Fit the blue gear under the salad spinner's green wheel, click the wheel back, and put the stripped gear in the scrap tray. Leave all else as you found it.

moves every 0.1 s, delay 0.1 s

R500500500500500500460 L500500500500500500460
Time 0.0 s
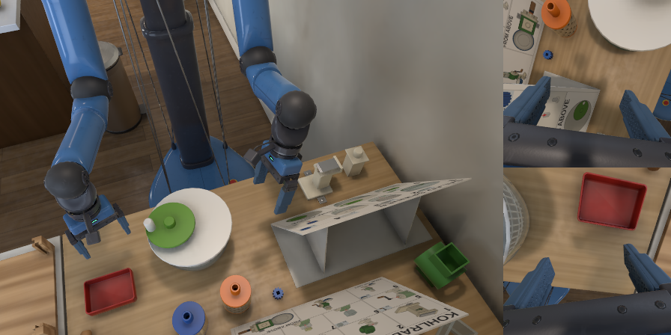C556 R413704333503599484422492438094e399660420 L513680352480593469456520588094e507656442

R501491501499498499460 L500500500497513496460
R504478503497496497460 L500499501493534489460
R508465507495493494500 L500499501490546484500
R512455510494490492464 L500499501490549483500
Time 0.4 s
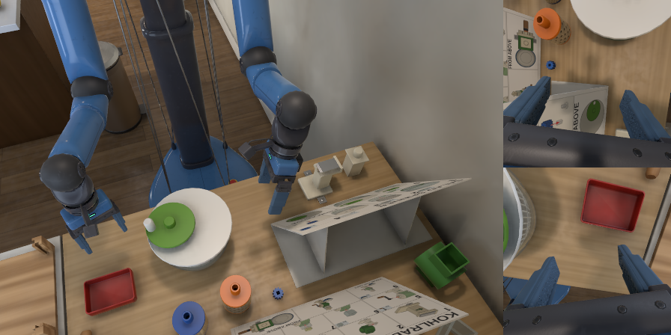C556 R415695335509598480426493433066e398661422 L513680352480593469501532595081e507656442

R518455517494487491500 L500500501490549484461
R525462524494485490500 L500500500490549484500
R532474531495485489500 L500500500489549483500
R537486537497485490500 L500499500489549483500
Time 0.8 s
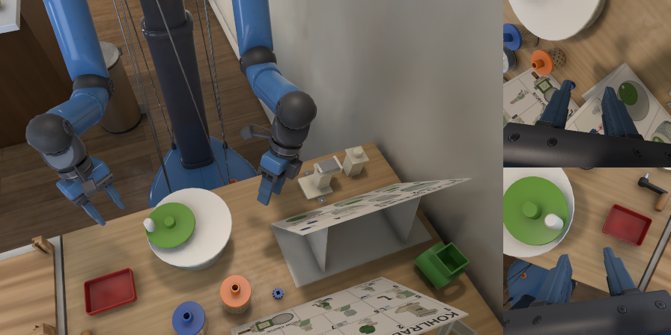C556 R428678347530592475443496418044e398663428 L512680352480593469578534552042e507656442

R540493541498485490500 L500500501490549483500
R540497543498485490500 L500500500490549484500
R540499543498485491500 L500500500490549484500
R540499543498485491500 L500499500490549483500
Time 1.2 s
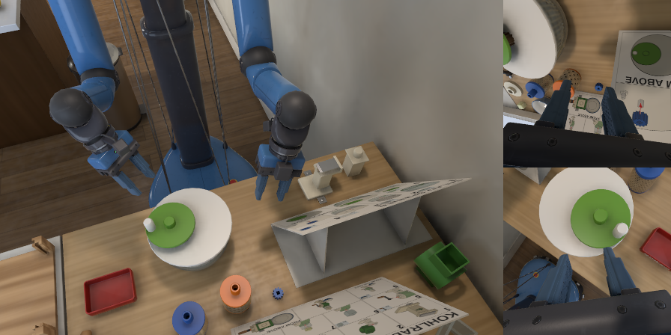C556 R443676363546586479460499408044e398667441 L513680352480593469598517487042e507656442

R535499537498487491500 L500499500489549483500
R527499529499490493500 L500500500489550484500
R517500519500493496500 L500500501490549483500
L500499500490549483500
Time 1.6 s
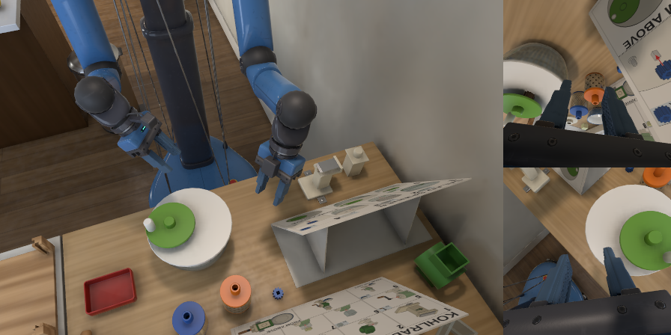C556 R456676376557581485475500403044e397668448 L513680352480593469553484417042e507656442

R501500501 L500500500490549483500
L500500500490549484500
L499500500490549484500
L500500500489549483500
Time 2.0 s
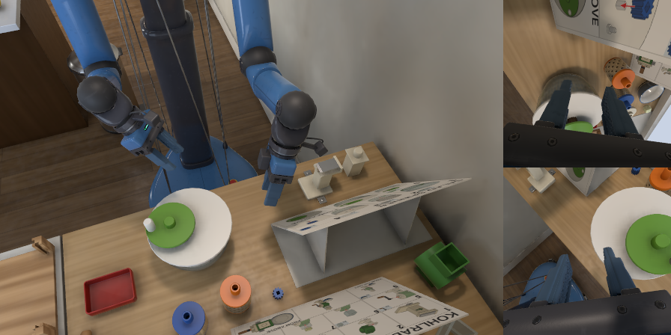C556 R456676376557581486475500403044e397668448 L512680352480593469477465409042e507655442

L500500501489549483500
L500499501490549484500
L497499503491538487500
L492500508494520491500
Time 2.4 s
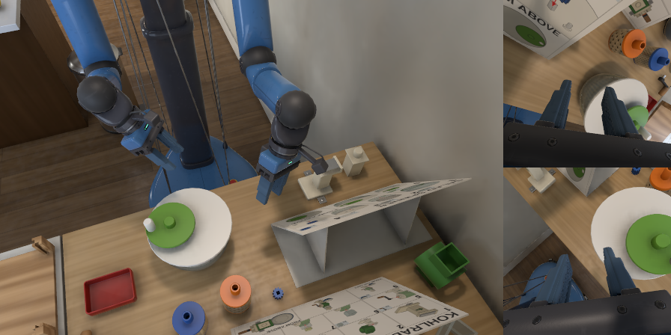C556 R456676376557581486475500403044e397668448 L512680353481593468422466448042e507656443

L485501515494510492500
L479501520493509491500
L477501522492509490500
L476501523492510489500
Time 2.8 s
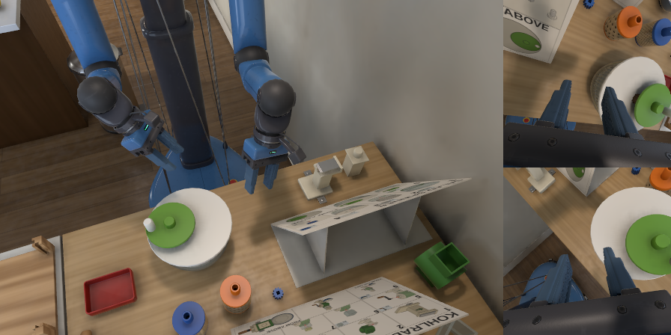C556 R456676376557581486475500403044e397668448 L503680362489591460411473463042e501662454

L477501523492510489500
L477501522492510490500
L477502522492510490500
L477502522492510490500
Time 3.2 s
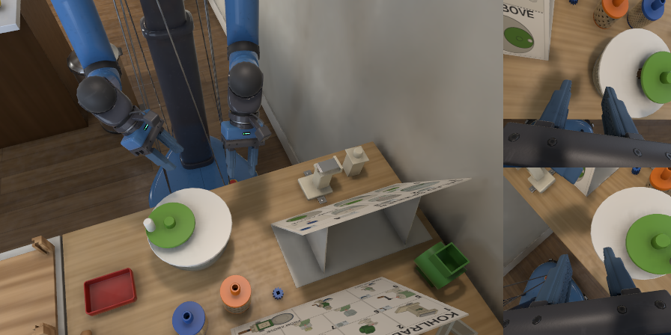C556 R456676376557581486475500403044e397668448 L494681371496587451404483479042e496667470

L476501523492511490500
L476500523492511490500
L479500519493509491500
L484501514494506494500
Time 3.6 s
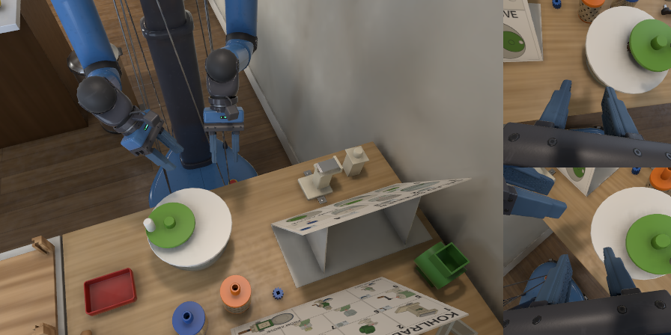C556 R456676376557581486475500403044e397668448 L483681380500581441400497495042e496669486

L491501508497504497500
L497500503499502499500
hold
hold
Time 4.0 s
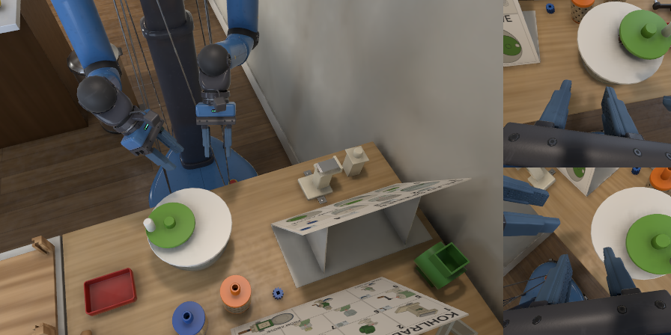C556 R456676376557581486475500403044e397668448 L481681383501579438400500499042e497669489

hold
B502499500
B508497500
B516493500
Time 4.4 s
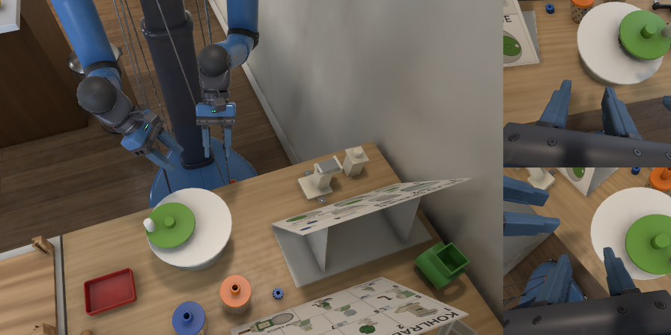C556 R456675375557581485475500403044e396668447 L481681382500579438400500499042e497669488

B523490500
B528488500
B532487500
B533487500
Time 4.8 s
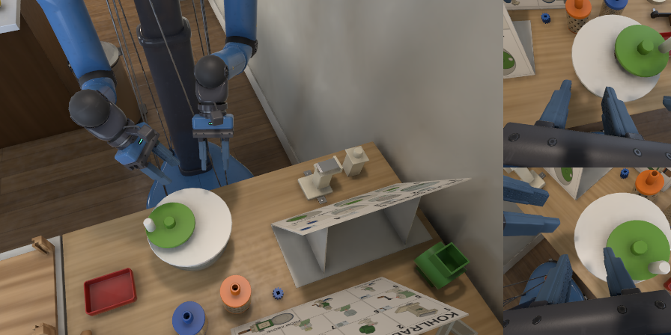C556 R454676361557581486475500403044e395668434 L479681368500579438400500499042e495669475

B532487500
B529487500
B525489501
B520492500
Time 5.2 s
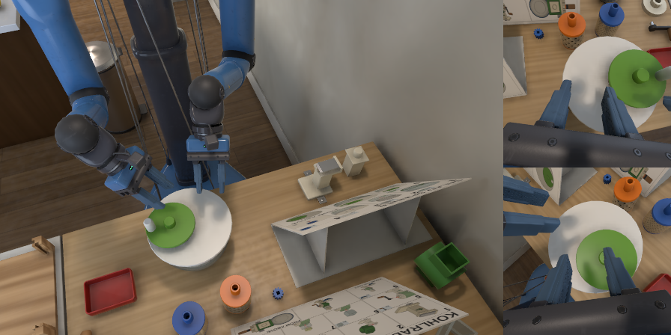C556 R452676347557581486475500403044e393668420 L478681354500579439400500499042e493669461

B513495500
hold
hold
hold
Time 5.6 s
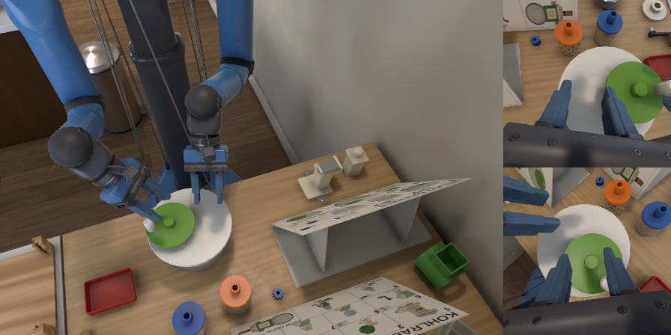C556 R452676343557581486475500403044e393668416 L477681350500579439400500499042e493669457

hold
hold
hold
R500507498 L500507498
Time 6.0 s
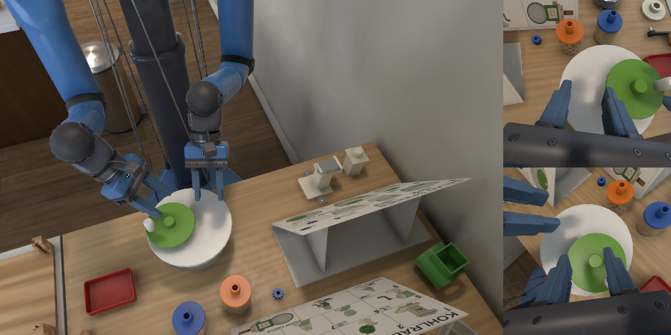C556 R452676343557581486475500403044e393668416 L477681350500579438400500499042e493669457

R500513500 L500513500
R500513502 L500514502
R500511502 L500511502
R500507501 L500506501
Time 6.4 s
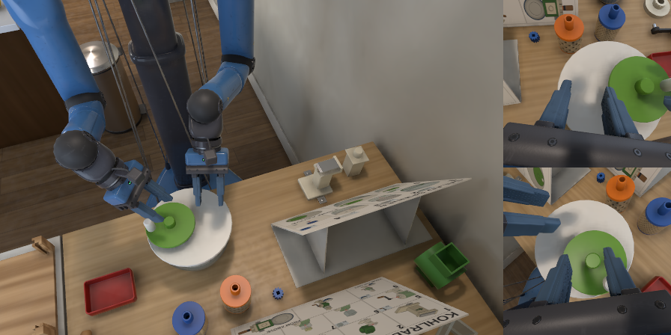C556 R452681344557581486475500403044e392668419 L477687351500579438400500499042e493669460

hold
L500501499
hold
R501500499 L500501499
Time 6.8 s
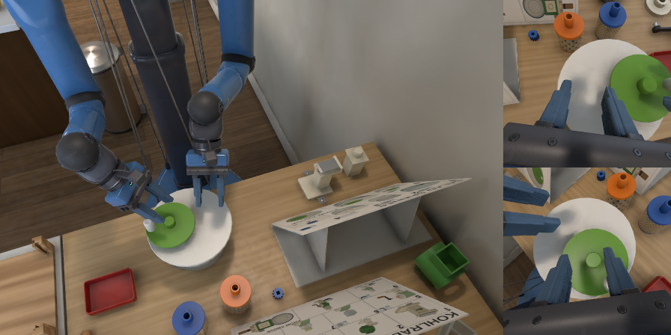C556 R452682343557581486475500403044e392668419 L477688350500579438400500499042e493669460

R506503496 L501505491
R511508492 L501512484
R508516493 L501522486
R503523497 L501528493
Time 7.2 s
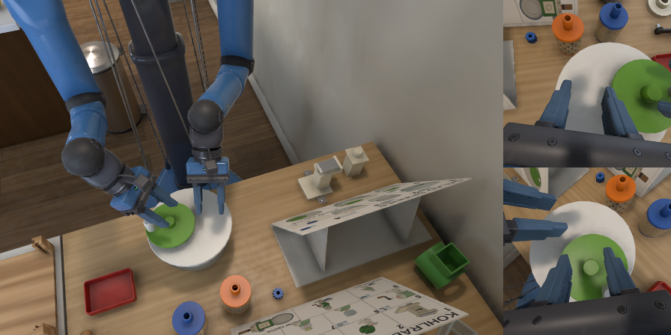C556 R455686341557581486476500403044e392668417 L478693345500579439400500499042e493669457

R500521500 L500523499
R499514502 L500514502
R499507501 L500506502
hold
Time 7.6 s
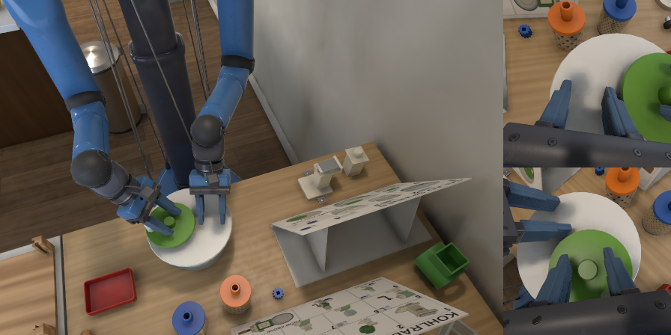C556 R455693341557581486475500403044e392668420 L478700345501578438400500499042e493669458

L500501500501500500500
R500500500500500500460
R500500500500500500460
R500499500500500500460
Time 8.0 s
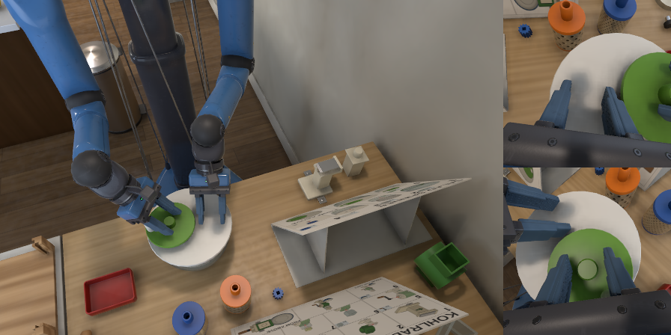C556 R455693341557581486475500403044e391668420 L478700345501579439400500499042e493669458

hold
R500500500500500500464
hold
hold
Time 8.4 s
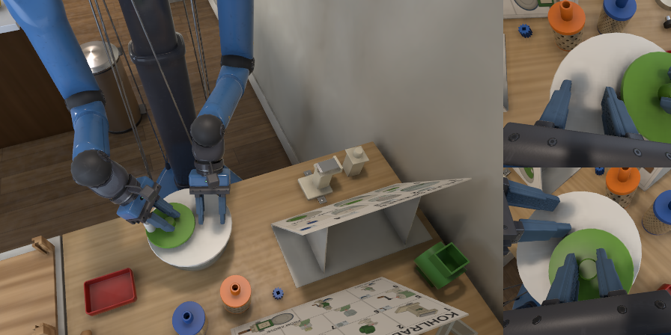C556 R455693341557581486476500403026e392668420 L478700345501579439400500499042e493669458

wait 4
L500510501
R500499500 L500518502
R501496500 L500520502
R501491499 L501520502
R501487499
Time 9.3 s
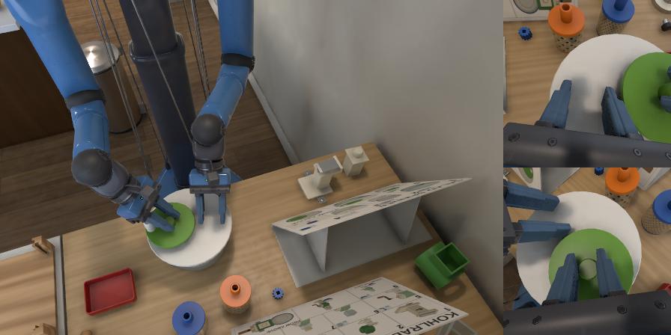C556 R455691341557581485475499403026e392668419 L478700345500577436400500499042e493669459

R501486498
R501485498
R501486497
R501491497
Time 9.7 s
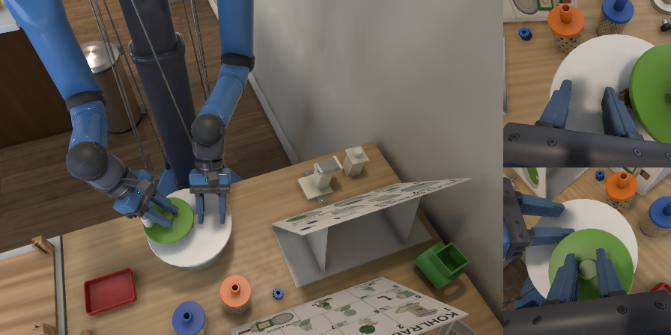C556 R455685342557581485475500403026e393668417 L478700345500576435400500499042e493669459

hold
hold
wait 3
R501501495
hold
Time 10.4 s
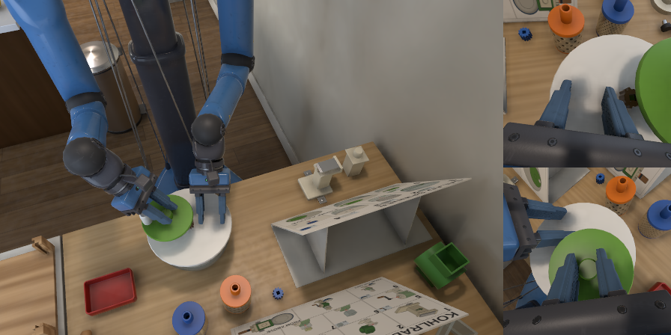C556 R455684342557581485475500403026e393668416 L478700345500576435400500499042e493669460

R501501496
hold
hold
R499501497
R490501495
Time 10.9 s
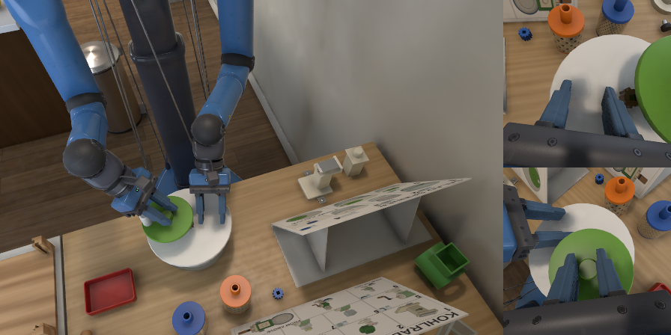C556 R455684341557581485475500403026e393668416 L478700345500576436400500499042e493669459

R478500492 L501518502
R465499489 L500506502
R458499487 L498493500
R464498490 L484482494
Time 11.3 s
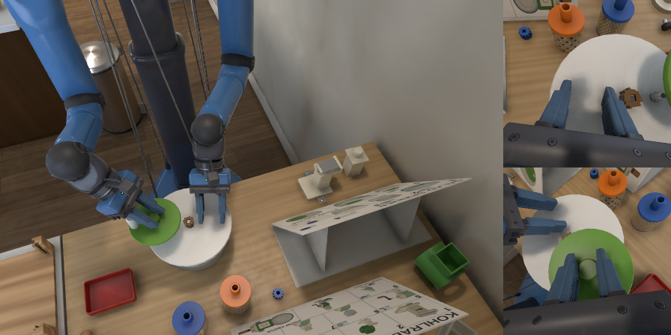C556 R441683337557581486475500403026e391668417 L477699345501579438400500499042e493669458

R474498494 L469478491
R485499498 L467490492
L471503493
L483514496
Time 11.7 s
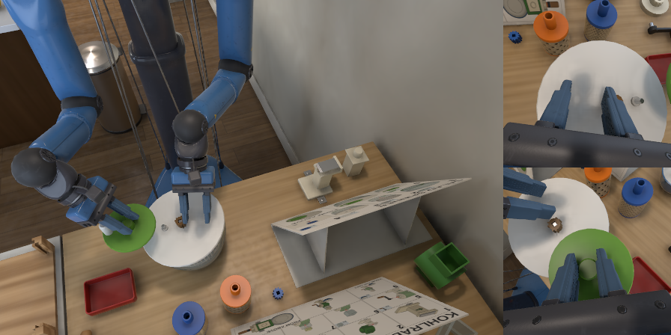C556 R434683335557581486475500403026e390668416 L466694342501579438400500499042e490669450

L492522500
L493524501
hold
L490521498504502503460
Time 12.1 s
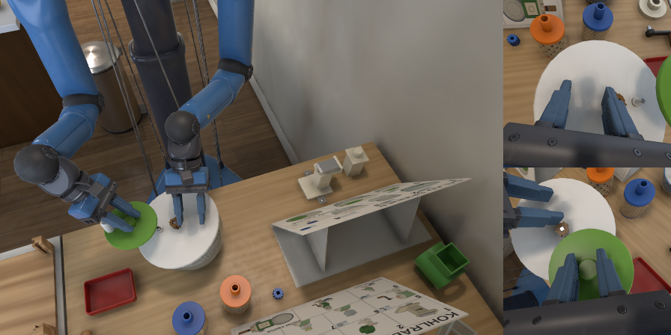C556 R435682337556581485476499403026e390668416 L466694342504577436400502497043e491668451

L489520497504502503460
L489520498504501503460
hold
hold
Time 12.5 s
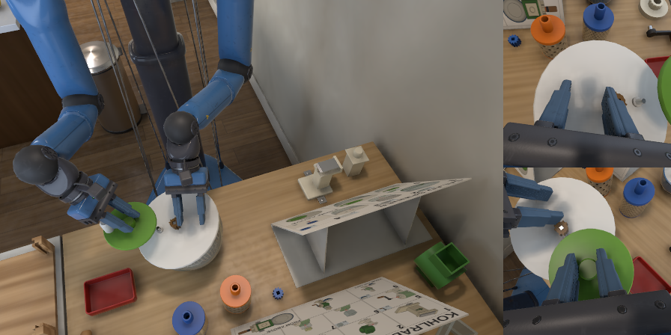C556 R434683336557581485475500403026e390668416 L465695342506577437400505496028e490669451

L490516497503503505472
L492512498
hold
hold
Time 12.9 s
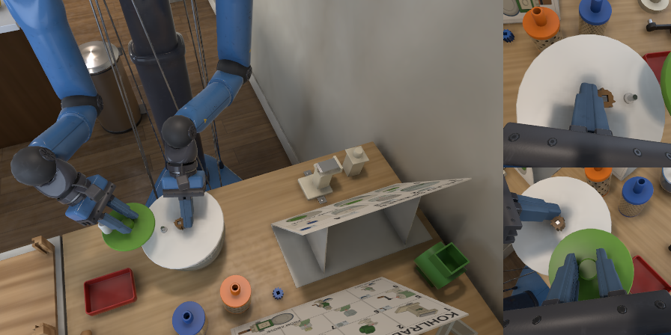C556 R433683336557581485475500403026e390668416 L464697342503578438400502498000e490669451

hold
hold
hold
hold
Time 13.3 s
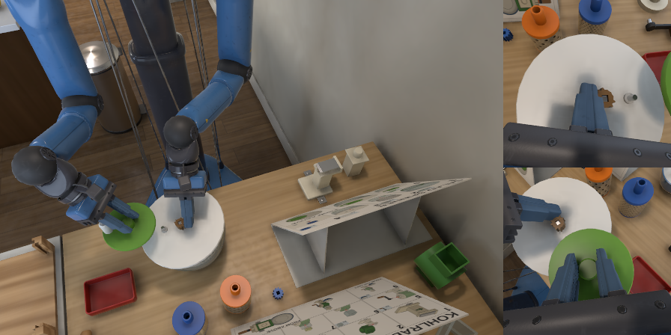C556 R434683336557581485475500403026e390668416 L464698342502578438400502498000e491669451

hold
hold
hold
R498501499
R497501500
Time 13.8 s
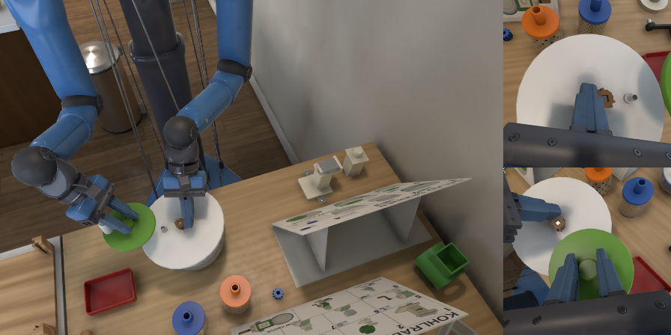C556 R434683336557581486475500403026e390668416 L464698342502578438400502498000e491669451

hold
hold
hold
L500506499
L503506500
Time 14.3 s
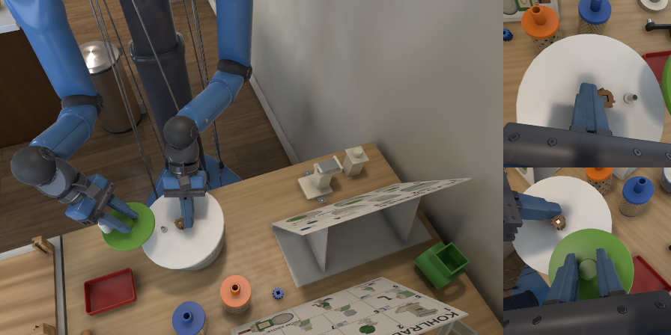C556 R433683336557581486475500403026e390668416 L464698342502578438400502498000e491669451

L505505501
L507503502
L508502502
L508500502
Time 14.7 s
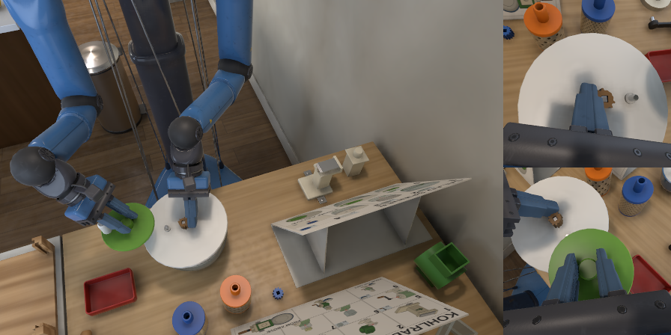C556 R433683336557581486475500403026e390668416 L467699343501579439400501499000e491669453

L508498502
L506496502
L504490502
L502483501
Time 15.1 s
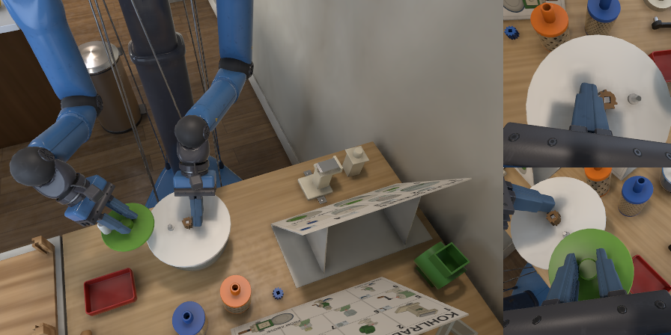C556 R433683336557581486475500403026e390668416 L470698343501579439400500499000e492669454

L500482499
L496484498500500500540
L491491497500500500540
L487497497500500500540
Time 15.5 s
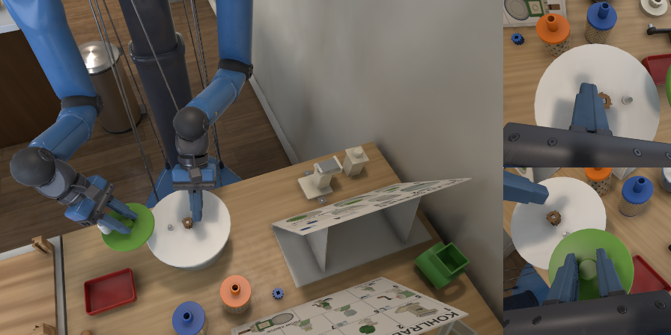C556 R433683336557581486475500403026e390668416 L468690343501579438400500499000e491669451

L486500497500500500540
L487501496500500500536
L492501498
hold
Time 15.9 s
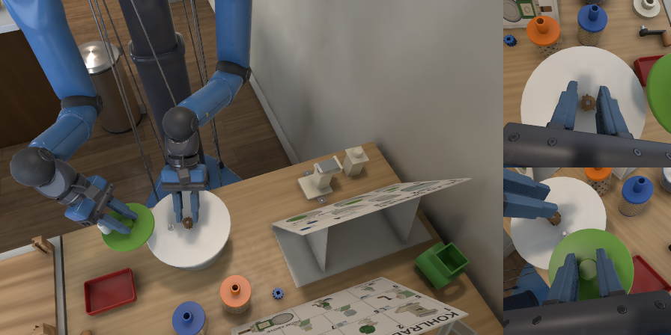C556 R433683336557581486475500403026e390668416 L463691341501579439400500499041e490668449

hold
hold
hold
L499509500
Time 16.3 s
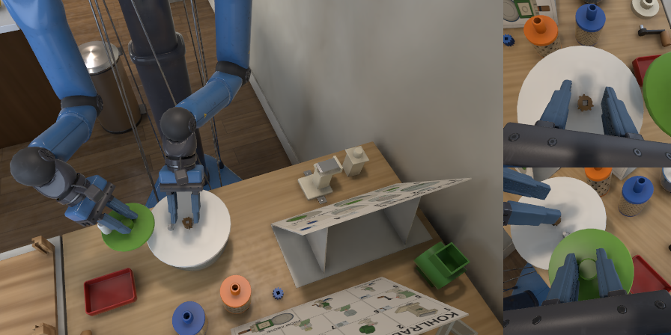C556 R433683336557581486475500403026e390668416 L463690341501579439400500499042e490668449

L499518501
L499521501
L500518501
L500510501
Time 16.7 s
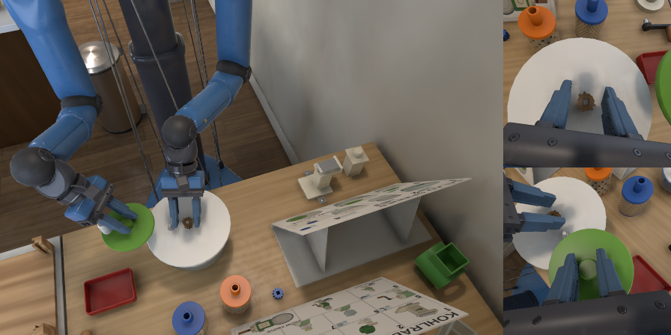C556 R433683336557581486475500403026e390668416 L463699342501579439400500499042e490669451

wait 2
L500500500500500500460
L500500500500500500460
L500500500500500500460
hold
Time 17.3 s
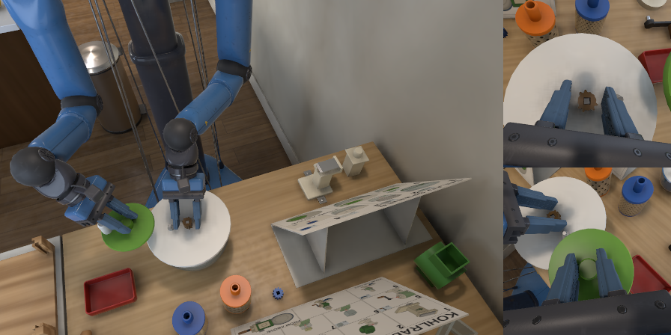C556 R433683336557581486475500403026e390668416 L463700342501579439400500499031e491669451

L500499500500500500462
hold
hold
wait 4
L500494500
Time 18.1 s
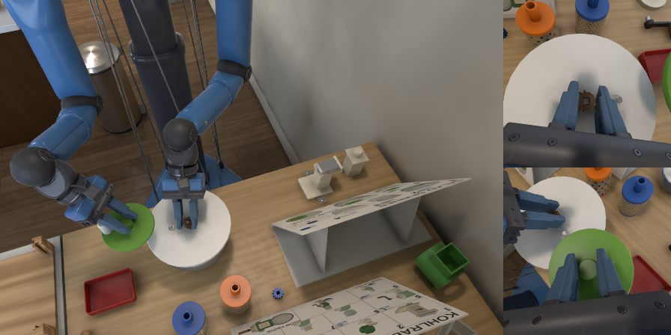C556 R433683336557581486475500403026e390668416 L463699342501579439400500499025e491669451

L500487500
L500484501
L502484499
L510490491
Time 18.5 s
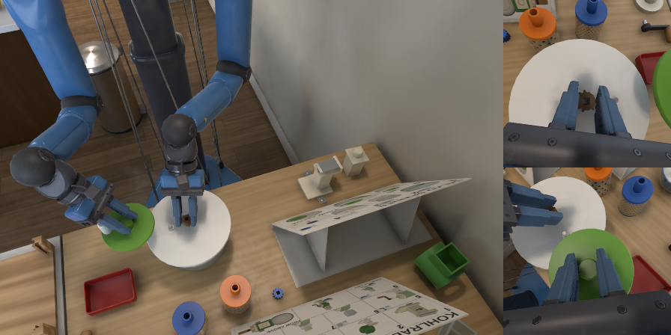C556 R433683336557581486475500403026e390668416 L463693341501579439400500499025e490669449

L520498483
L528502477
L530503475
L523507482
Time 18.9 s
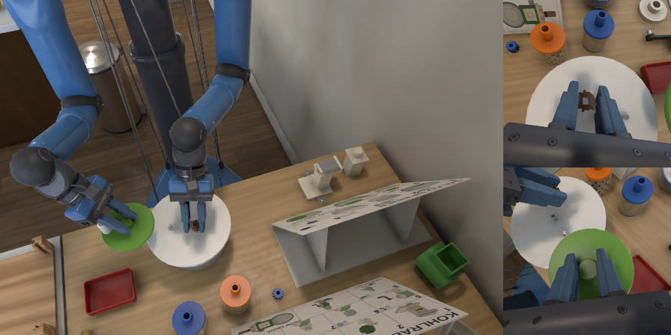C556 R433683336557581486475500403026e390668416 L474693332501579439400500499025e490668443

L512511491
L504513497
L501513500500499500517
L500508501
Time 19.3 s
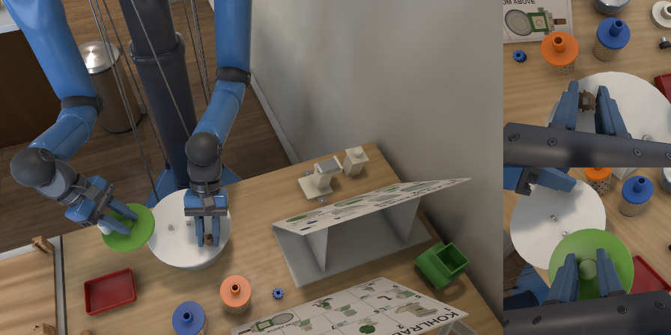C556 R433683336557581486475500403026e390668416 L477698329501579439400500499025e490668442

hold
hold
hold
hold
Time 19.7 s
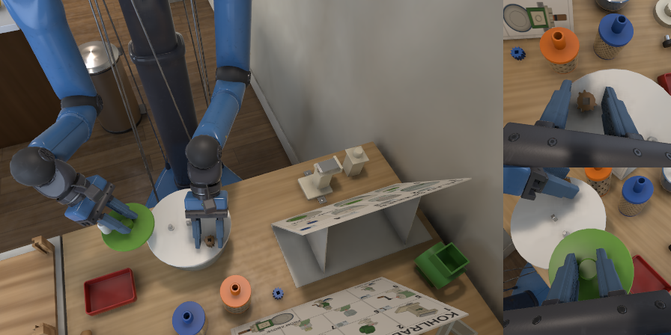C556 R433683336557581486475500403026e390668416 L477700329501579439400500498042e490668443

hold
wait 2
L500484500
L503472498
L515481492500496500500
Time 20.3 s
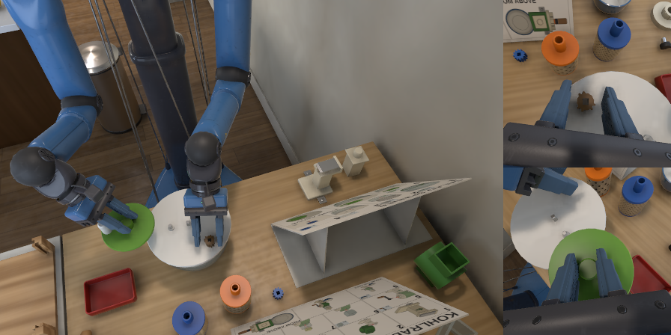C556 R433683336557581486475500403026e390668416 L478692328502579439400500498042e490668441

L529498485499492500500
L539509480499489500500
L545515477499487500500
L545520478499487499500
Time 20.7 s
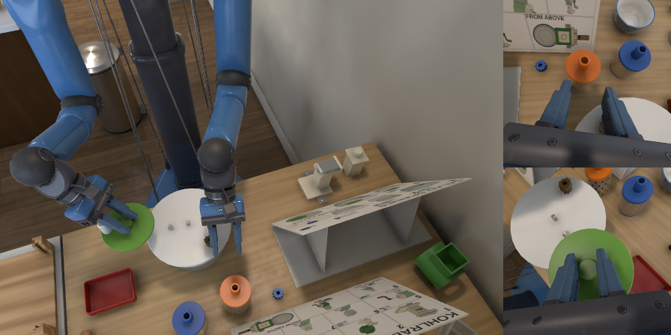C556 R433683336557581486475500403026e390668416 L494696320511578439402500483042e491666434

L544523479499487499500
L543525479499487499500
L541525480499488499500
L536522483499490500500
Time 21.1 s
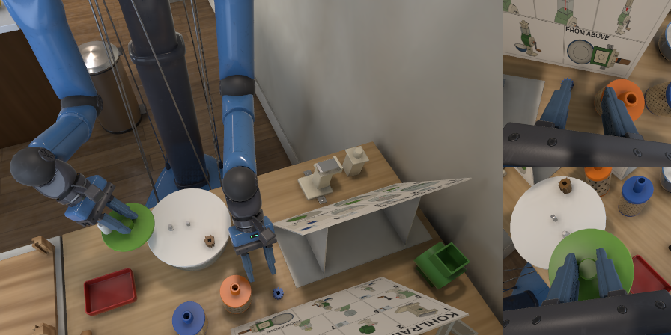C556 R433683336557581486475500403026e390668416 L515708310524577442407500462042e494663425

L529518486499491500500
L516510493
L504503498
hold
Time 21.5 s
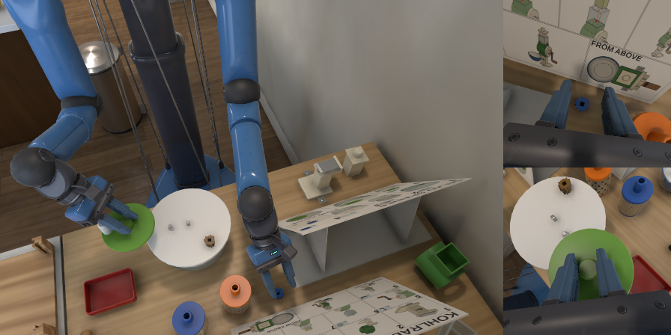C556 R433683336557581486475500403026e390668416 L521712306527577443410500457042e496661420

hold
hold
hold
L500512500
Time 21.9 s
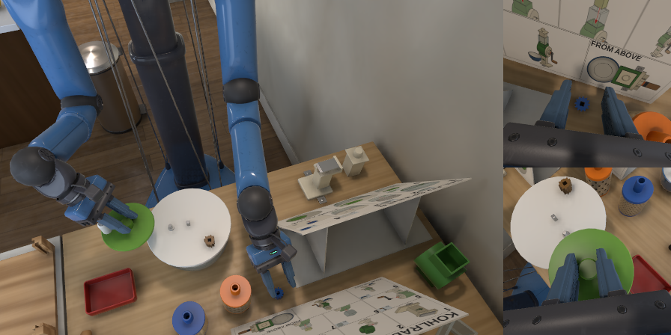C556 R433683336557581486475500403026e390668416 L521712306528577442410500457042e496661420

L500524500
L500533501
L499537501
L499530501
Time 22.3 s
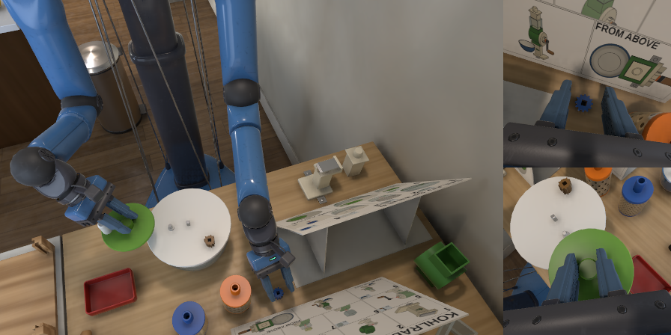C556 R433683336557581486475500403026e390668416 L520728307528577443410500457042e496660417

L500517500
L500508501
hold
hold
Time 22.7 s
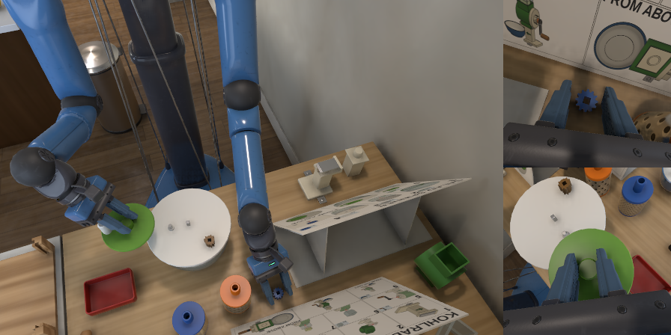C556 R433683336557581486475500403026e390668416 L521731307528577443410500457042e496660416

L500499500500500500460
L500500500500500500460
L500500500500500500460
L500500500500500500462
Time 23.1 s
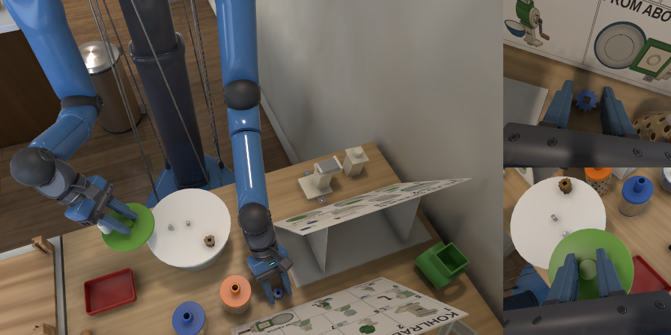C556 R433683336557581486475500403026e390668416 L521731307528577443410500457026e497660416

hold
R500499500
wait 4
L499488501
L496475503
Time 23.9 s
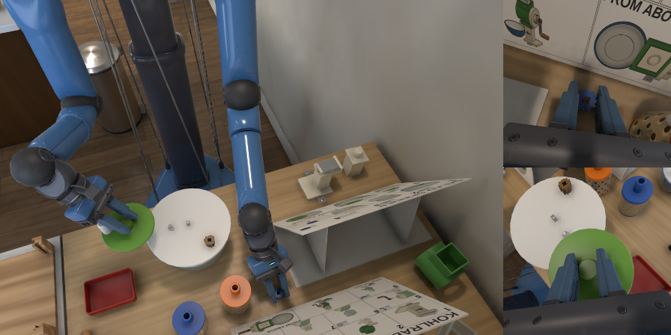C556 R433683336557581486475500403026e390668416 L520730307528577443410500457025e496660417

L488466508
L479461514
L474460518500501500500
L472461519
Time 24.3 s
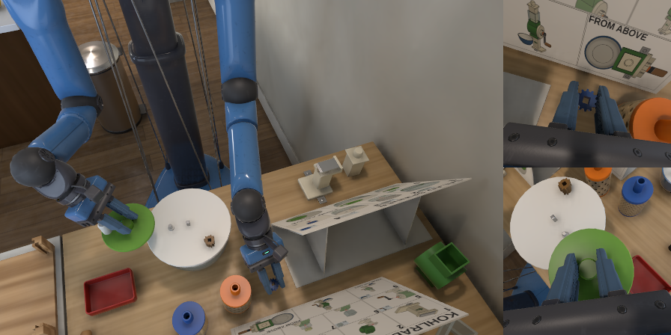C556 R433683336557581486475500403026e390668416 L512712312527577442409500458025e493664426

L472463519500501500500
L471465519500501500500
L468470522500502500500
L464475525
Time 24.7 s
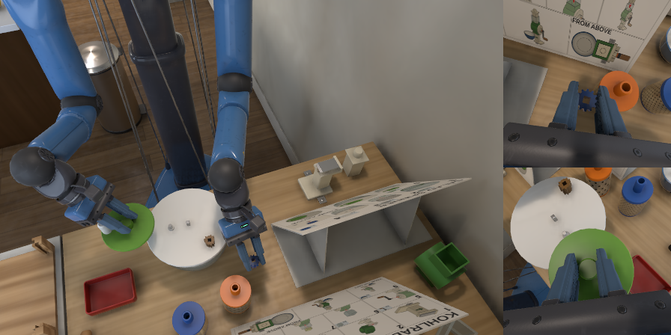C556 R433683336557581486475500403026e390668416 L499697322526577441409500460025e491666435

L461483526500501500500
L459491527500502500500
L458498529
L458501529501501500500
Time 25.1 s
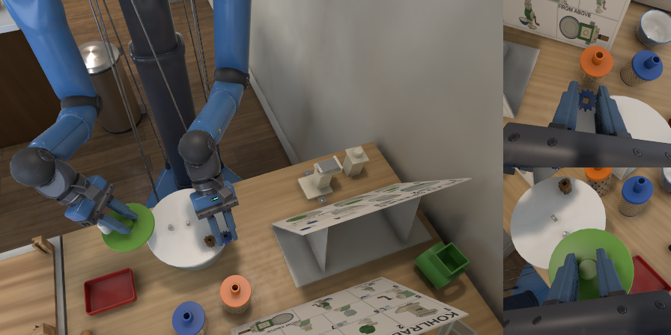C556 R433683336557581486475500403026e390668416 L484692333525576441408500461025e489668443

L458502528500502500500
L459502527500502500500
L466502523
L476502516500501500500
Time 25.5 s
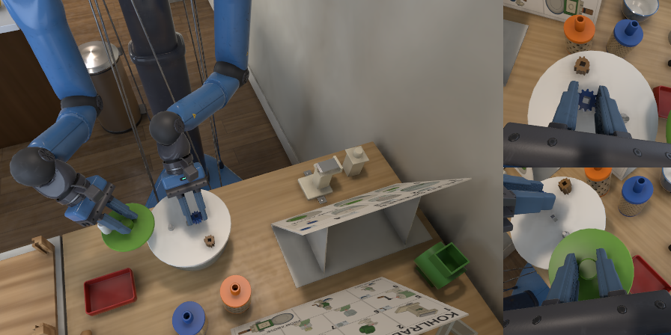C556 R433683336557581486475500403026e390668416 L466692345524577440407500464025e488668449

L487501508
hold
hold
hold
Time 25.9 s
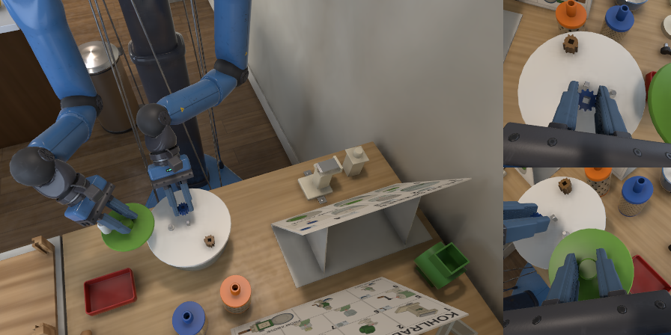C556 R433683336557581486475500403026e390668416 L461693348523576440407500464025e488668449

L503501494500501500500
L505502488
L506502486
L505502487500501500500
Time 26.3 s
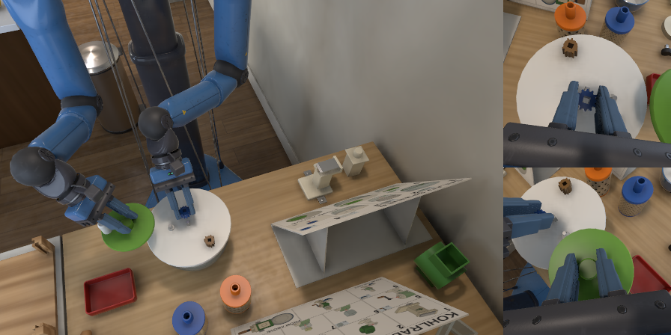C556 R433683336557581486475500403026e390668416 L463693345523577440406500465025e488668447

L503503492
L501504498
L500505501
L500506501
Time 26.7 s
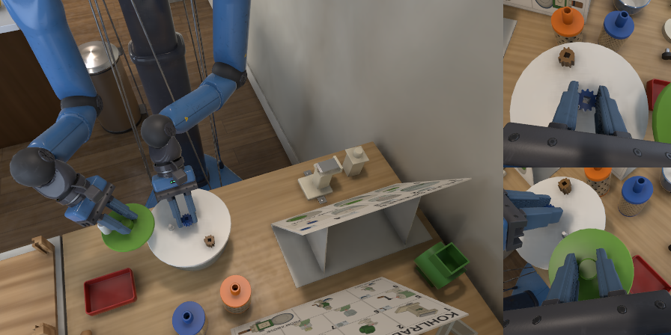C556 R433683336557581486475500403026e390668416 L464696342522577440406500466025e487668446

L500507500
L500509500
L500508500
L500505500
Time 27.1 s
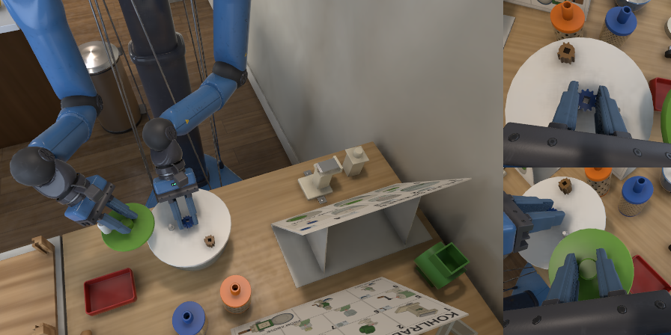C556 R433683336557581486475500403026e390668416 L464699342522577440406501466025e488668447

L500503501
hold
hold
L501502500501500500515
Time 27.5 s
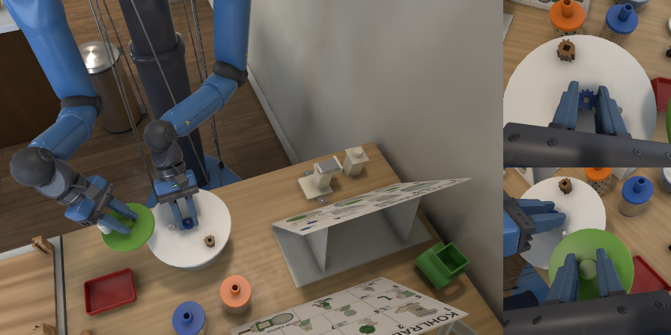C556 R433683336557581486475500403026e390668416 L464699342522576439406500466025e488668447

hold
hold
hold
hold
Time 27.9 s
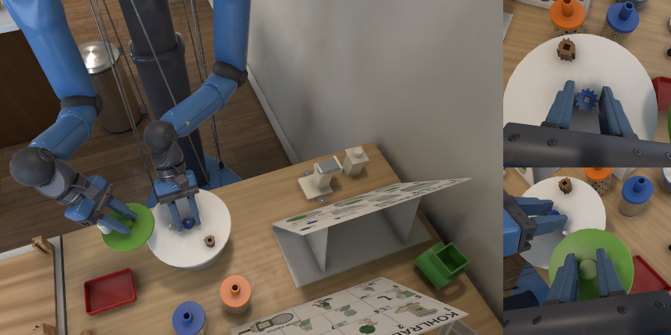C556 R433683336557581486475500403026e390668416 L464700342522577440406500466040e488668447

L500499501
L499491501
L499476500
R504500502 L502473506
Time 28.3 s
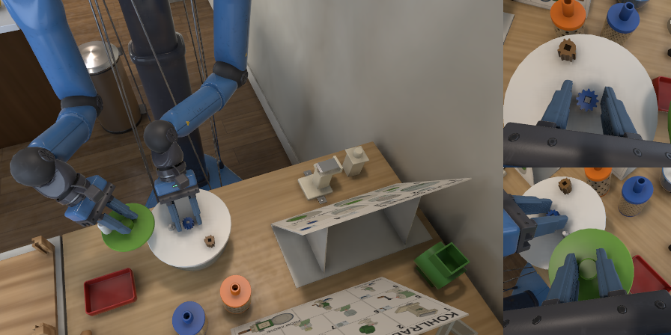C556 R433683336557581486475500403026e390668416 L464695342522577440406500466040e487668446

R513501504 L508484517
R524502506 L513491528
R533503509 L516492536
R535504511 L516492537
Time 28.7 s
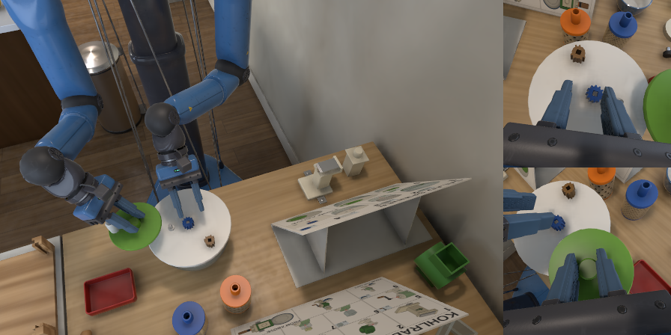C556 R443684338557581486475500403026e391668417 L469689353522577440406500466040e492669455

R529505509 L514493531
R521506506 L509496520
R515507503 L503499508
R509506502
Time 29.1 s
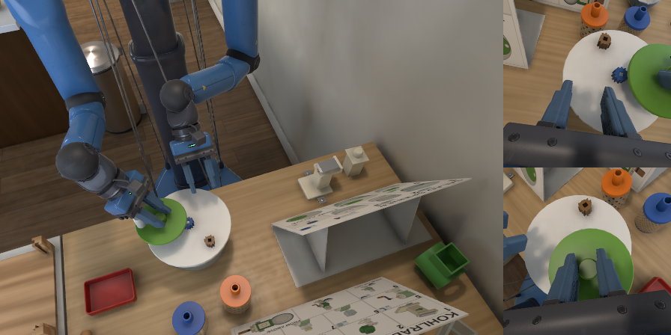C556 R453686341557581486475500403026e392668418 L473687363522577440406500466040e497668464

R503503501
hold
hold
hold
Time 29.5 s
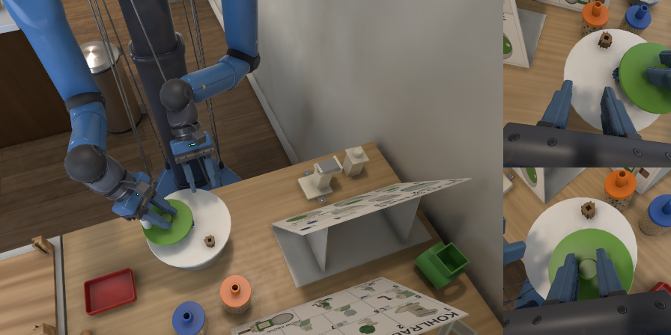C556 R454688341557581486475500403026e392668418 L473687362522577440406500466040e497668464

hold
R500499500
R501499501
R501499501
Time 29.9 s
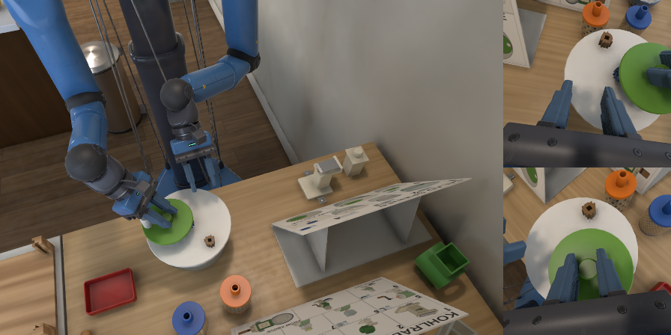C556 R455688341557581486475500403026e392668418 L473687363522577440406500466040e497668464

hold
hold
R500501500 L500499501
R500503499
R499505499
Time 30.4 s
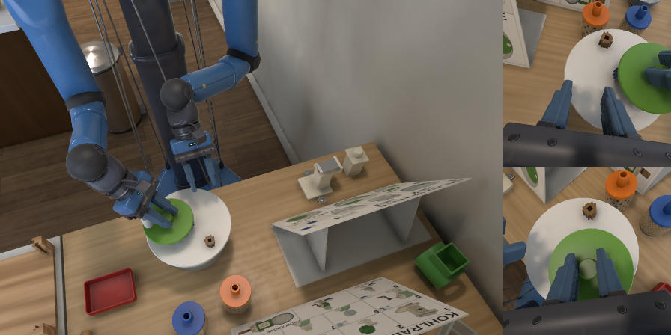C556 R455688341557581486475500403026e392668419 L473687363522577440406500466040e497668464

R499506500 L500500500
R500507501
R501509500
R500511500
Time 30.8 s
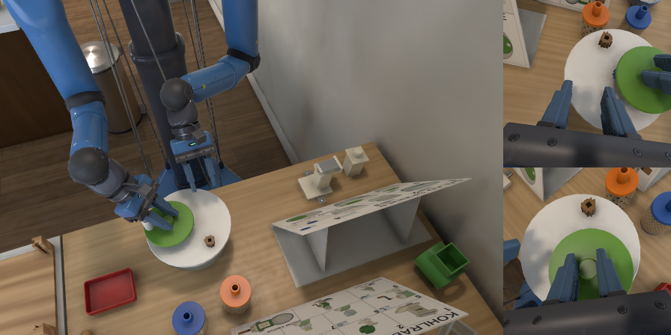C556 R455692341557581486475500403026e392668420 L473687363522577440406500466040e497668464

R500511501
R499512501
R499515501
R500516500
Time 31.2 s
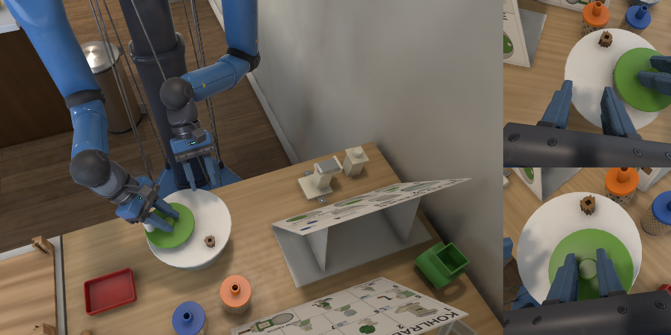C556 R455693341558580484475499403027e391668420 L473687363522577440406500466040e497668464

R500514501
R500509501
R500504501
R500499501
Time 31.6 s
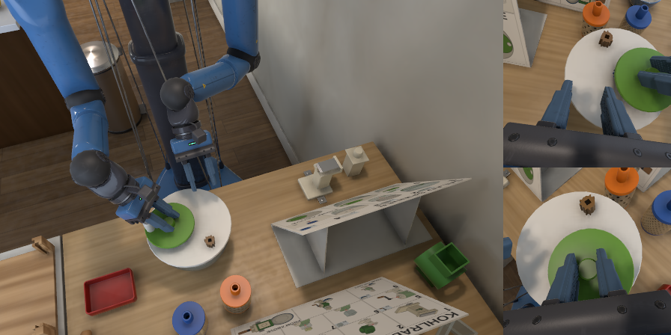C556 R455693341558580485475500403026e391669420 L473687363522577440406500466040e497668464

R500495501
R500494501
hold
hold
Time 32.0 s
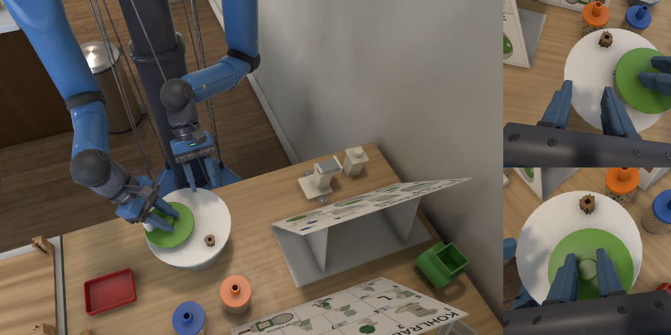C556 R455692341557581486475500403026e392669420 L473687363522577440406500466040e497668464

hold
hold
R500502500
R500504500500500499517
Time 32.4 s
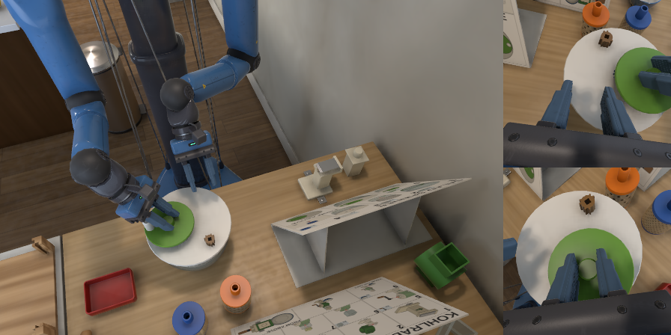C556 R455693341557581486475500403026e391669420 L473687363522577440406500466040e497668464

hold
R499500500500500500500
hold
hold
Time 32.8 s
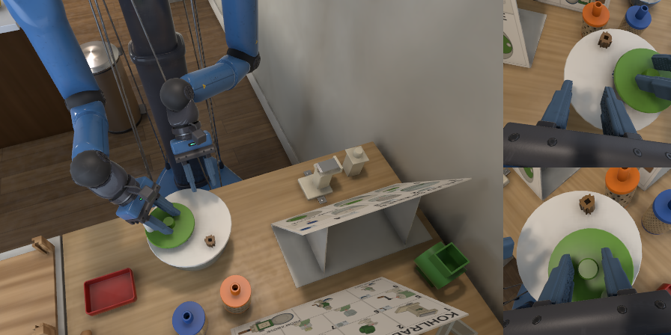C556 R455693341557581486476500403043e391668420 L473687363522577440406500466040e497668464

hold
R500499500
R502490500
R506481498500501500500
R521485492500502499500
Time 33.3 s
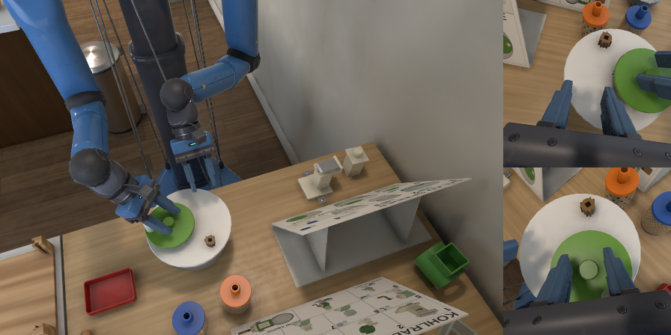C556 R456689341557581485475500403043e392668418 L473687363522577440406500466040e497668464

R537495487500504498500
R544504484500504498500
R542509484499504499500
R533510488499504499500
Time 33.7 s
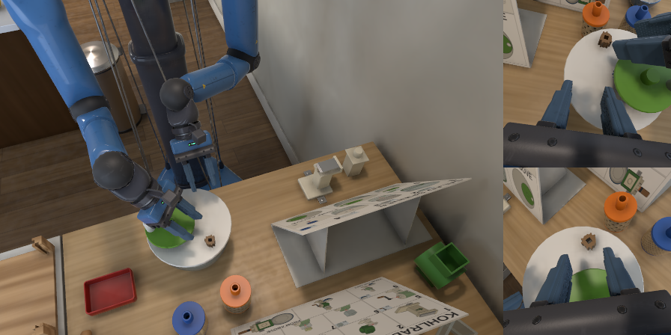C556 R475690333558580481469500405043e399667409 L473687363522577440406500466040e497668464

R523508492
R511504496500501499500
hold
hold
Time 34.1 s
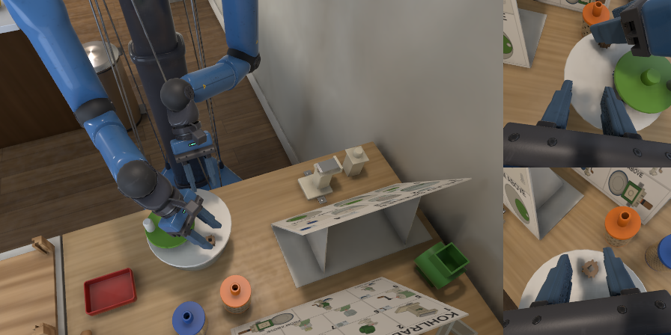C556 R480692332558579480467501406043e402666407 L473687363522577440406500466040e497668464

hold
R501509499
R501518499
R500518500
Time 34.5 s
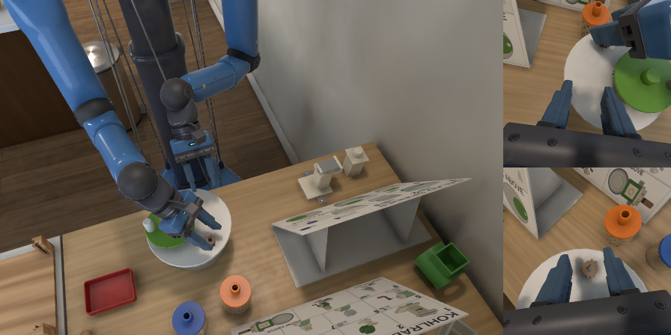C556 R480697331558579481467501405043e402666407 L473687363522577440406500466040e497668464

R500513500
R500507500
hold
hold
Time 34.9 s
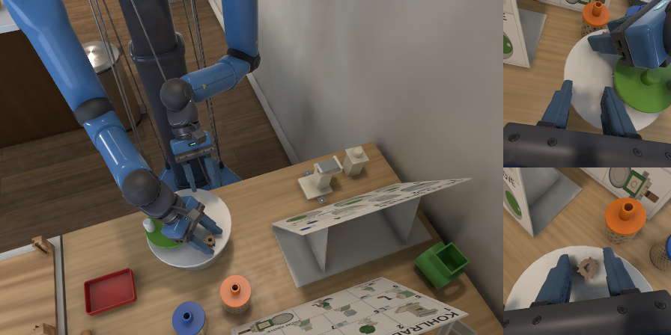C556 R480700331558579480467501405043e401666408 L473687363522577440406500466040e497668464

R500499500499500500460
R500499500500500500460
R500500500500500500460
hold
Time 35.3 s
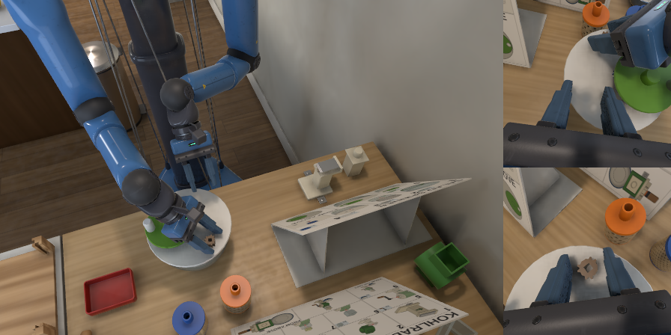C556 R480700331558579480467500405026e401666408 L473687363522577440406500466040e497668464

R500500500500500500470
hold
hold
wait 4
R499488500
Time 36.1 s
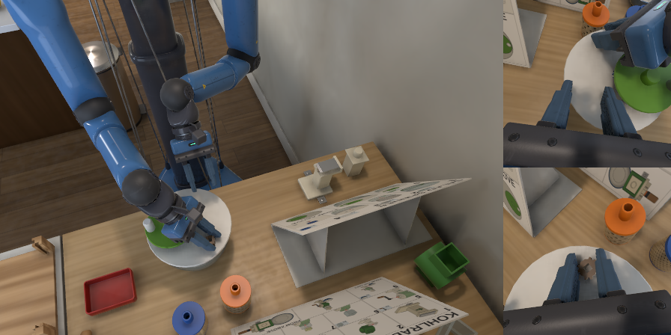C556 R480700331558579480467500405025e401666408 L473687363522577440406500466040e497668464

R496477499500501500500
R483473494500505500500
R468474489500509500500
R458482486500511500500
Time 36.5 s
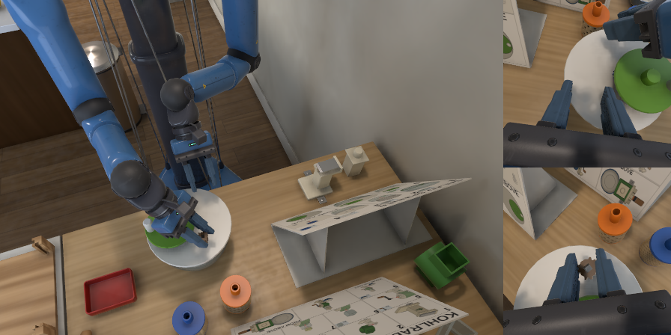C556 R472689329557579476460500408025e399666408 L473687363522577440406500466040e497668464

R453491484500512500500
R452497484500512500500
R452502484500513500500
R453508484500513501500
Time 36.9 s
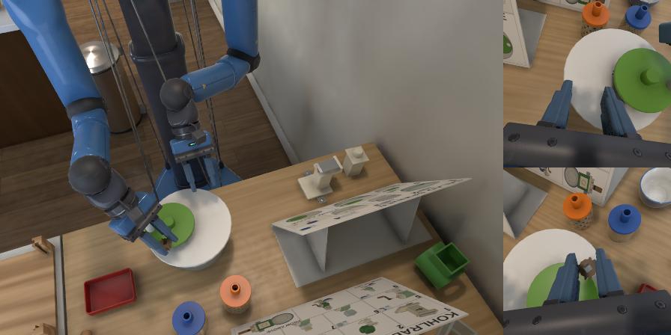C556 R448687321551579464442501419025e394668412 L473687363522577440406500466040e497668464

R454514484500512501500
R458521485500511500500
R460528487500511500500
R464533488500510501500 L500500500
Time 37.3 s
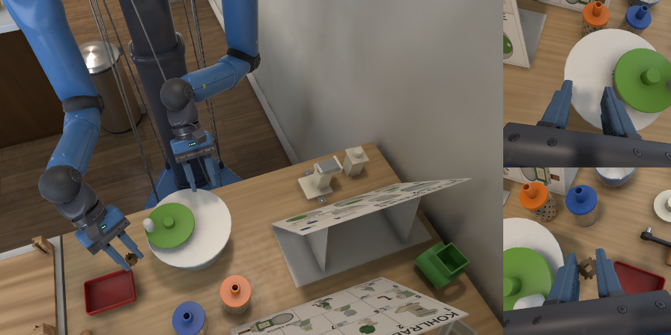C556 R429697315544579457429501430025e391668417 L473687363522577440406500466040e497668464

R467536489500509501500
R468538490500508500500
R469536490499508500500
R475528492499507501500
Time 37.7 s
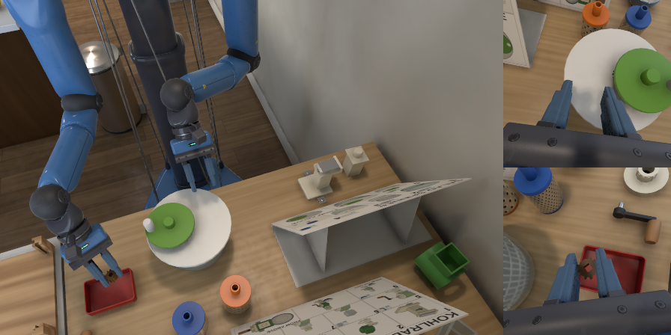C556 R415713310538579452421501439025e389668419 L473687363522577440406500466040e497668464

R482520495500505501500
R491511498
R497503499500501500500
hold
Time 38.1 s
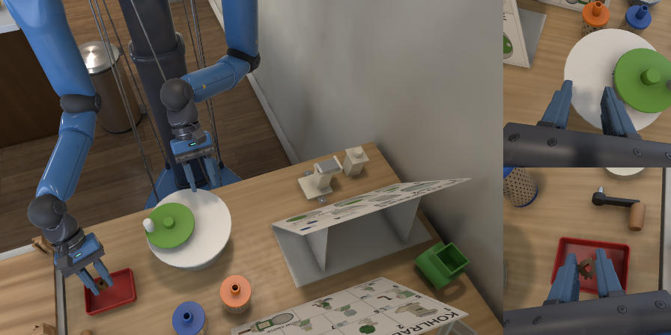C556 R412717309536579450419500442025e389668418 L473687363522577440406500466040e497668464

hold
R504507497
R506516495
R504521496
R502523499
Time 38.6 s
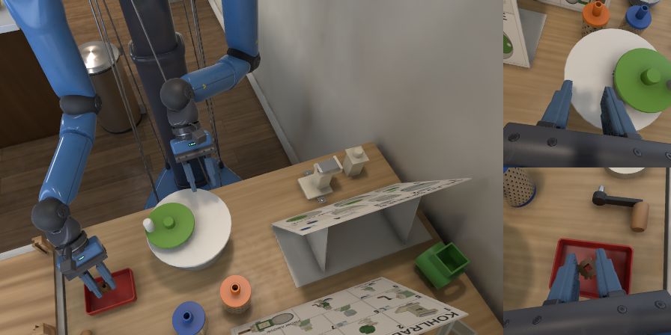C556 R414724308536579451419500442025e389668416 L473687363522577440406500466040e497668464

R501518500
R500512500500500500513
hold
R500501501
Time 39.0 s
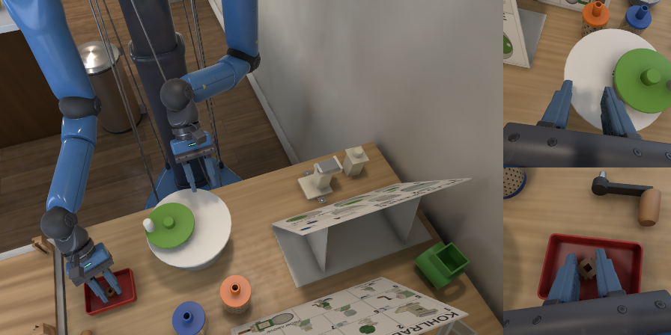C556 R414730308536579451419501441025e389668415 L473687363522577440406500466040e497668464

hold
R500500500
hold
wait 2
R500489500
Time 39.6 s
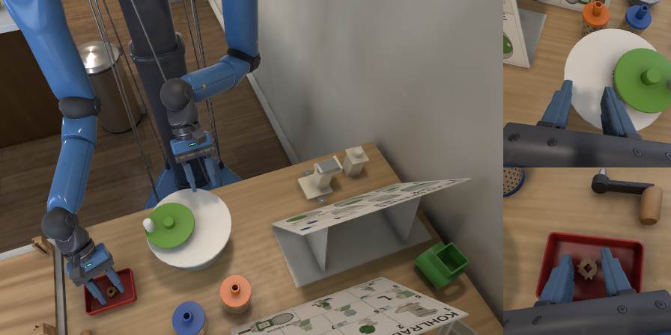C556 R414730308536579451419501441038e389668415 L473687363522577440406500466040e497668464

R499477501
R497467504
R495459508
R491458513
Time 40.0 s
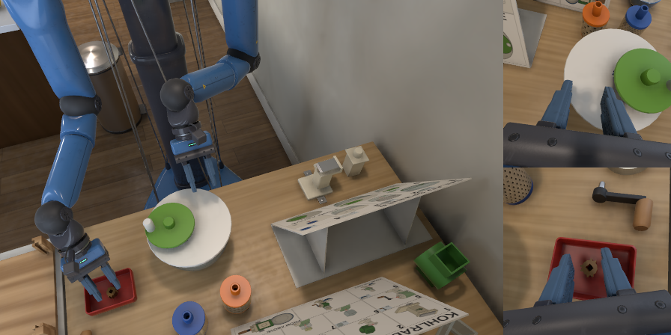C556 R413715310536579450419500442038e389668419 L473687363522577440406500466040e497668464

R488461516
R489469514500500500500
R492479510
R497490505
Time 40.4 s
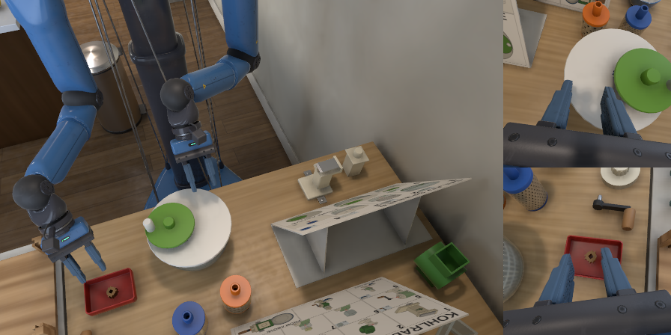C556 R408702315536579450419500442038e389669424 L473687363522577440406500466040e497668464

hold
hold
R500500500
hold
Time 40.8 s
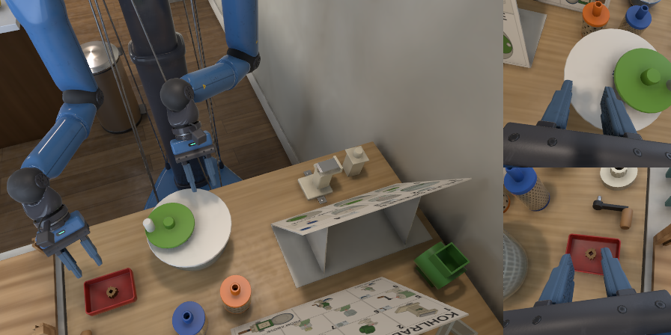C556 R408701316536579450419500442038e389669424 L473687363522577440406500466040e497668464

hold
hold
hold
hold
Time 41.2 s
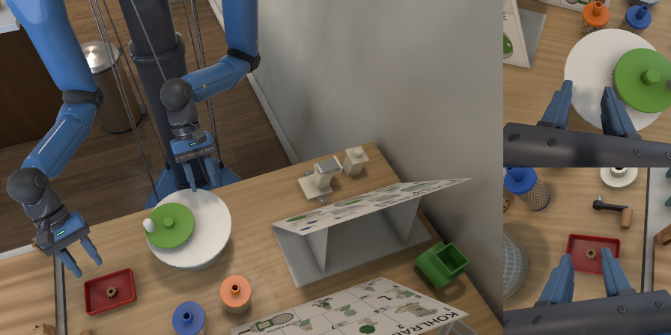C556 R408701316536579450419500442038e389669424 L473687363522577440406500466040e497668464

hold
hold
hold
hold
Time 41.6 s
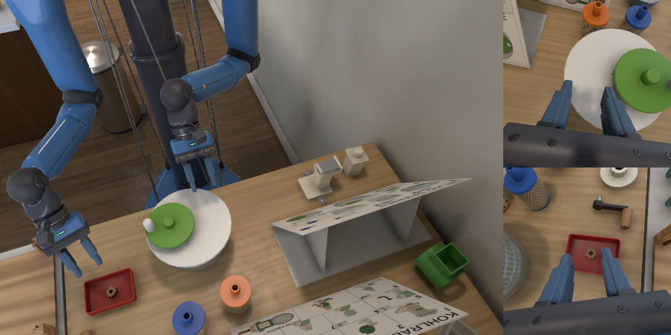C556 R408701316536579450419500442038e389669424 L473687363522577440406500466040e497668464

done
